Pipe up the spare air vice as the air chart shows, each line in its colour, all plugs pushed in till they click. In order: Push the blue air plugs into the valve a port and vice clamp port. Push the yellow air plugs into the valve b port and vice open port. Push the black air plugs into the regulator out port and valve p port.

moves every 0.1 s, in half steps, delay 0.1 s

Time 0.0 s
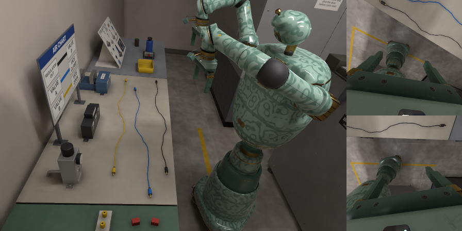C537 R547608558499600500469500595110e605547603 L548617475500600500469500595110e588567414

hold
B501500500
B503499498
R500500500 L500500500 B507497496
B510495495
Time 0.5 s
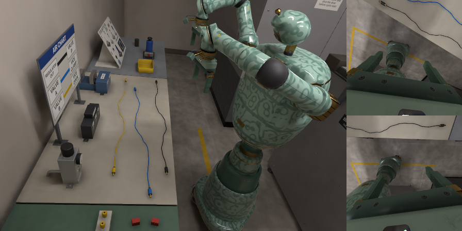C537 R547607558499600500470500595110e605547603 L547617475500600500470500595110e587567414

B513494493
B517492492
B520491490
B522490489
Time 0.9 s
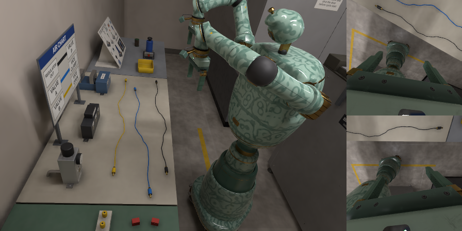C537 R541608562499600500471500596110e600547604 L540617478500600500472500596110e579567416

B524489488
B526488487
B527488486
B529487485
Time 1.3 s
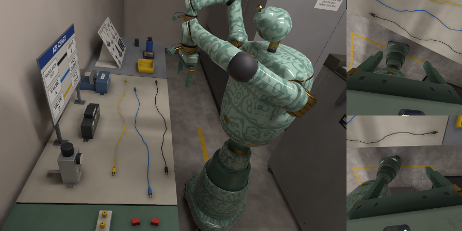C537 R531608568499600500476500597110e591547608 L526617485500600500476500597110e561567421

B530486484
B530486484
B530486484
B530486485
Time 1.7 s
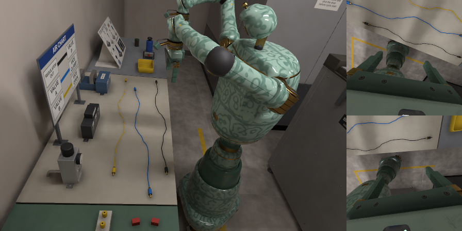C537 R522608574499600500480500598110e585547611 L513617491500600500480500598110e548567426

B529487486
B529488486
B527488486
B525488487
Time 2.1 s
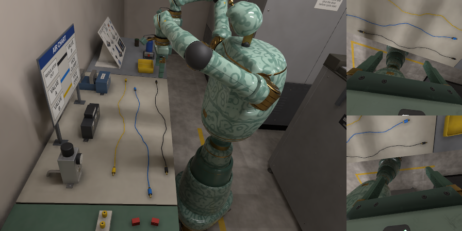C537 R512608581499600500484500599110e576547616 L499617499500600500484500599110e532567432

B523489488
B521491489
B517493491
B514494493
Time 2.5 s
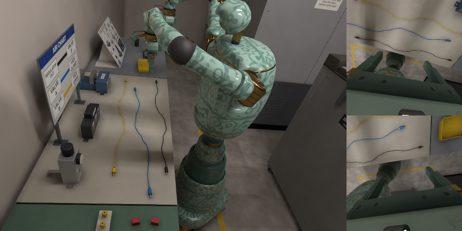C537 R504608587499600500488500599110e570547620 L489617505500600500488500599110e518567437

B512495494
B508496496
B505498498
hold
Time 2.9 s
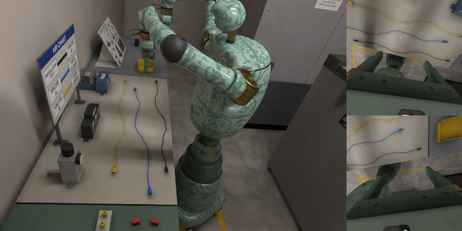C537 R501608590499600500489500599110e567547622 L484617508500600500489500599110e512567440

hold
hold
hold
hold
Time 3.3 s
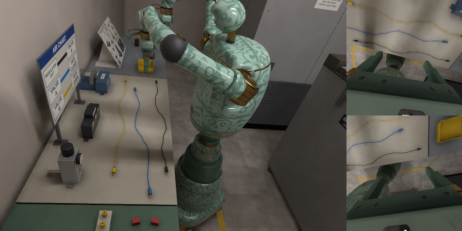C537 R501608590499600500489500599110e566547622 L484617508500600500489500599110e511567440

hold
hold
E506502
E526511
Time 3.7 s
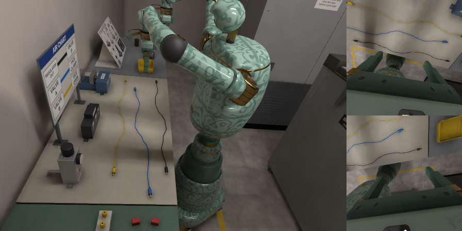C537 R501608590499600500489500599110e566547622 L484617508500600500489500599110e511567440

E553523
E572531
E572531
E551522
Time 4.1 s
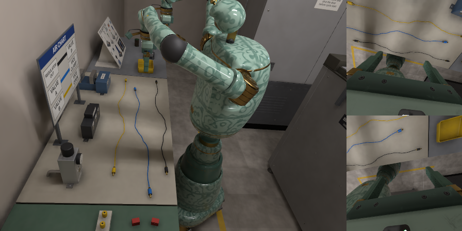C537 R501608590499600500489500599110e566547622 L484617508500600500489500599110e511567440

hold
hold
hold
hold
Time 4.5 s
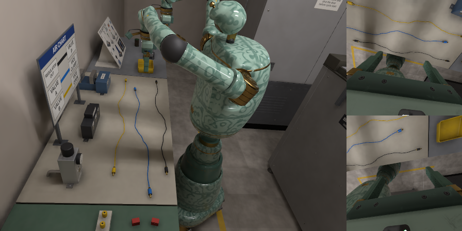C537 R501608590499600500489500599110e566547622 L484617508500600500489500599110e511567440

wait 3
L500500498
L500506494502500498500
L500512490504500496500e491524482
L501518484506498494500e485540473
L499524478508498494500e486550461
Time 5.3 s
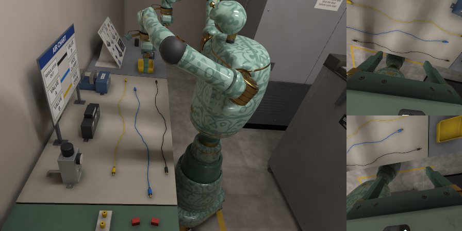C537 R501608590499600500489500599110e566547622 L484619507502600503489498599110e509572437

L497530470510496492500e486560455
L498536464512494493500e486574449
L496542454512490493500e493584444
L493550446512486495500e501592438
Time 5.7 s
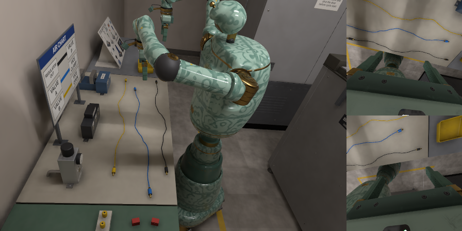C537 R501608590499600500489500599110e566546622 L484625501506599510486491599110e507582429

L491558435512482495500e511602432
L492562424512478497500e523608431
L494570412508474496500e540612426
L499576400504470498500e554606429
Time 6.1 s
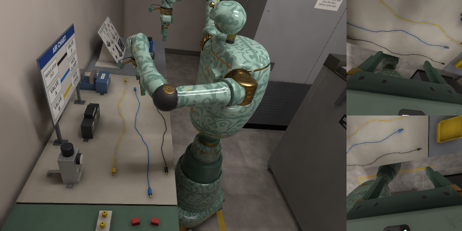C537 R501608590499600500489500599110e566547622 L481637487508598521472482594110e510604414

L505580390500466500500e568602429
L512582380494462502500e579592432
L522580371490460502500e589578434
L533576363484460501500e597564437
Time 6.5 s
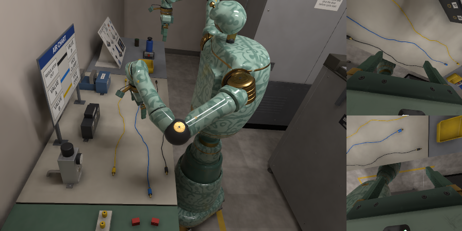C537 R501608590499600500489500599110e566547622 L482656460501597522446482582110e529631395

L543568362478462503500e599548445
L549558362472462503500e599532449
L555546366470464503500e596518455
L558534377468470502500e588506460
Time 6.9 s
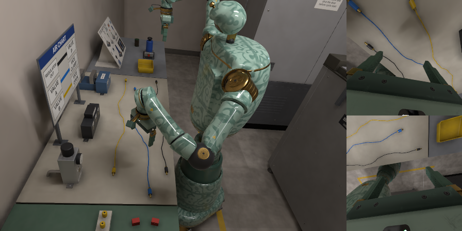C537 R501608590499600500489500599110e566547622 L491670430495600506425492565110e551639384

L556520387468476502500e578494466
L551508400468480502500e565488471
L546500414470482503500e555484475
L541496430474486503500e545482480
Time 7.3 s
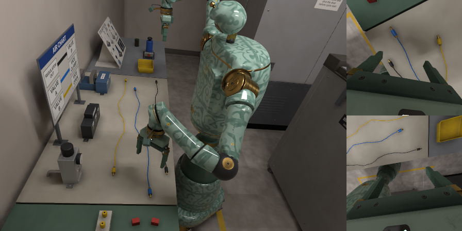C537 R501608590499600500489500599110e566547622 L502674409493599485415502552110e564638378

L533492446478490501500e533482486
L524492459484494501500e525484489
L515494473488496501500e516488493
L507496486e506494496
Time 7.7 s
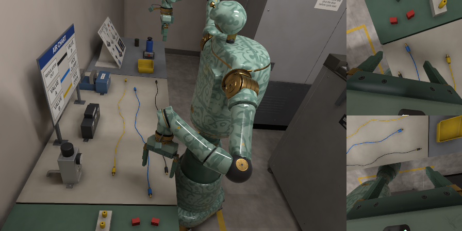C537 R501608590499600500489500599110e566547622 L509672395493594467411509544110e573634374

L502498496e500498500
hold
hold
hold
hold
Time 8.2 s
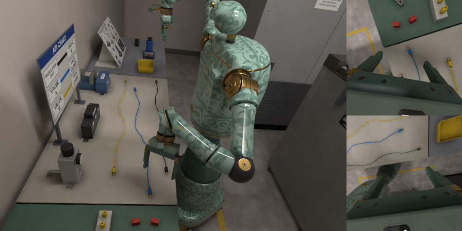C537 R501608590499600500489500599110e566547622 L510672394493594466410509543110e573633374

R500504504
R499510512500504500500e495516514
R497520522502506498500e491528524
R496530532502508498500e486540531
R494540538504510496500e484554539
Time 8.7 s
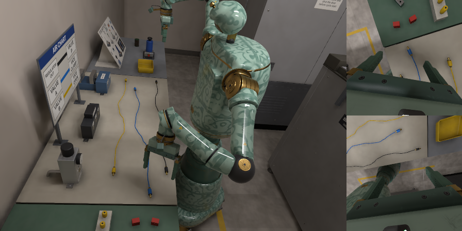C537 R501610592500600501491499600110e565550624 L510672394493594466410509543110e573633374

R492550542504512496500e480568545
R490562544504514498500e478580545
R486574543506516498500e478594547
R484584537508516500500e472606541
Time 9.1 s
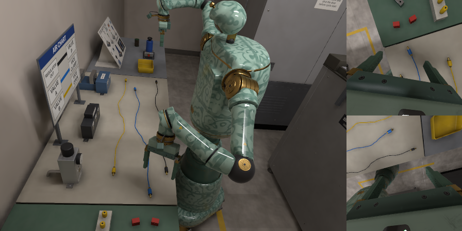C537 R499623602503600503502497600110e560569636 L510672394493594466410509543110e573633374

R480594531508518500500e470618535
R479598521510520502500e469628525
R478600509510520504500e469632513 Le500500500
R474600497510520506500e468634498
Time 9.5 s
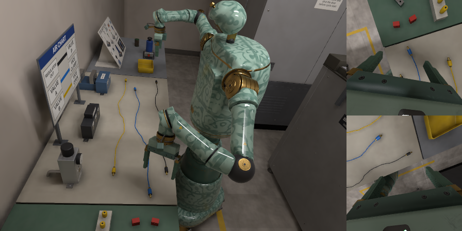C537 R495641608504600508514492599110e555589641 L510672394493594466410509543110e573633374

R473598485510520508500e469632486
R473590473507518512500e473626475
R476584463507518512500e478622465
R476574457505518514500e482612457
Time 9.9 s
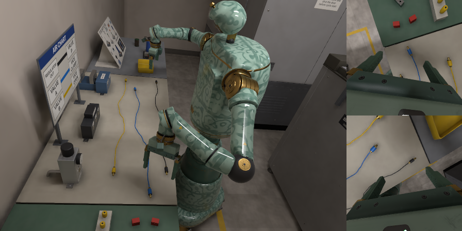C537 R490662605500599513529487595110e549617639 L510672394493594466410509543110e573633374

R476562453505518514500e482598453
R480554449503516514500e484586449
R482540451501514512500e488572451
R488530459502512510500e492558458
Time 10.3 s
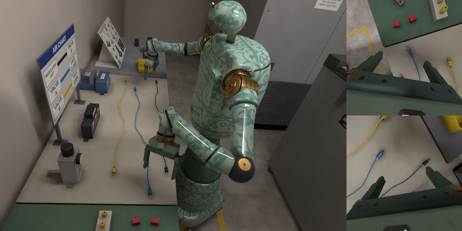C537 R485677595493598517542487590110e544639629 L510672394493594466410509543110e573633374

R492522466502508510500e494544466
R493514476502506508500e497530474
R497506486500504504500e499518484
R498502494
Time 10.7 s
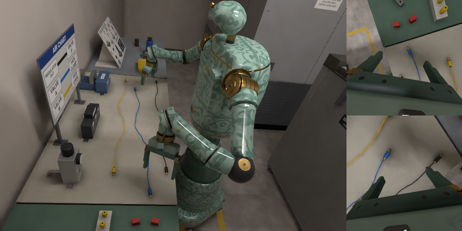C537 R482682588488597519549489586110e543648621 L510672394493594466410509543110e573633374

R500500498
hold
hold
hold
L496498502
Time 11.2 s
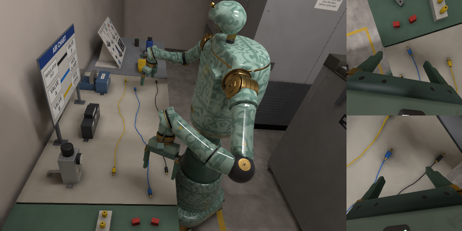C537 R482682587487597519550489586110e543649620 L510672394493594466410509543110e573633374

L484498503500502506500
L468498506499504512500e491532518
L454496508499504518500e487550529
L442494507497504524500e484562539
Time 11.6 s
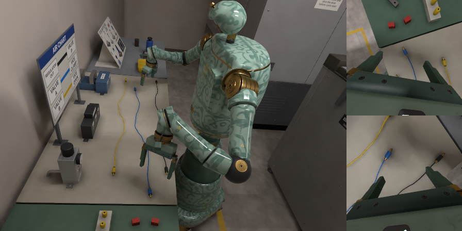C537 R482682587487597519550489586110e543649620 L503672395485593466411502545110e571639378

L438492505495502526500e482572551
L438490501495498526500e479578565
L446492495495492526500e480580579
L460498490493488522500e481582593
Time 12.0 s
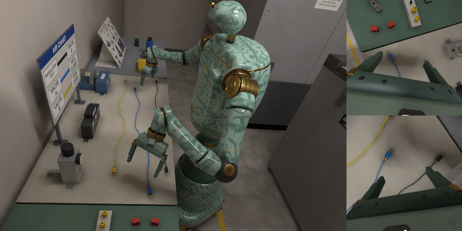C537 R482682587487597519550489586110e543649620 L492670395471588463411489545110e568651386

L479506485493482514500e483576601
L497516482494478508500e485568607
L515528483494476500500e491558610
L531538487496476492500e493546608
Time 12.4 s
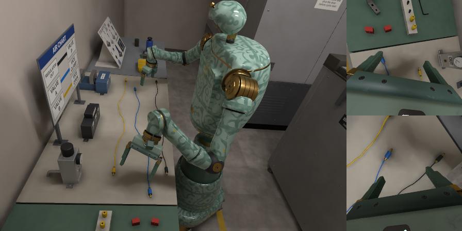C537 R482682587488597519550489586110e543649620 L488673392469585456407483533110e564667407

L542542496499476484500e493534602
L548544502499480480500e495524594
L546540506501484482500e498516580
L542534508501486484500e499510564
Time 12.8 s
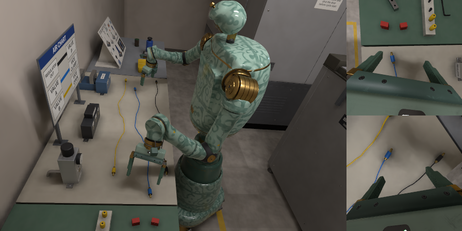C537 R482682587487597519550489586110e543649620 L498683392488587453401496517110e562675433

L532524508501490486500e500506544
L518514505e499502524
L506506502500498496500e500500510
hold
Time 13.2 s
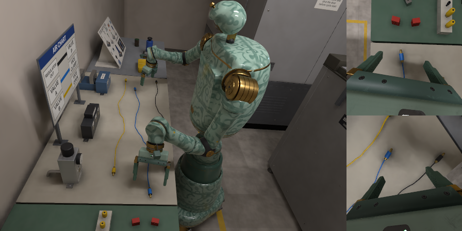C537 R482682587487597519550489586110e543649620 L503687393496588453401502512110e562676439

L500498500
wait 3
R498500500
R486498499500502506500
R466494496499506514500e493522476
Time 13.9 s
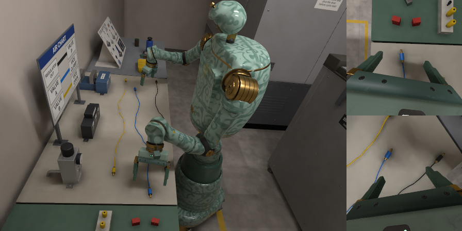C537 R482682587487597519550490586110e543650620 L502687393497588453401503512110e562676439

R448490495501512520500e488536457
R436488497501516524500e485546441
R430488499501522526500e482554423
R434490503503528524500e481556407
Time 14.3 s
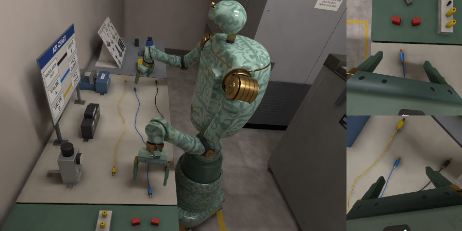C537 R470681586475595521559498581110e539659608 L502687393497588453401503512110e562676439

R442494507505532520500e481552393
R460500508505532514500e483544389
R478510505506532506500e487536387 L502500500
R494518500506530498500e489526389
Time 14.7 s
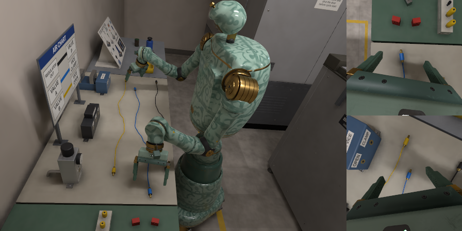C537 R459681588470591529576504565110e535669584 L502687393497588453401503512110e562676439

R506522492506526494500e493516398
R515522489506522490500e496508410
R517518487507516488500e497502432
R515514489504510492500e498500454
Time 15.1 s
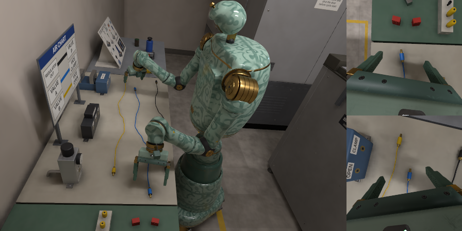C537 R460685586480591536585498552110e534671569 L503687393497588453401503512110e562676439

R508508494502504496500
R504502498500502498500
hold
hold
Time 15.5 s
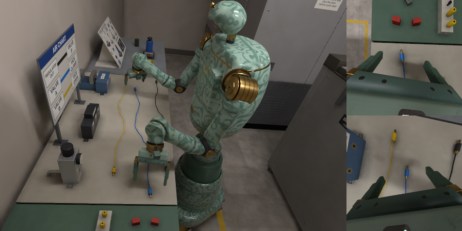C537 R462687584486591538587493548110e534671562 L503687393497588453401503512110e562676439

R500498500502504502490 L500500500500498502491
R500498500504510504462 L500498500500498502462
R502500502504516506500 L502498500498496502500
R502498502506524508467 L502498500498494502471
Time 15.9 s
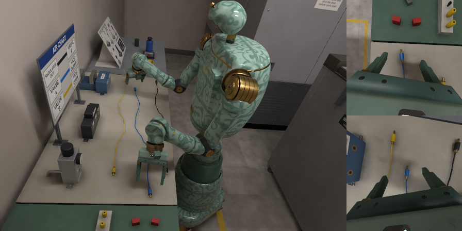C537 R462687584486590540589494545077e534671562 L502687393496588453401502511073e562676439

R502498502506528508500 L502500500498492502500
R502498502506526508490 L502500498498492502490
R502498502506520506500 L502498500498494502500
R502498500504512504500 L502498500498496502500
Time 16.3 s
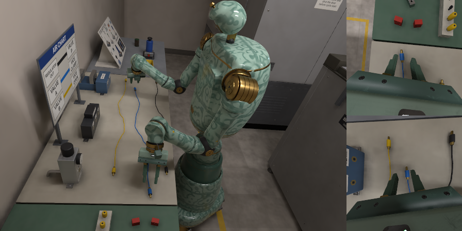C537 R462687585488588546596498528034e534670559 L503687393498587451400501506034e562676440

R500498500502506502500
hold
hold
hold
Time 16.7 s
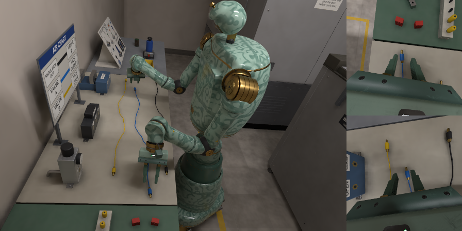C537 R462686585490587549598499522034e533670558 L503687393498587451400500504034e562676440

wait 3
R502506500 L500502500500498500500
R504516498 L500506500500494500500
R506526496500500502500 L502512500500486500500
R508538494500502502500 L502518498500476500500
R508542496 L502524498500472500500
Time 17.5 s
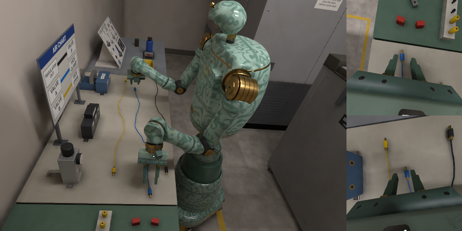C537 R463691584489586549598500522034e536672560 L503689392502587451400500496034e561676442

R504536498 L502528498498474500500
R502526498 L502532498498482500500
R502518498 L500540500500490502500
R502516500 L502540500
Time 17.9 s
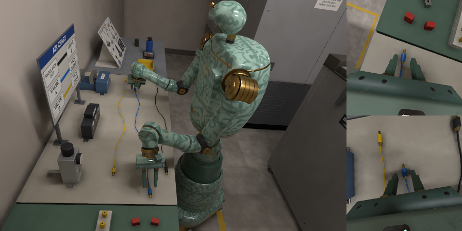C537 R464697584489586549598500521034e538673562 L503694392510587451402500481034e560676443

R500516500 L502532500500498500500
R500518500 L500522500
R500516500 L500514500
R500512500 L500516500
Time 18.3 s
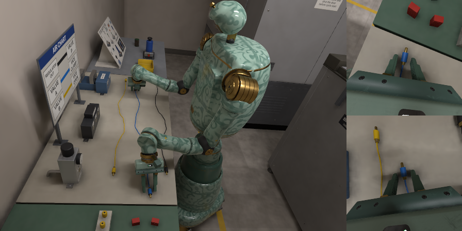C537 R464701584489586549598500521034e539673563 L503701392511586451402500478034e562676441

L500512500
R500510500 L500510500
R500508500
L500508500
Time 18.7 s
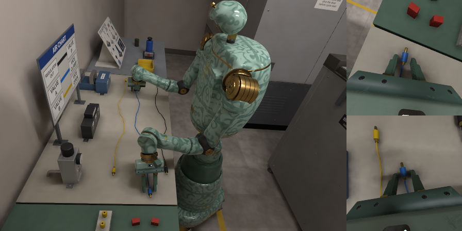C537 R464701584489586550598500521034e539673563 L503701392511586451402500478034e562676442

R500506500
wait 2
R500502502 L500506500
R500498504
R498500506 L500504498
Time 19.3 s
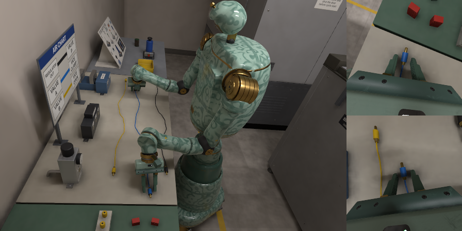C537 R464701584489586549598500521034e539673563 L503701392511586451402500478034e562676442

R498502506 L502502496
hold
L500502494
L500502496
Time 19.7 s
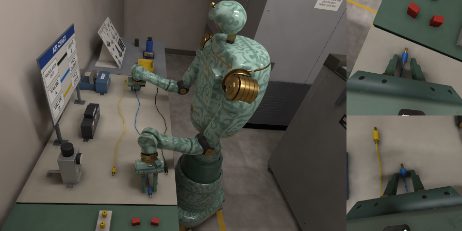C537 R464701585489587549598500521034e539673563 L503701392511587451402500478034e562676442

R500502502500500500466 L500502496500500500466
hold
hold
R498502500
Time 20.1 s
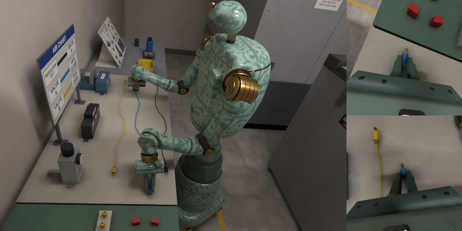C537 R464701585489587549598500521015e539673563 L503701391511587451402500478015e562676441

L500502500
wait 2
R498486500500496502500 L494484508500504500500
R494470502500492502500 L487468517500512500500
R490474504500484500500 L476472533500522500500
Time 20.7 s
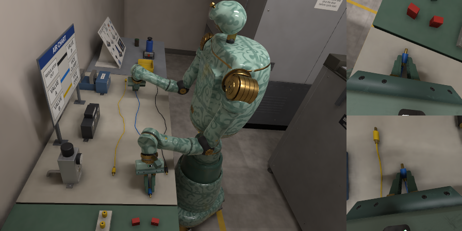C537 R464699585488587549597501523014e539673563 L502699392509587451402499481015e561676443

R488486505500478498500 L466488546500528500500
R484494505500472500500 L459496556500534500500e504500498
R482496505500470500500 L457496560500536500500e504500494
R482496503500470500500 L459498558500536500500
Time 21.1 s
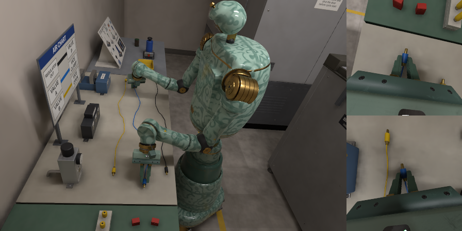C537 R461697586482587546593500537016e539673567 L496696401500586450400500499015e561676444

R482496503500468500500e504498548 L457496558502538500500
R482496505500468500500 L457496560502538500500
R482496505500468500500 L457496560500538500500
R482496505500468502500 L459498560500538500500
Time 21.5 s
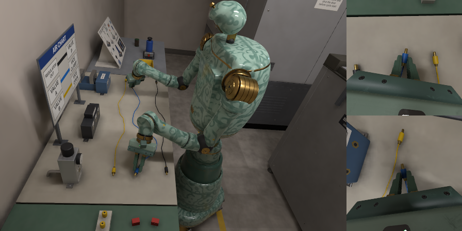C537 R457696587472587541582500557014e540672577 L487695414487587452404500527015e561676443

R482496503500470502500 L459498560502536500500e489496485
R482496503500470500500 L457498560502536500500
R482494503500468500500 L457496560500538500500
R484494503500468500500 L459496562500538500500
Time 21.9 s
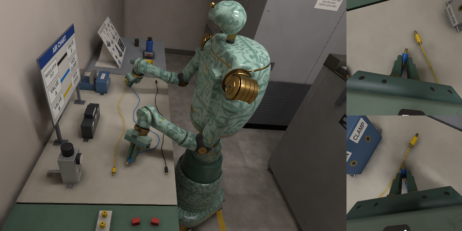C537 R452695588462586533565500576014e540670588 L476694429473587458417500555015e557675441

R484496503500468500500e500482546 L459496562502536500500
R484496505500468500500 L459498562502536500500
R482496505500470500500 L459496560500538500500e473488485
R484496503500470502500 L459496560500538500500e471486485
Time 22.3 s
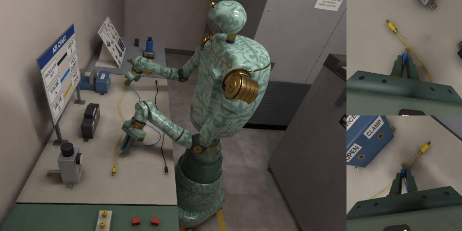C537 R449694589456586524547499588014e540667595 L468694440464587466432500573015e553673440

R484494503500468502500 L459496562502538500500e469484488
R484494503500468500500 L459496564502536500500e466482492
R484494503500470500500 L461496562502536500500
R484496503500470500500 L461496560502538500500
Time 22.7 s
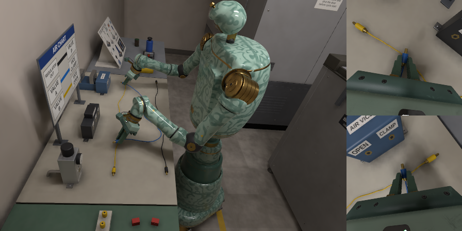C537 R445694590451586513526500597014e539663602 L459693454456587477455501589015e546670438

R482496501500470500500 L457496560502538500500
R468494502500470500500 L443494559502536502500
R456494502500474500500 L433494553502532502500
R466496500500482500500 L448496540502524500500
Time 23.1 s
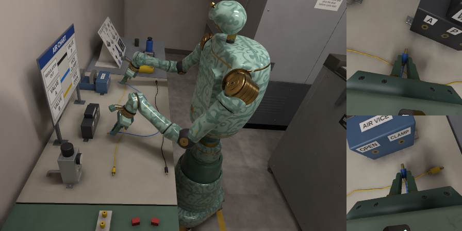C537 R440693590450586502503499600014e536659606 L449692467451587490481501598015e537664438

R486498499500490502500 L473496527502516500500
R498498500 L491496512500508502500
R502498500500498500500
hold
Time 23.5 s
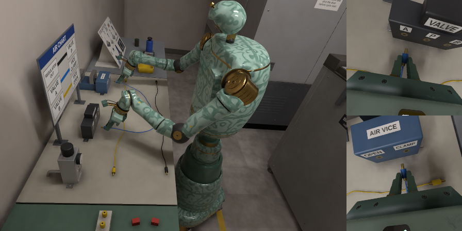C537 R435693590450586497494500600014e533657606 L442692474450586497494500600015e531660440

hold
hold
hold
hold
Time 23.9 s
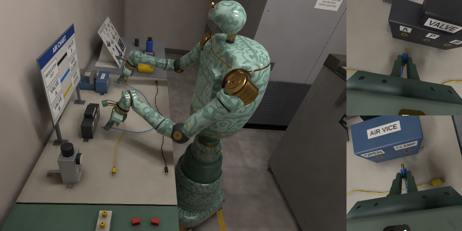C537 R435693590450587497494500600014e533657606 L442692474450586497494500600015e531660440

hold
R492496510 L490492492502500498500
R481492517 L479486483
R477492517498502500500 L473488483
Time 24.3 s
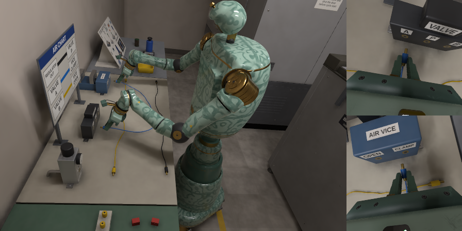C537 R433692592450587497494500600014e531656606 L440691472451587498494499600015e529658439

R477494513 L475492487
R478494509 L480496493
R480496507 L486500495
R482500503 L486504497
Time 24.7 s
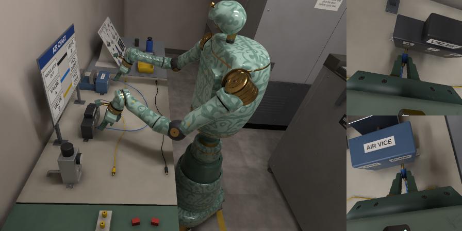C537 R428691594450587497495501600014e527654604 L435690470451587498494499600015e526655439

R486502501 L488504499
R486502499 L488500499
R482500499 L488498499
R476498499
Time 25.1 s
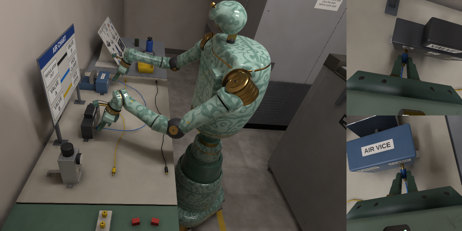C537 R427693594452588497494501600015e525653602 L433691470451587498494500600015e524653440

R474494499 L492498500
hold
R482488499
R482488499500500508500
hold
R484488499
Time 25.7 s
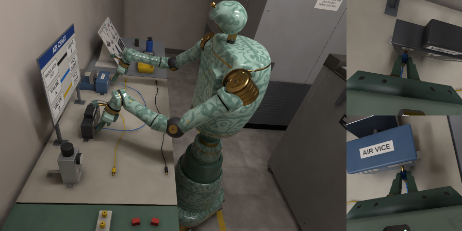C537 R426693594453588497494500600014e523653601 L433691470451587498494500600015e524653440

R494488500
R504488500
R506490500
R506494498
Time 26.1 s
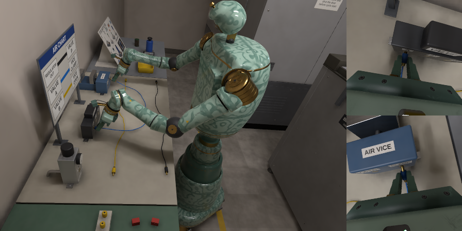C537 R426692594451587497494500600014e525653603 L432691470451587498494499600015e524653440

R500500498
R494500500
R488498499
R484498497
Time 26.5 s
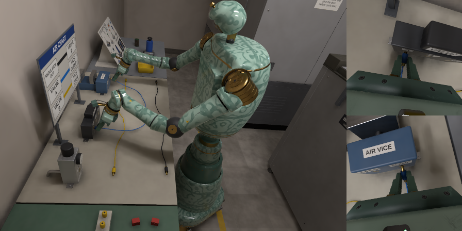C537 R426692594450587497494500600014e525653603 L432691470451587498494499600015e524653440

R480498499
R480498499
hold
hold
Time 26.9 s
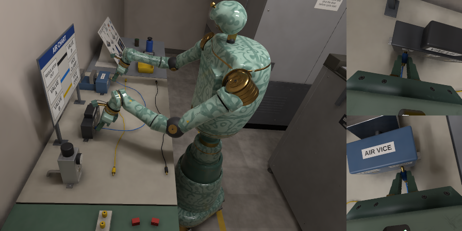C537 R425693594452588497494500600015e523653602 L432691470451587498494499600015e524653440

R484494499
R486492499
hold
hold
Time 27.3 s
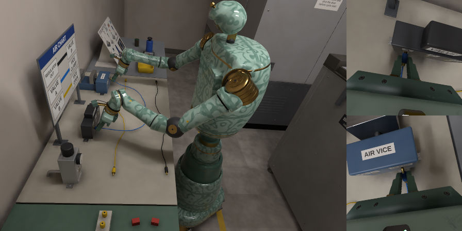C537 R425693594452588497494500600015e523653601 L432691470451587498494499600015e524653440

R486492499 L494498500
R482492499 L490498500
R478494497 L484498499
R476494497 L478498497
R476494497 L476500497
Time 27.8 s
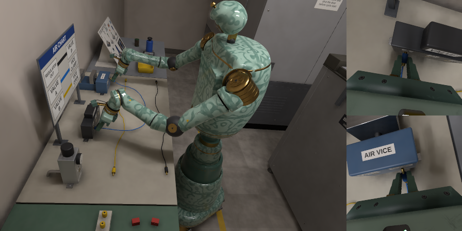C537 R424693594452588497494500600015e521652600 L431691470452588497494500600015e522651441

R478496497 L476500497
R482496497
hold
hold
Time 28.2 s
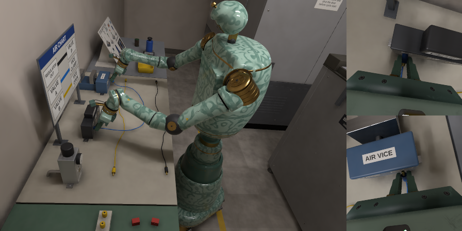C537 R423693594451587497494500600015e521652600 L430691470452588498494500600015e522650442

hold
R484496497
hold
R482496497
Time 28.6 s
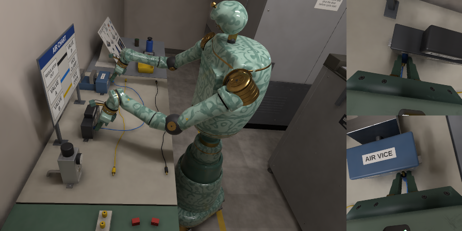C537 R422693594451587497494500600015e520652600 L430691470452588498494500600015e522650442

R480496497
hold
hold
R492496500
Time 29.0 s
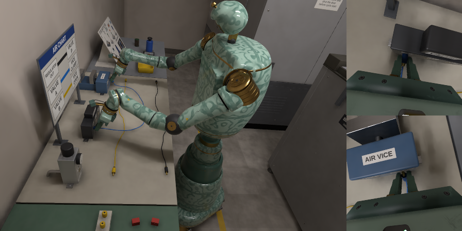C537 R422693594452587497494500600014e520651599 L430691470452588498494500600015e522650442

R504496500 L482500499
R524500501 L484500499
R542506502 L488500497
R540508502 L490500498
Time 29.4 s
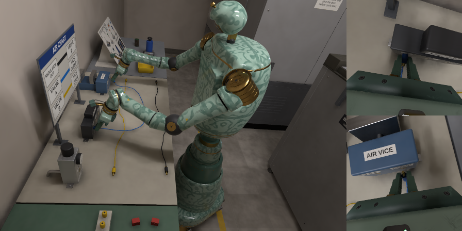C537 R427692594449586497494500600014e526654603 L430691470452588498494500600015e522651442

R532510502 L492500498
R530510501 L496498500
R530512501 L498498500
R522510501 L502498500
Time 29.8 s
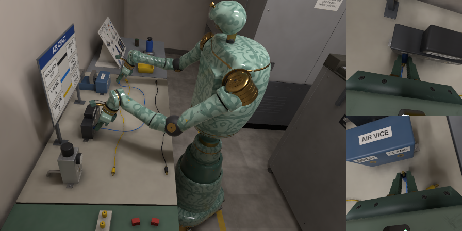C537 R434694594450586497494500600014e533656607 L430691470451587497494500600015e523652441

R514508501500500498519 L504498500
R508504500 L506498500
R504500500500500500500
hold
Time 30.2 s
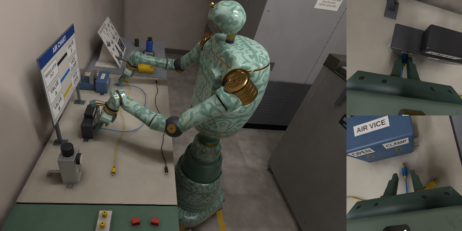C537 R436696595450587497494500600033e534657607 L430691470450587498494499600015e523652441

hold
R502498500
hold
hold
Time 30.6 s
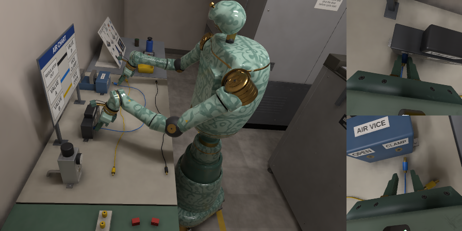C537 R436696595450587497494500600033e534657607 L430691470450587498494499600015e523652441

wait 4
R506496500
hold
R504496500
hold
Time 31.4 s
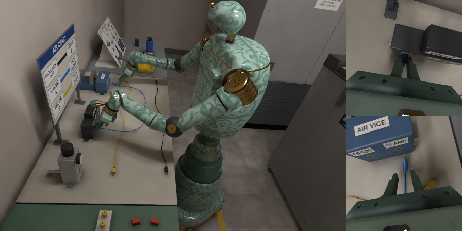C537 R436695595450587497494500600033e535657608 L430691470450587498494499600015e523652441

hold
R498500500
R494504502
R488510501
R482514503
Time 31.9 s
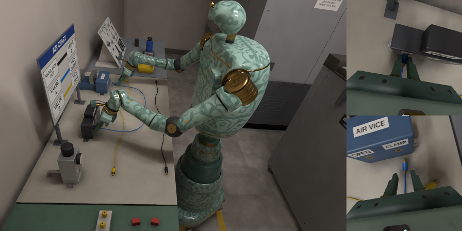C537 R435696595450587497494500600033e534657607 L430691470450587498494499600015e523652441

R478516503
R480514503
R486510501
R492506502
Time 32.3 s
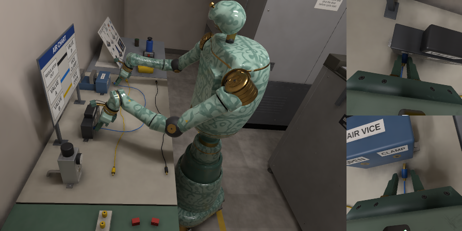C537 R430700595450587497494500600033e529656604 L430691470450587498494499600015e523652441

hold
R500498500
hold
R502496500500500500466
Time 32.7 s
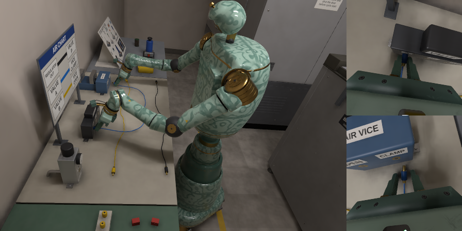C537 R429701596450587497494500600033e529656603 L430691470450587498494499600015e523652441

hold
hold
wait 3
R508498500
R516498501
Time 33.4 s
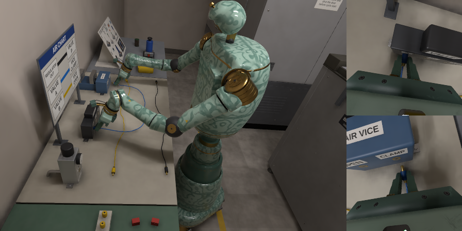C537 R429701596450587497494500600015e528656603 L430691470450587498494499600015e523652441

R524498501
R530498501
R528498501
R520500501500500500519
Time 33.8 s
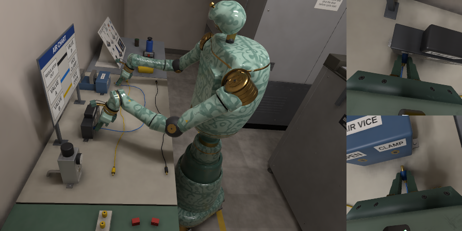C537 R433701596450587497494500600015e532657605 L430691470450587498494499600015e523652441

R510502500
R504504500
hold
hold
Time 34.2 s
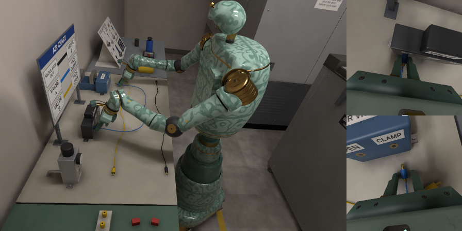C537 R435701596450587497494500600034e535658606 L430691470450587498494499600015e523652441

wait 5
R502500500
R502500500500500500466
hold
R502500500
hold
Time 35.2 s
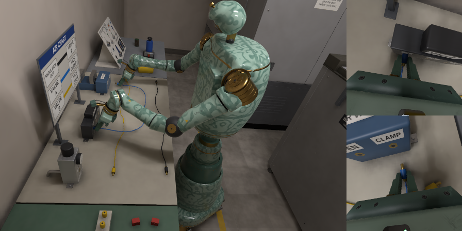C537 R435702596450587497494500600015e535657606 L430691470450587498494499600015e523652441

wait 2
R502496498500500498500
R502490494500500494500
R502478490501500488500
R505470488501500484500
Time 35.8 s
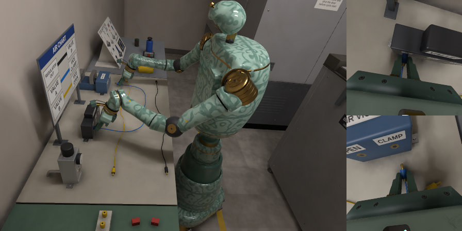C537 R435700595453588497494500600015e533657606 L430691470450587498494499600015e523652441

R505464486501498482500
R505466486501498482500
R504474490501500486500
R504484494500500490500
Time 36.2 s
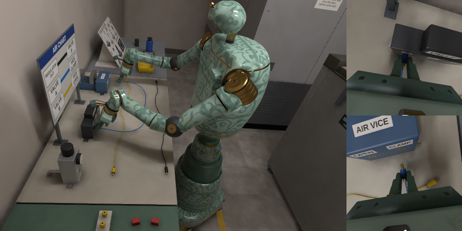C537 R436693592466594498494500600015e526653604 L430691470450587498494499600015e523652441

R502490496
hold
hold
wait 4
R492494508
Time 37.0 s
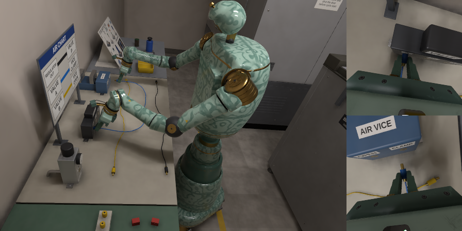C537 R436692592468595498494500600015e524652604 L430691470450587498494499600015e523652441

R479492515
R475492513
R478494507
R482498503
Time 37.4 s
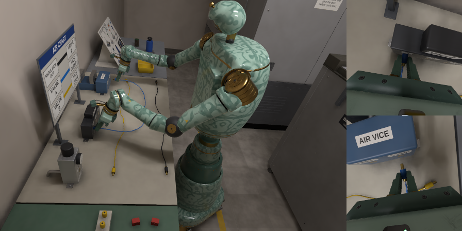C537 R432692594468595497494501600015e521650602 L430691470450587498494499600015e523652441

R486500499
R488502499
R488502499
R488498499
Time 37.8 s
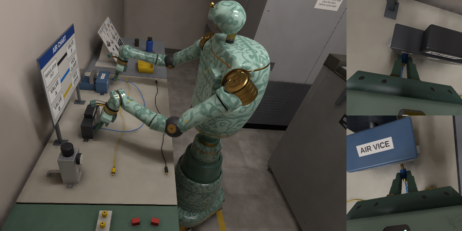C537 R428692594468595498494500600015e518648600 L430691470450587498494499600015e523652441

R492496500502502500500
R494496502
hold
R500496502500500502500
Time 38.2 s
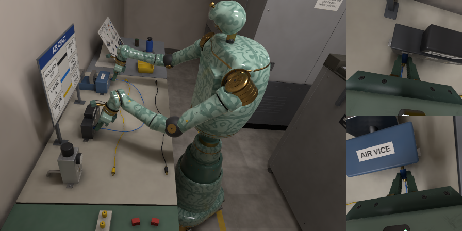C537 R426693594469595498494500600015e515647598 L430691470450587498494499600015e523652441

hold
hold
R496496500
R490496500
R486496499
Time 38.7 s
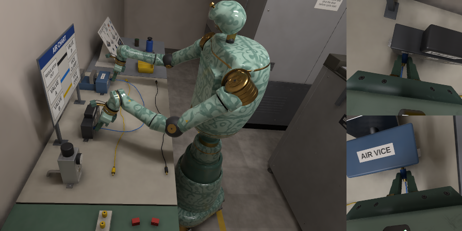C537 R425693594469595498494500600015e514647598 L430691470450587498494499600015e523652441

R482496499
R480496499
R482496499
hold
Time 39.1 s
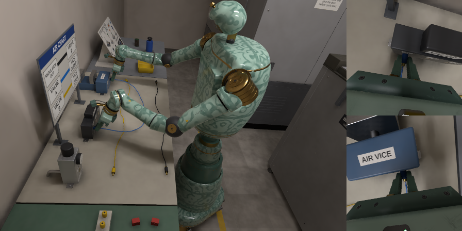C537 R424693594470595498494500600015e513645597 L430691470450587498494499600015e523652441

hold
hold
R490496500
R496496500
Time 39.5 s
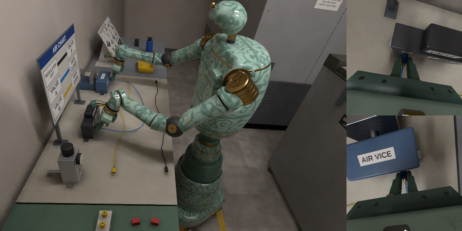C537 R424693594470595498494500600014e513645596 L431691470450587498494499600015e523652441

R502496500
R508496498
R508496498
hold
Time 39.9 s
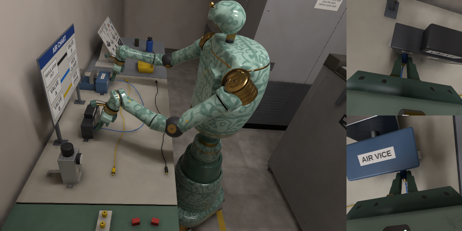C537 R424693594468595498494500600014e514647598 L431691470451587498494499600015e524652441

hold
R504496498500500500500 B500500500
hold
hold
hold
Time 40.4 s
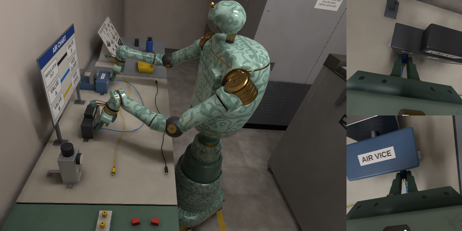C537 R424693594468595498494500600014e514647598 L431691470451587498494499600015e523652441

R502498500
hold
hold
hold
R502498500500500500519 L504498498500500500519
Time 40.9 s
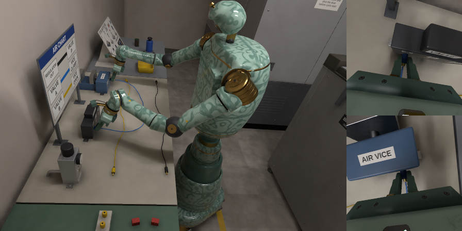C537 R424693594468595498494500600014e514647598 L431691470450587498494499600015e523652441

hold
hold
hold
R502498500
R508492500 L504492502
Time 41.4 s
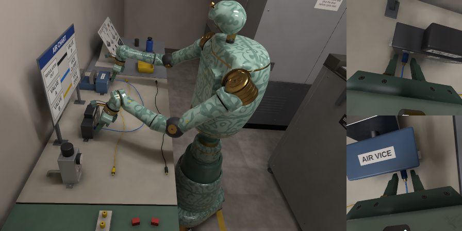C537 R424693594468595498494500600033e514647598 L431691469450587498494499600034e524653440

R516482501 L512482503
R528464501 L524464501
R534452502500502500500 L532452498500496500500
R530460505500508500500 L533462490500490500500
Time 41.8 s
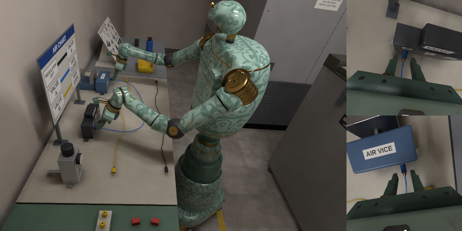C537 R428687594467595499495500600033e517648600 L434685470450587498494499600034e525654440

R522476507500516502500 L525480479500482500500
R515492511502524502500 L520496465500474500500
R509502512502530502500 L520502455498466500500
R509506512502534502500 L520506451498464498500
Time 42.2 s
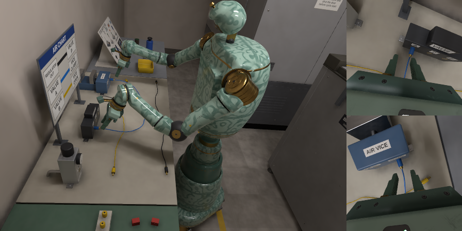C537 R432683596466594504509499600033e520649604 L440682464451587490479499598034e528657440

R511506515502534504500 L520506453500464500500
R511506515504534504500 L520506451500462500500
R511506515504536504500 L522506451498462500500
R511506513504536504500 L522508453498464500500e508508502
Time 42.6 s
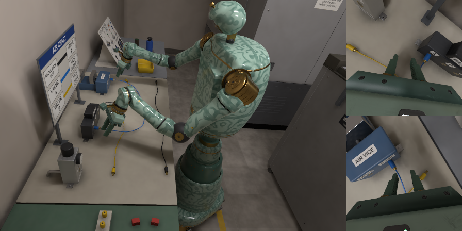C537 R435685599466593515534497594033e522651603 L444683453456587477453499588034e531660441

R511506513502534504500 L520506453500464500500
R511506515502534504500 L520506451500464500500
R511506517504536504500 L522506453500464500500
R513506515504536504500 L522506453498464500500
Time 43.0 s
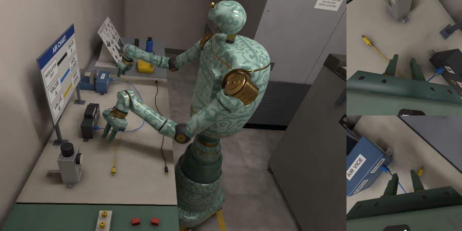C537 R437686603469591527560497580033e523654600 L449685442465587465429499570034e534662443

R513506513502536504500 L522506453498462500500
R513504515504534504500 L522508453500464500500
R513506515504534502500 L522508455500464500500
R513506515504536504500 L524506453498464498500e498498502
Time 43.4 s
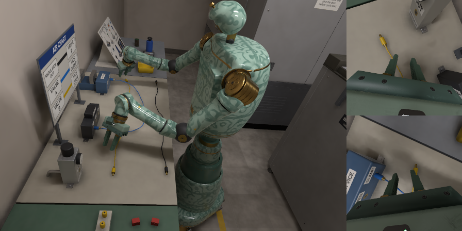C537 R440688606475589537579497561033e523656596 L454687432476587457412499548034e535663445

R511506513502536504500 L522504455498464500500e496496500
R513506513502534504500 L522504455500464500500e496496502
R513506513504534504500 L524506455500464500500
R513506513504534504500 L522506457500466500500
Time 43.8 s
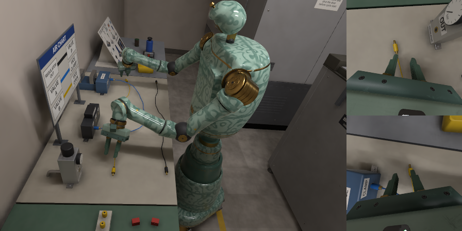C537 R443689609483588544592499538033e522658592 L459688422489587452403500522034e534662445

R511504511504530502500 L520506463500470500500
R510502508502520502500 L515504473498476500500
R506500504502512502500 L509500482498486500500
R504500502500506500500 L504498492500494500500
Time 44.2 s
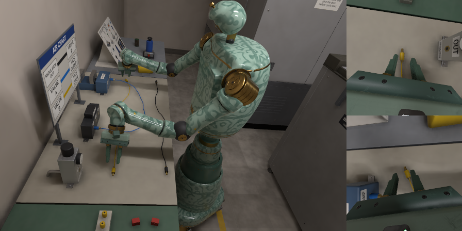C537 R444690610488587548597500523033e521658589 L461690416497587451400500506034e533662446

R502500500500502500500
hold
hold
hold
R500498500
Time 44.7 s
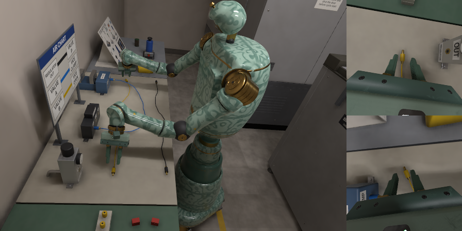C537 R445690610489587548598500522033e521658589 L462690415498587451400500504034e533661446

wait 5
R500500502
hold
hold
hold
R502504500500498500500 L502506498500498500500
R502510500500492500500 L502516498500494500500
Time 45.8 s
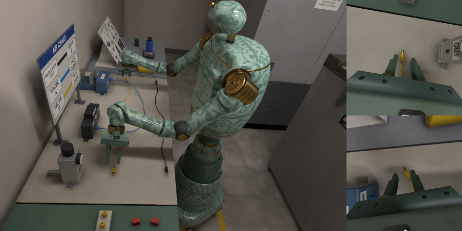C537 R444690611489587548598500522033e521658589 L462690415498587451400500504034e533661446

R504518500500484500500 L502528498500488500500
R508524502500478500500 L502538498500484500500
R508532502500478500500 L502538498500484500500
R506540500500482500500 L502530498500488500500
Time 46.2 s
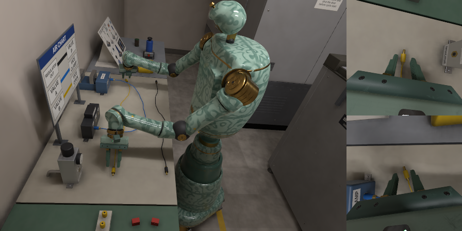C537 R445694611484587547595500532033e525659592 L462695415502587451400500496034e532661445

R504540500500490500500 L502524498500492500500
R502532500 L502522498
R500518500 L500518500
R500518500 L500520500
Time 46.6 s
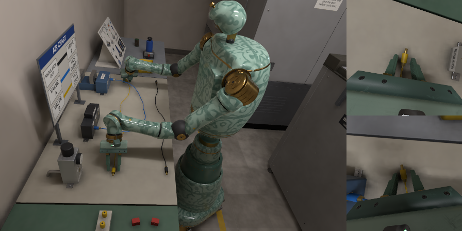C537 R446701611480587546592500540033e528660595 L462701415505587451401500490033e531660445

R500516500 L500518500
R500514500 L500514500
R500510500 L500512500
L500510500
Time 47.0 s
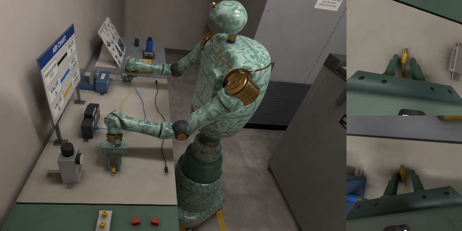C537 R446701611480586546592500540033e528660595 L462701415505587450401500490034e531660445

hold
hold
R500506500 L500508500
R500504500498500500467 L500504500500500500467
hold
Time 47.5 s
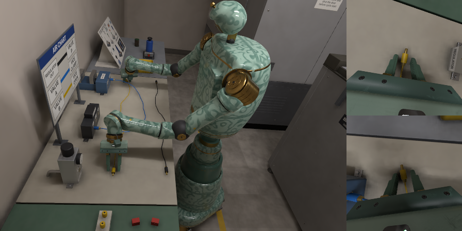C537 R446701611480587546592500540033e528660595 L462701415505587450401500490032e531660445

hold
L498504498502500498500
hold
hold
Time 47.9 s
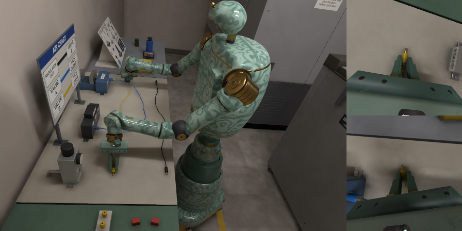C537 R446701611480587546592500540015e528661595 L462701415505587451401500489014e531660445

R498494500 L500488500500502500500
R498480498500498500500 L500470504500504500500
R498460496500494500500 L497452518500510500500
R500448492500492500500 L494446532500516500500
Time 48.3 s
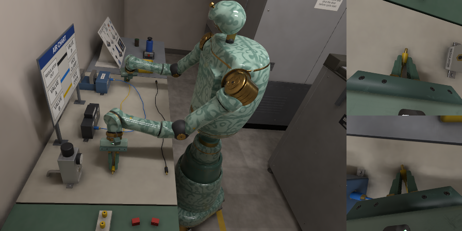C537 R446697611479587545591500542015e528661595 L462695416503587451400500493014e531660447

R501458484500486500500 L490462548500526500500
R497474476500478500500 L487482561500532498500
R495486472500474500500 L487494567498536498500e513508513
R496492470500472500500 L485494567500536500500e512508507
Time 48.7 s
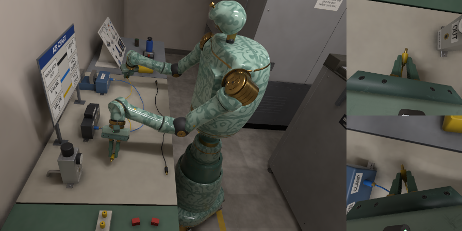C537 R445691606473587541584500554015e529661596 L459690428493587451401500516014e533661452

R498494468502472500500 L487496567502536500500
R498494470500472500500 L487496567502536500500
R496496470500470500500e507494518 L487494567500536500500
R496496468500470500500 L485494569500536500500
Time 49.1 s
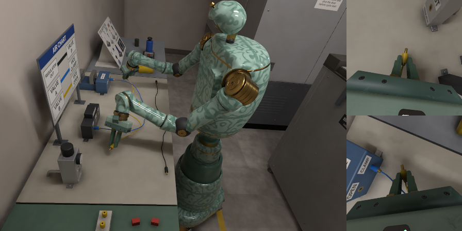C537 R444690600466587536572500569015e530661597 L456689441481587454408500538014e535662454

R498494468500472500500 L487496569500536500500
R498494468500472500500 L487496567502536500500e500500502
R498494468500470500500 L487494567502536500500e498500500
R498496468500470500500 L487494569502536500500e496498502
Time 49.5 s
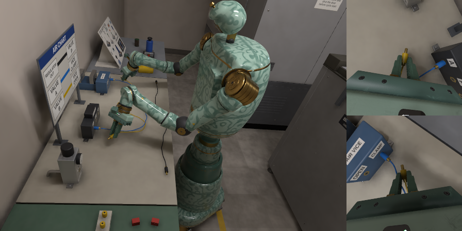C537 R443689593458587527553499585015e532660601 L453687458468587462424500564014e535662456

R496494468498472500500 L487494569500538500500e494496504
R498494468498472500500 L487494569500538500500e492492504
R498494468500472500500 L489494570502536500500e490490503
R498494466500470500500 L489494570502536500500
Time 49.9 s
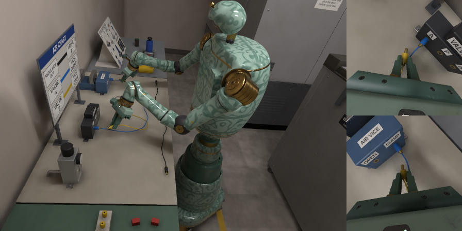C537 R442688586453587517534500594015e532659603 L450686473459587472444500583014e534661457

R498494466500470500500 L489494570502536500500
R498496468500472500500 L488494572502536500500
R498496468500472502500 L488494572500536500500
R496498468500472502500 L486496571500538500500
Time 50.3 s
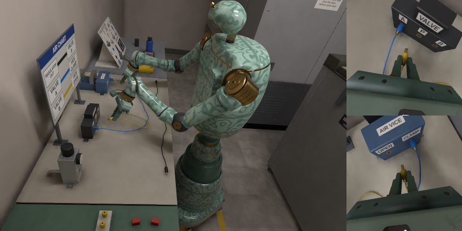C537 R441687579451587508516499599015e532658604 L448685487454587483465500594014e532659458

R486512469500474500500 L481506567502536500500
R477526475500478500500 L475518559502532500500e472474499
R477528481500484500500 L472528543502524500500
R483522487500490500500 L473530527502516500500
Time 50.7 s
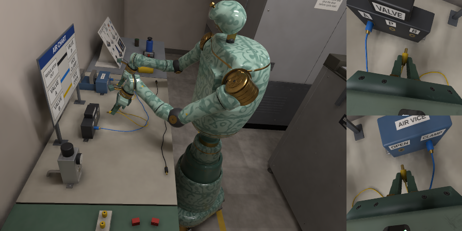C537 R437691573450587499496499600015e530657602 L442688501451587495491500600014e526653460

R492510494 L483518513
R498502498
hold
hold
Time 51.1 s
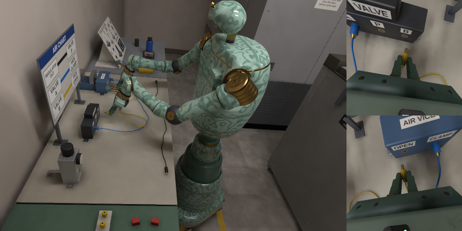C537 R436693572450587498495500600015e529657602 L440691503451587498494500600014e524651460

hold
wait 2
R490494509 L490496492
R477490517500498502500 L481494483498500500500
R473490517 L475494483
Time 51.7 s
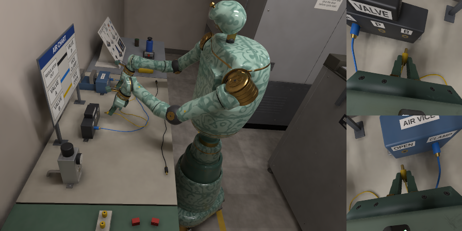C537 R434692574450587498494500600015e527656602 L438690502451587497494500600014e523649460

R475494511 L477496489
R480498503 L480498495
R486502499 L486502497
R486504499500500500500 L486504497
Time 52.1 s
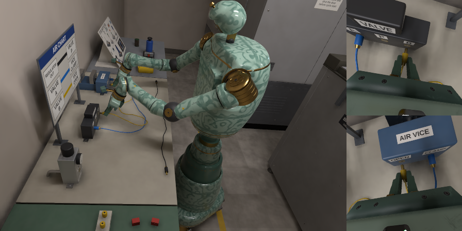C537 R430692575450587497494500600015e525655600 L434690500451587497494500600014e520646460

R486504499 L486504497
R488500499 L488500497
R490498500 L488498497
R492496500
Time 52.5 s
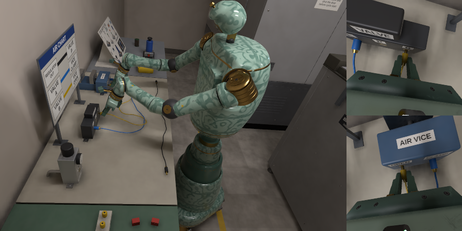C537 R427692575450587497494500600015e522654598 L431691500451587497495500600014e518643462

hold
hold
hold
R492496500 L492498498
R486496499 L486498497
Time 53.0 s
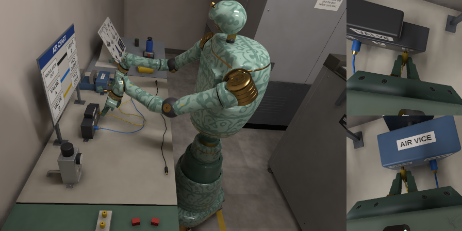C537 R426692575451587497494500600015e522654598 L431691500451587497495500600014e518642462

R482498499 L482498497
R480498499 L478498495
R476498499 L474498497
R474498499 L476500497
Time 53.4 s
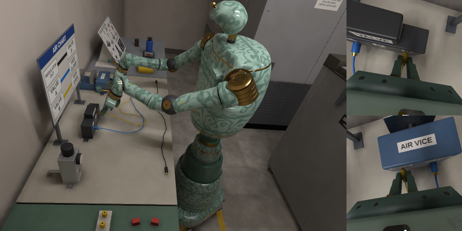C537 R425692575451587497493500600015e520653597 L429691500452588497495500600014e517639463

L478498497
hold
hold
hold
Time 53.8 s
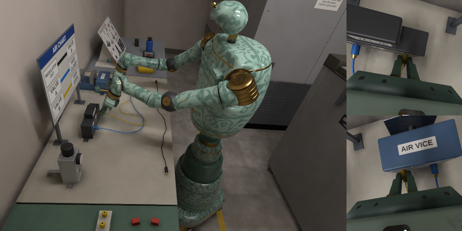C537 R424692575452588497493500600015e519653596 L428691500453588497494501600014e516637465

R488498499 L490500498
R494498500 L496500498
R500498500 L502500498
R506498500 L506500498
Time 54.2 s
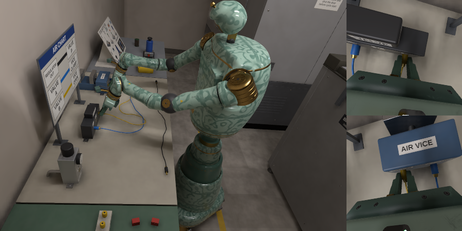C537 R424692575452587497494500600015e520653597 L428691500452587497494500600014e516639464

L506498498
hold
hold
L502498500500500500500 B500500500
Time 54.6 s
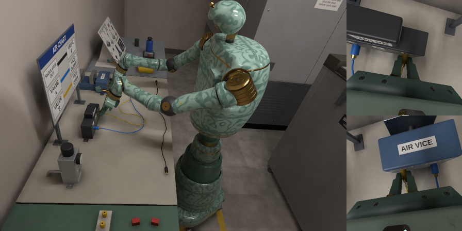C537 R424692575450587497494500600015e521653597 L428691500450587497495500600014e517641463

hold
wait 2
R502498500
hold
hold
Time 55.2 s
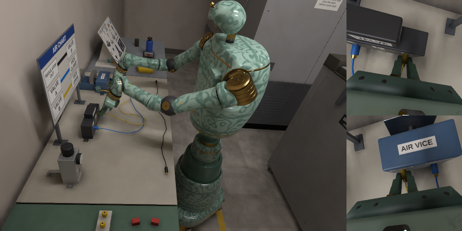C537 R424693575450587497494500600015e521653597 L428691500450587497495500600014e517641463

hold
R502498500500500500519 L502498500500500500520
hold
hold
hold
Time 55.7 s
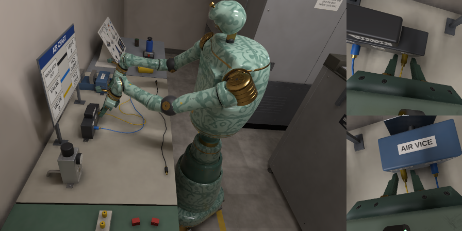C537 R424692575450587497494500600034e521653597 L428691500450587497495500600034e517641463

hold
R506494500 L506496500
R514486501 L512490501
R524472503 L522474499
R536454504500502500500 L534456500500498500500
R544456510500508500500 L545456490500492500500
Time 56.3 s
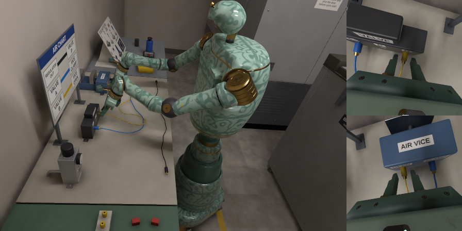C537 R427689576450587497494500600034e522654599 L431688500450587497495500600034e519644461

R547472518500518500500 L552470471500486500500
R551490527500526498500 L561488451500478500500
R554502535500532498500 L569500437498468498500
R558506541500536500500 L576506428498464498500
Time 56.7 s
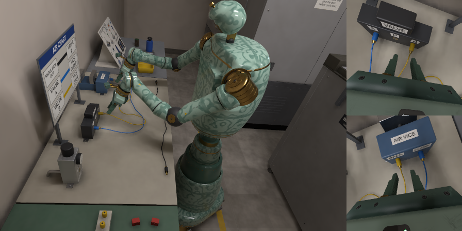C537 R437683579450586503506500600034e528655605 L442681494451587493485499599034e526654458

R560508541500538500500 L578508426498462500500e564554493
R562508541500540498500 L580510424498462500500e568548495
R562508541500540498500 L580510424498462500500e570542504
R562508541500538500500 L580508426498462500500e568536503
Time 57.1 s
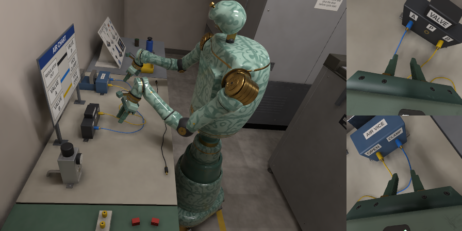C537 R449684588452586516533500594034e538658609 L458683478454587480459499591034e540666456

R562508541500538500500 L580508426498462498500e560532493
R562508541500538498500 L580508424498462498500e557528487
R562510541500540498500 L580508422498462500500e559524487
R562508541500540498500 L582508424500460500500e561520489
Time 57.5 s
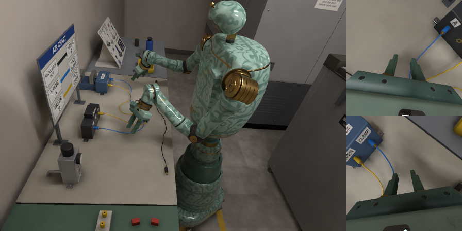C537 R464686597460587530560501580034e550661611 L477685460463587467434500575034e557674454

R564508541500540500500 L584508426500460498500e560518493
R564508539500540500500 L582508426498462498500e560514497
R564508539500540498500 L580508426498462500500e558512495
R562508539500538498500 L580508426498462500500e558508497
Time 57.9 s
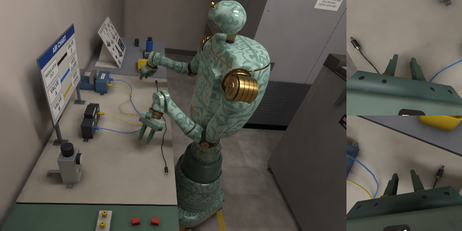C537 R478688606470587540581501559034e559665608 L494687444473587458415499553034e570678452

R562508539500538498500e540524468 L582508428498462498500e556506495
R564508539500538498500e538524464 L582508430500464498500
R562508535500538498500e536522466 L576508432500466500500
R551506529502532498500e525516473 L561506445498472500500
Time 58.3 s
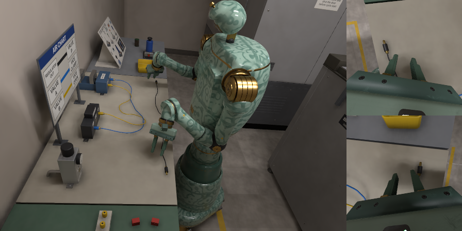C537 R491689614482587546594501535034e567669602 L511688429485587453404499529034e583678450

R533506522502522500500e517510479 L542504464498480498500
R519504513500512500500e511508487 L523502479500488498500
Re502504494
L502500498
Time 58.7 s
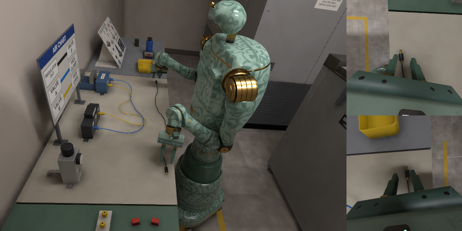C537 R498690618488587548598501522034e570671600 L519689422491587451401500517034e586679451

hold
L502500500
hold
hold
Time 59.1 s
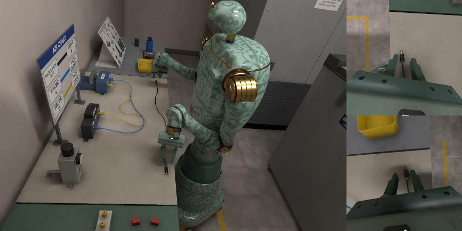C537 R497690618489587548598501522034e570671600 L519689422492587451401500517034e586678451

hold
hold
hold
R498500498
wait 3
R502504500500502500500 L500504500500496500500
R502514500500504500500 L502510498500492500500
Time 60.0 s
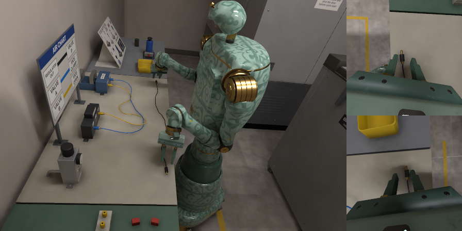C537 R497690618489587548598501522034e570671599 L519689422492587451401500517034e586678451

R502526500500508500500 L502518498500488500500
R502536502500514500500 L504524498500482500500
R502538500500514500500 L504532498500480500500
R502530500500510500500 L502538498500486500500
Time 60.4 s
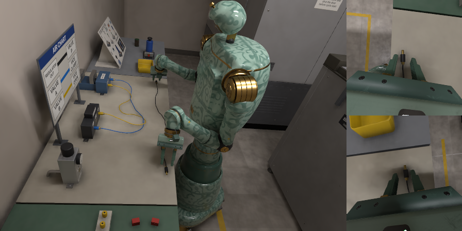C537 R498696618492587549599501516034e570671599 L520693421497587451400500507034e586678452

R502522500 L502536498498492500500
R500520500500502500500 L502528498
R500518500 L502520500
R500516500 L500514500
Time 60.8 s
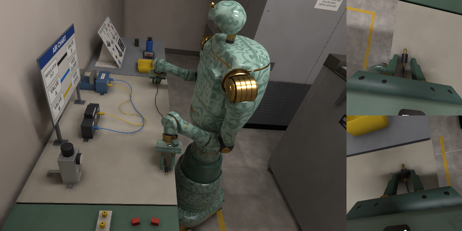C537 R498701618494587549599500511034e570671600 L520700421500586450400500500034e588678449

L500514500
R500512500 L500512500
R500510500 L500510500
R500508500 L500508500
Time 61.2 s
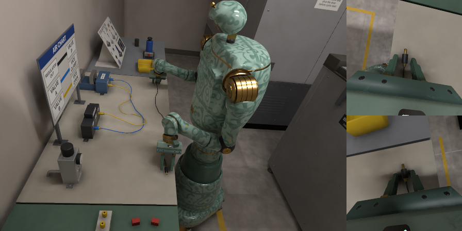C537 R498701618495586550599500511033e570671599 L520701421500586449400500500034e588678449

R500506500 L500506500
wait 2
R500504500 L500504500
R500502500500500500467 L500502500502500500465
hold
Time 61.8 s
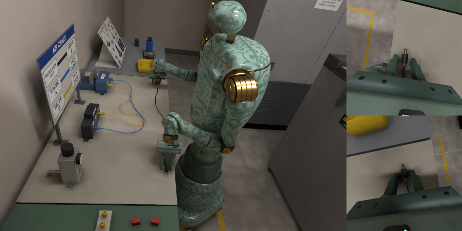C537 R498701618495587550599499511026e570671599 L520701421500586450400499500034e588678449

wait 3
L498502500
hold
hold
R498484498 L498486500
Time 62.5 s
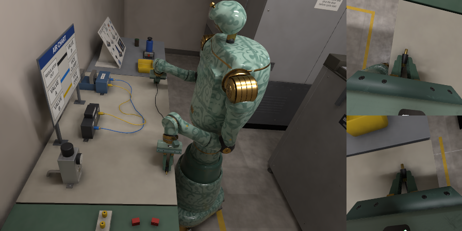C537 R498701618495587550599500510015e570671599 L520701421500587450400500500015e588678449

R496464492500496502500 L494470500500502500500e486500509
R489450473500490500500 L486454497500508500500e472500505
R481448449500484500500 L476448493500516498500e462500500
R470464422500476500500 L460460490500524498500e461500488
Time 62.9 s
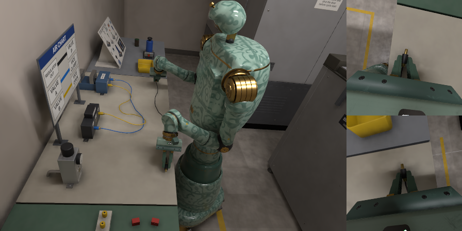C537 R496693614492587549599501516014e566674591 L518693421498587450400500504015e583678451

R463484406502470500500 L450480489500530500500e467500472
R459494396500466500500 L444492489500534500500e474502463
R459496396500464500500e470508458 L445494487500534500500
R459496396500464500500e470506458 L445494487500534502500
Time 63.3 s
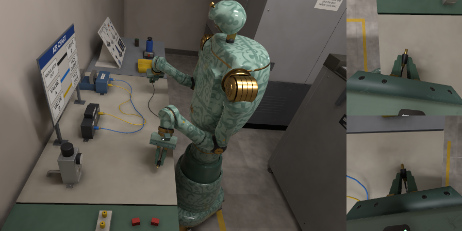C537 R489690596483587547594500534014e561676585 L509689419489587452403501523015e577679446

R459496394498466500500e466502466 L444496489500534502500
R461496396498466500500e461498476 L444496489500534500500
R461496396500466500500e459496480 L444494489500536500500
R459496394500466500500e455492480 L444494491502536500500
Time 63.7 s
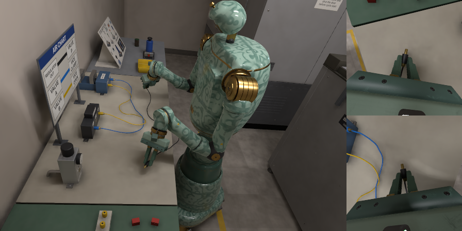C537 R480689574472587541582500557015e554676577 L497688416477587455412501547015e571677434

R459496394498464500500e451490479 L444496491502536500500
R461496394498464500500e449488481 L444496491502534502500
R461496394498466500500e447484481 L446494491502534502500
R461496394498466500500e443478479 L446494491500536500500
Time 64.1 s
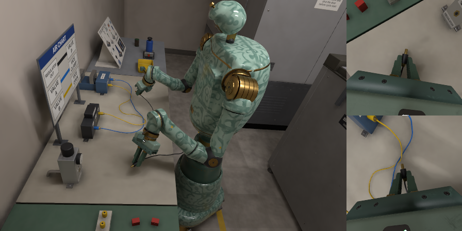C537 R471688551462586533565499576015e543674572 L484687414466587463427500568015e566673419

R463496394498464500500e443476479 L446496491500536500500
R463496394498464500500e441472479 L446494491502534500500
R461496394498466500500e439466475 L446494491502534500500
R461496394498466500500e441462471 L446494491502534502500
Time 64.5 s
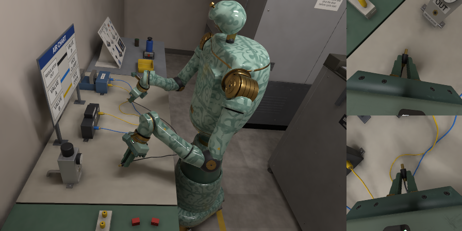C537 R463687528455586523543499590015e531669566 L472686413458587473447501585015e560666409

R463496394498464500500e444460467 L446494491500536502500
R463494392498464500500e446456463 L448494491500536500500
R463496394498466500500e450454457 L446496491502534500500
R457506396498466500500e454450454 L440506493502532502500
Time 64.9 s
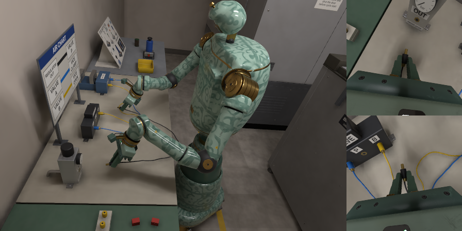C537 R453686502451586509516498599015e515658555 L459685410452587487474500596015e552659402

R453518403496468500500e460448454 L438520493500530502500
R454526428496476500500 L446528495500522502500
R460530454496484500500 L458528496500514502500
R477520479498492502500 L478516499
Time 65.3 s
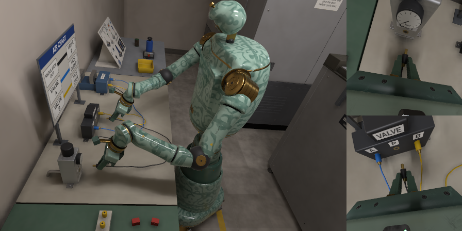C537 R444691484450587499496499600015e509648545 L447690409450587496492500600015e545655403

L494504502500502500500
R500500502498500500500 L502500502
hold
hold
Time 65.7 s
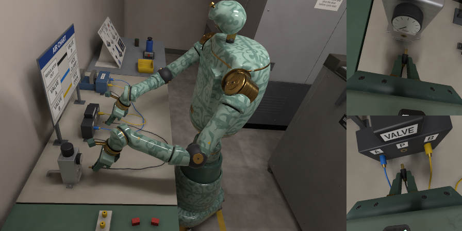C537 R442692483450586497494500600015e509647545 L445691409450587497494500600015e544655404

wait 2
R502498500
hold
R494498504 L496498496
R482496509 L487494485
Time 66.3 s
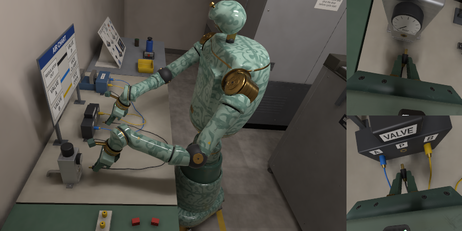C537 R441692483450587497494500600015e509647545 L445691409450587497494500600015e543655404

R471494513 L479492481
R470494508 L475494485
R474496505 L478498493
R482500501 L482500497500502502500
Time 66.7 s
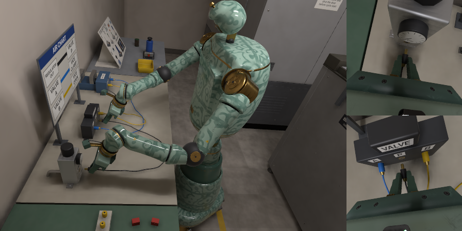C537 R436691485450587497494500600015e507645544 L441690405450587497494500600015e540653404

R486502499 L486502499
R488504499 L486502499
R486502501 L488502499
R486500499 L488498499
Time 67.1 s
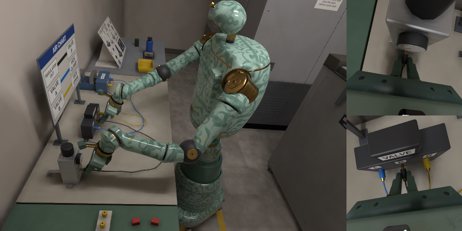C537 R432692485450587498494500600015e506642542 L437691405450586498495500600015e536651406

R488500499 L490496499
hold
hold
hold
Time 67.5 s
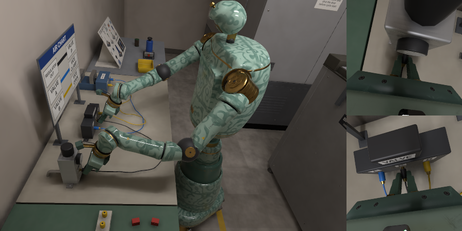C537 R431692485450587498494500600015e505641541 L436691405451587497495500600015e535650407

R492500500 L492496500
R486500499 L486496499
R482500499 L482498499
R478500499 L480498499
R476500499 L478498499
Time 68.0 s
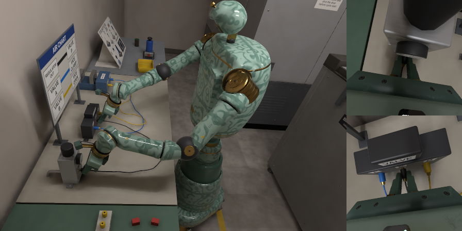C537 R430692485451587498494500600015e505639539 L435691405451587498495500600015e533649408

R476500497 L476498499
hold
R476500499
hold
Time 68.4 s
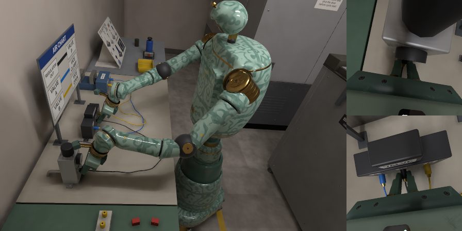C537 R430692485452588498494499600015e505637538 L433691405451587498495500600015e532648409

hold
R484500499 L490500499
R492500500 L496500500
R500500500 L502500500
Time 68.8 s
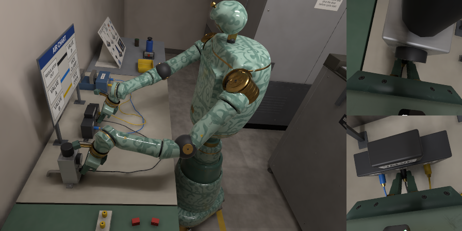C537 R429692485452588498494499600015e505638538 L433691405451587498495500600015e532649408

R506500500 L506498500
R508500500
hold
R506498500
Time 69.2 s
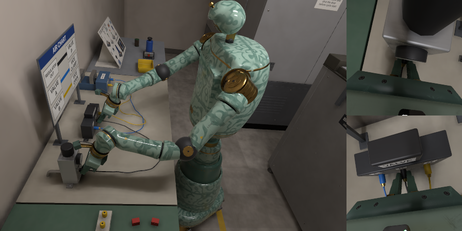C537 R429692485450586497494500600015e505641541 L433691405450586498495500600015e534650407

hold
R502498500500500500500
hold
hold
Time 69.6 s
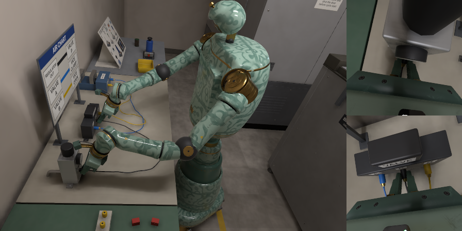C537 R429692485450586497494500600015e505640541 L433691405449586498495500600015e534650407

hold
R504498500500500500519 L506498500500500498519
hold
hold
L502500500
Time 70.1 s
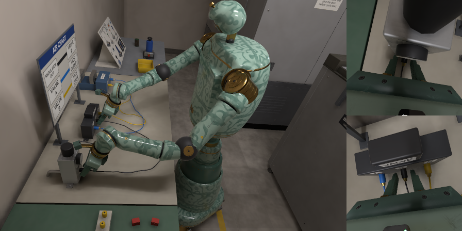C537 R430692485450586497494500600034e505640541 L434691405450587498495500600034e534650407

hold
R506494502 L506494500
R514486501 L512484501
R528466501 L524466501
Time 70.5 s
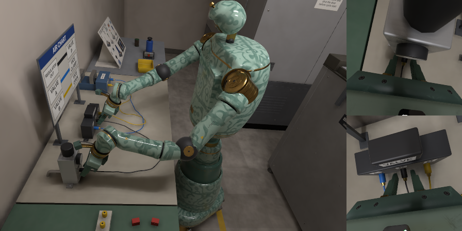C537 R431691485450586497494500600034e505641542 L435691405450587498495500600034e535650406

R540446504 L536446500
R549436515 L550436495
R557432525 L561432485
R563436531 L565436479
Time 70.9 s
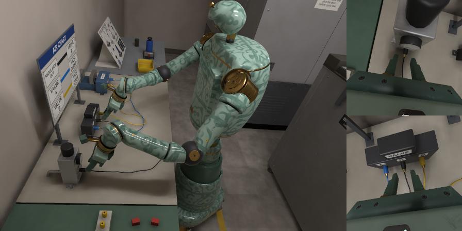C537 R438682486449586497494500600034e507645546 L442681404450586497495500600034e540651402

R564438533e519530519 L567438475
R553452529e515522511 L555452479
R535468520 L537468486
R515484511 L518484493
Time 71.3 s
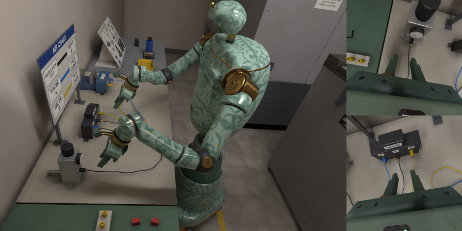C537 R451669492449586496494500600034e511652551 L455668399450586497495500600034e549649393

hold
hold
hold
L502498500
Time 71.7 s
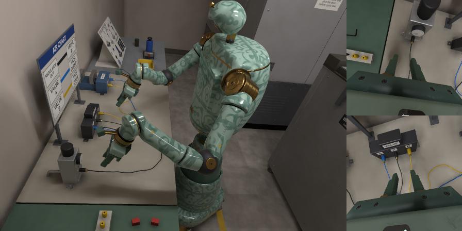C537 R452667493450586497494500600034e512653551 L457667398450587498495500600034e550648391

hold
hold
hold
hold
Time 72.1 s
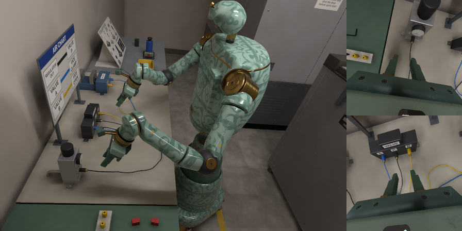C537 R452667493450586497494500600034e512653551 L457666398450587498495500600034e551648391

hold
hold
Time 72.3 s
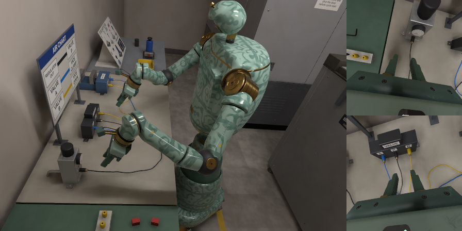C537 R452667493450586497494500600034e512653551 L457666398450587498495500600034e551648391

hold
hold
hold
hold
hold
hold
hold
hold
R502498502
done
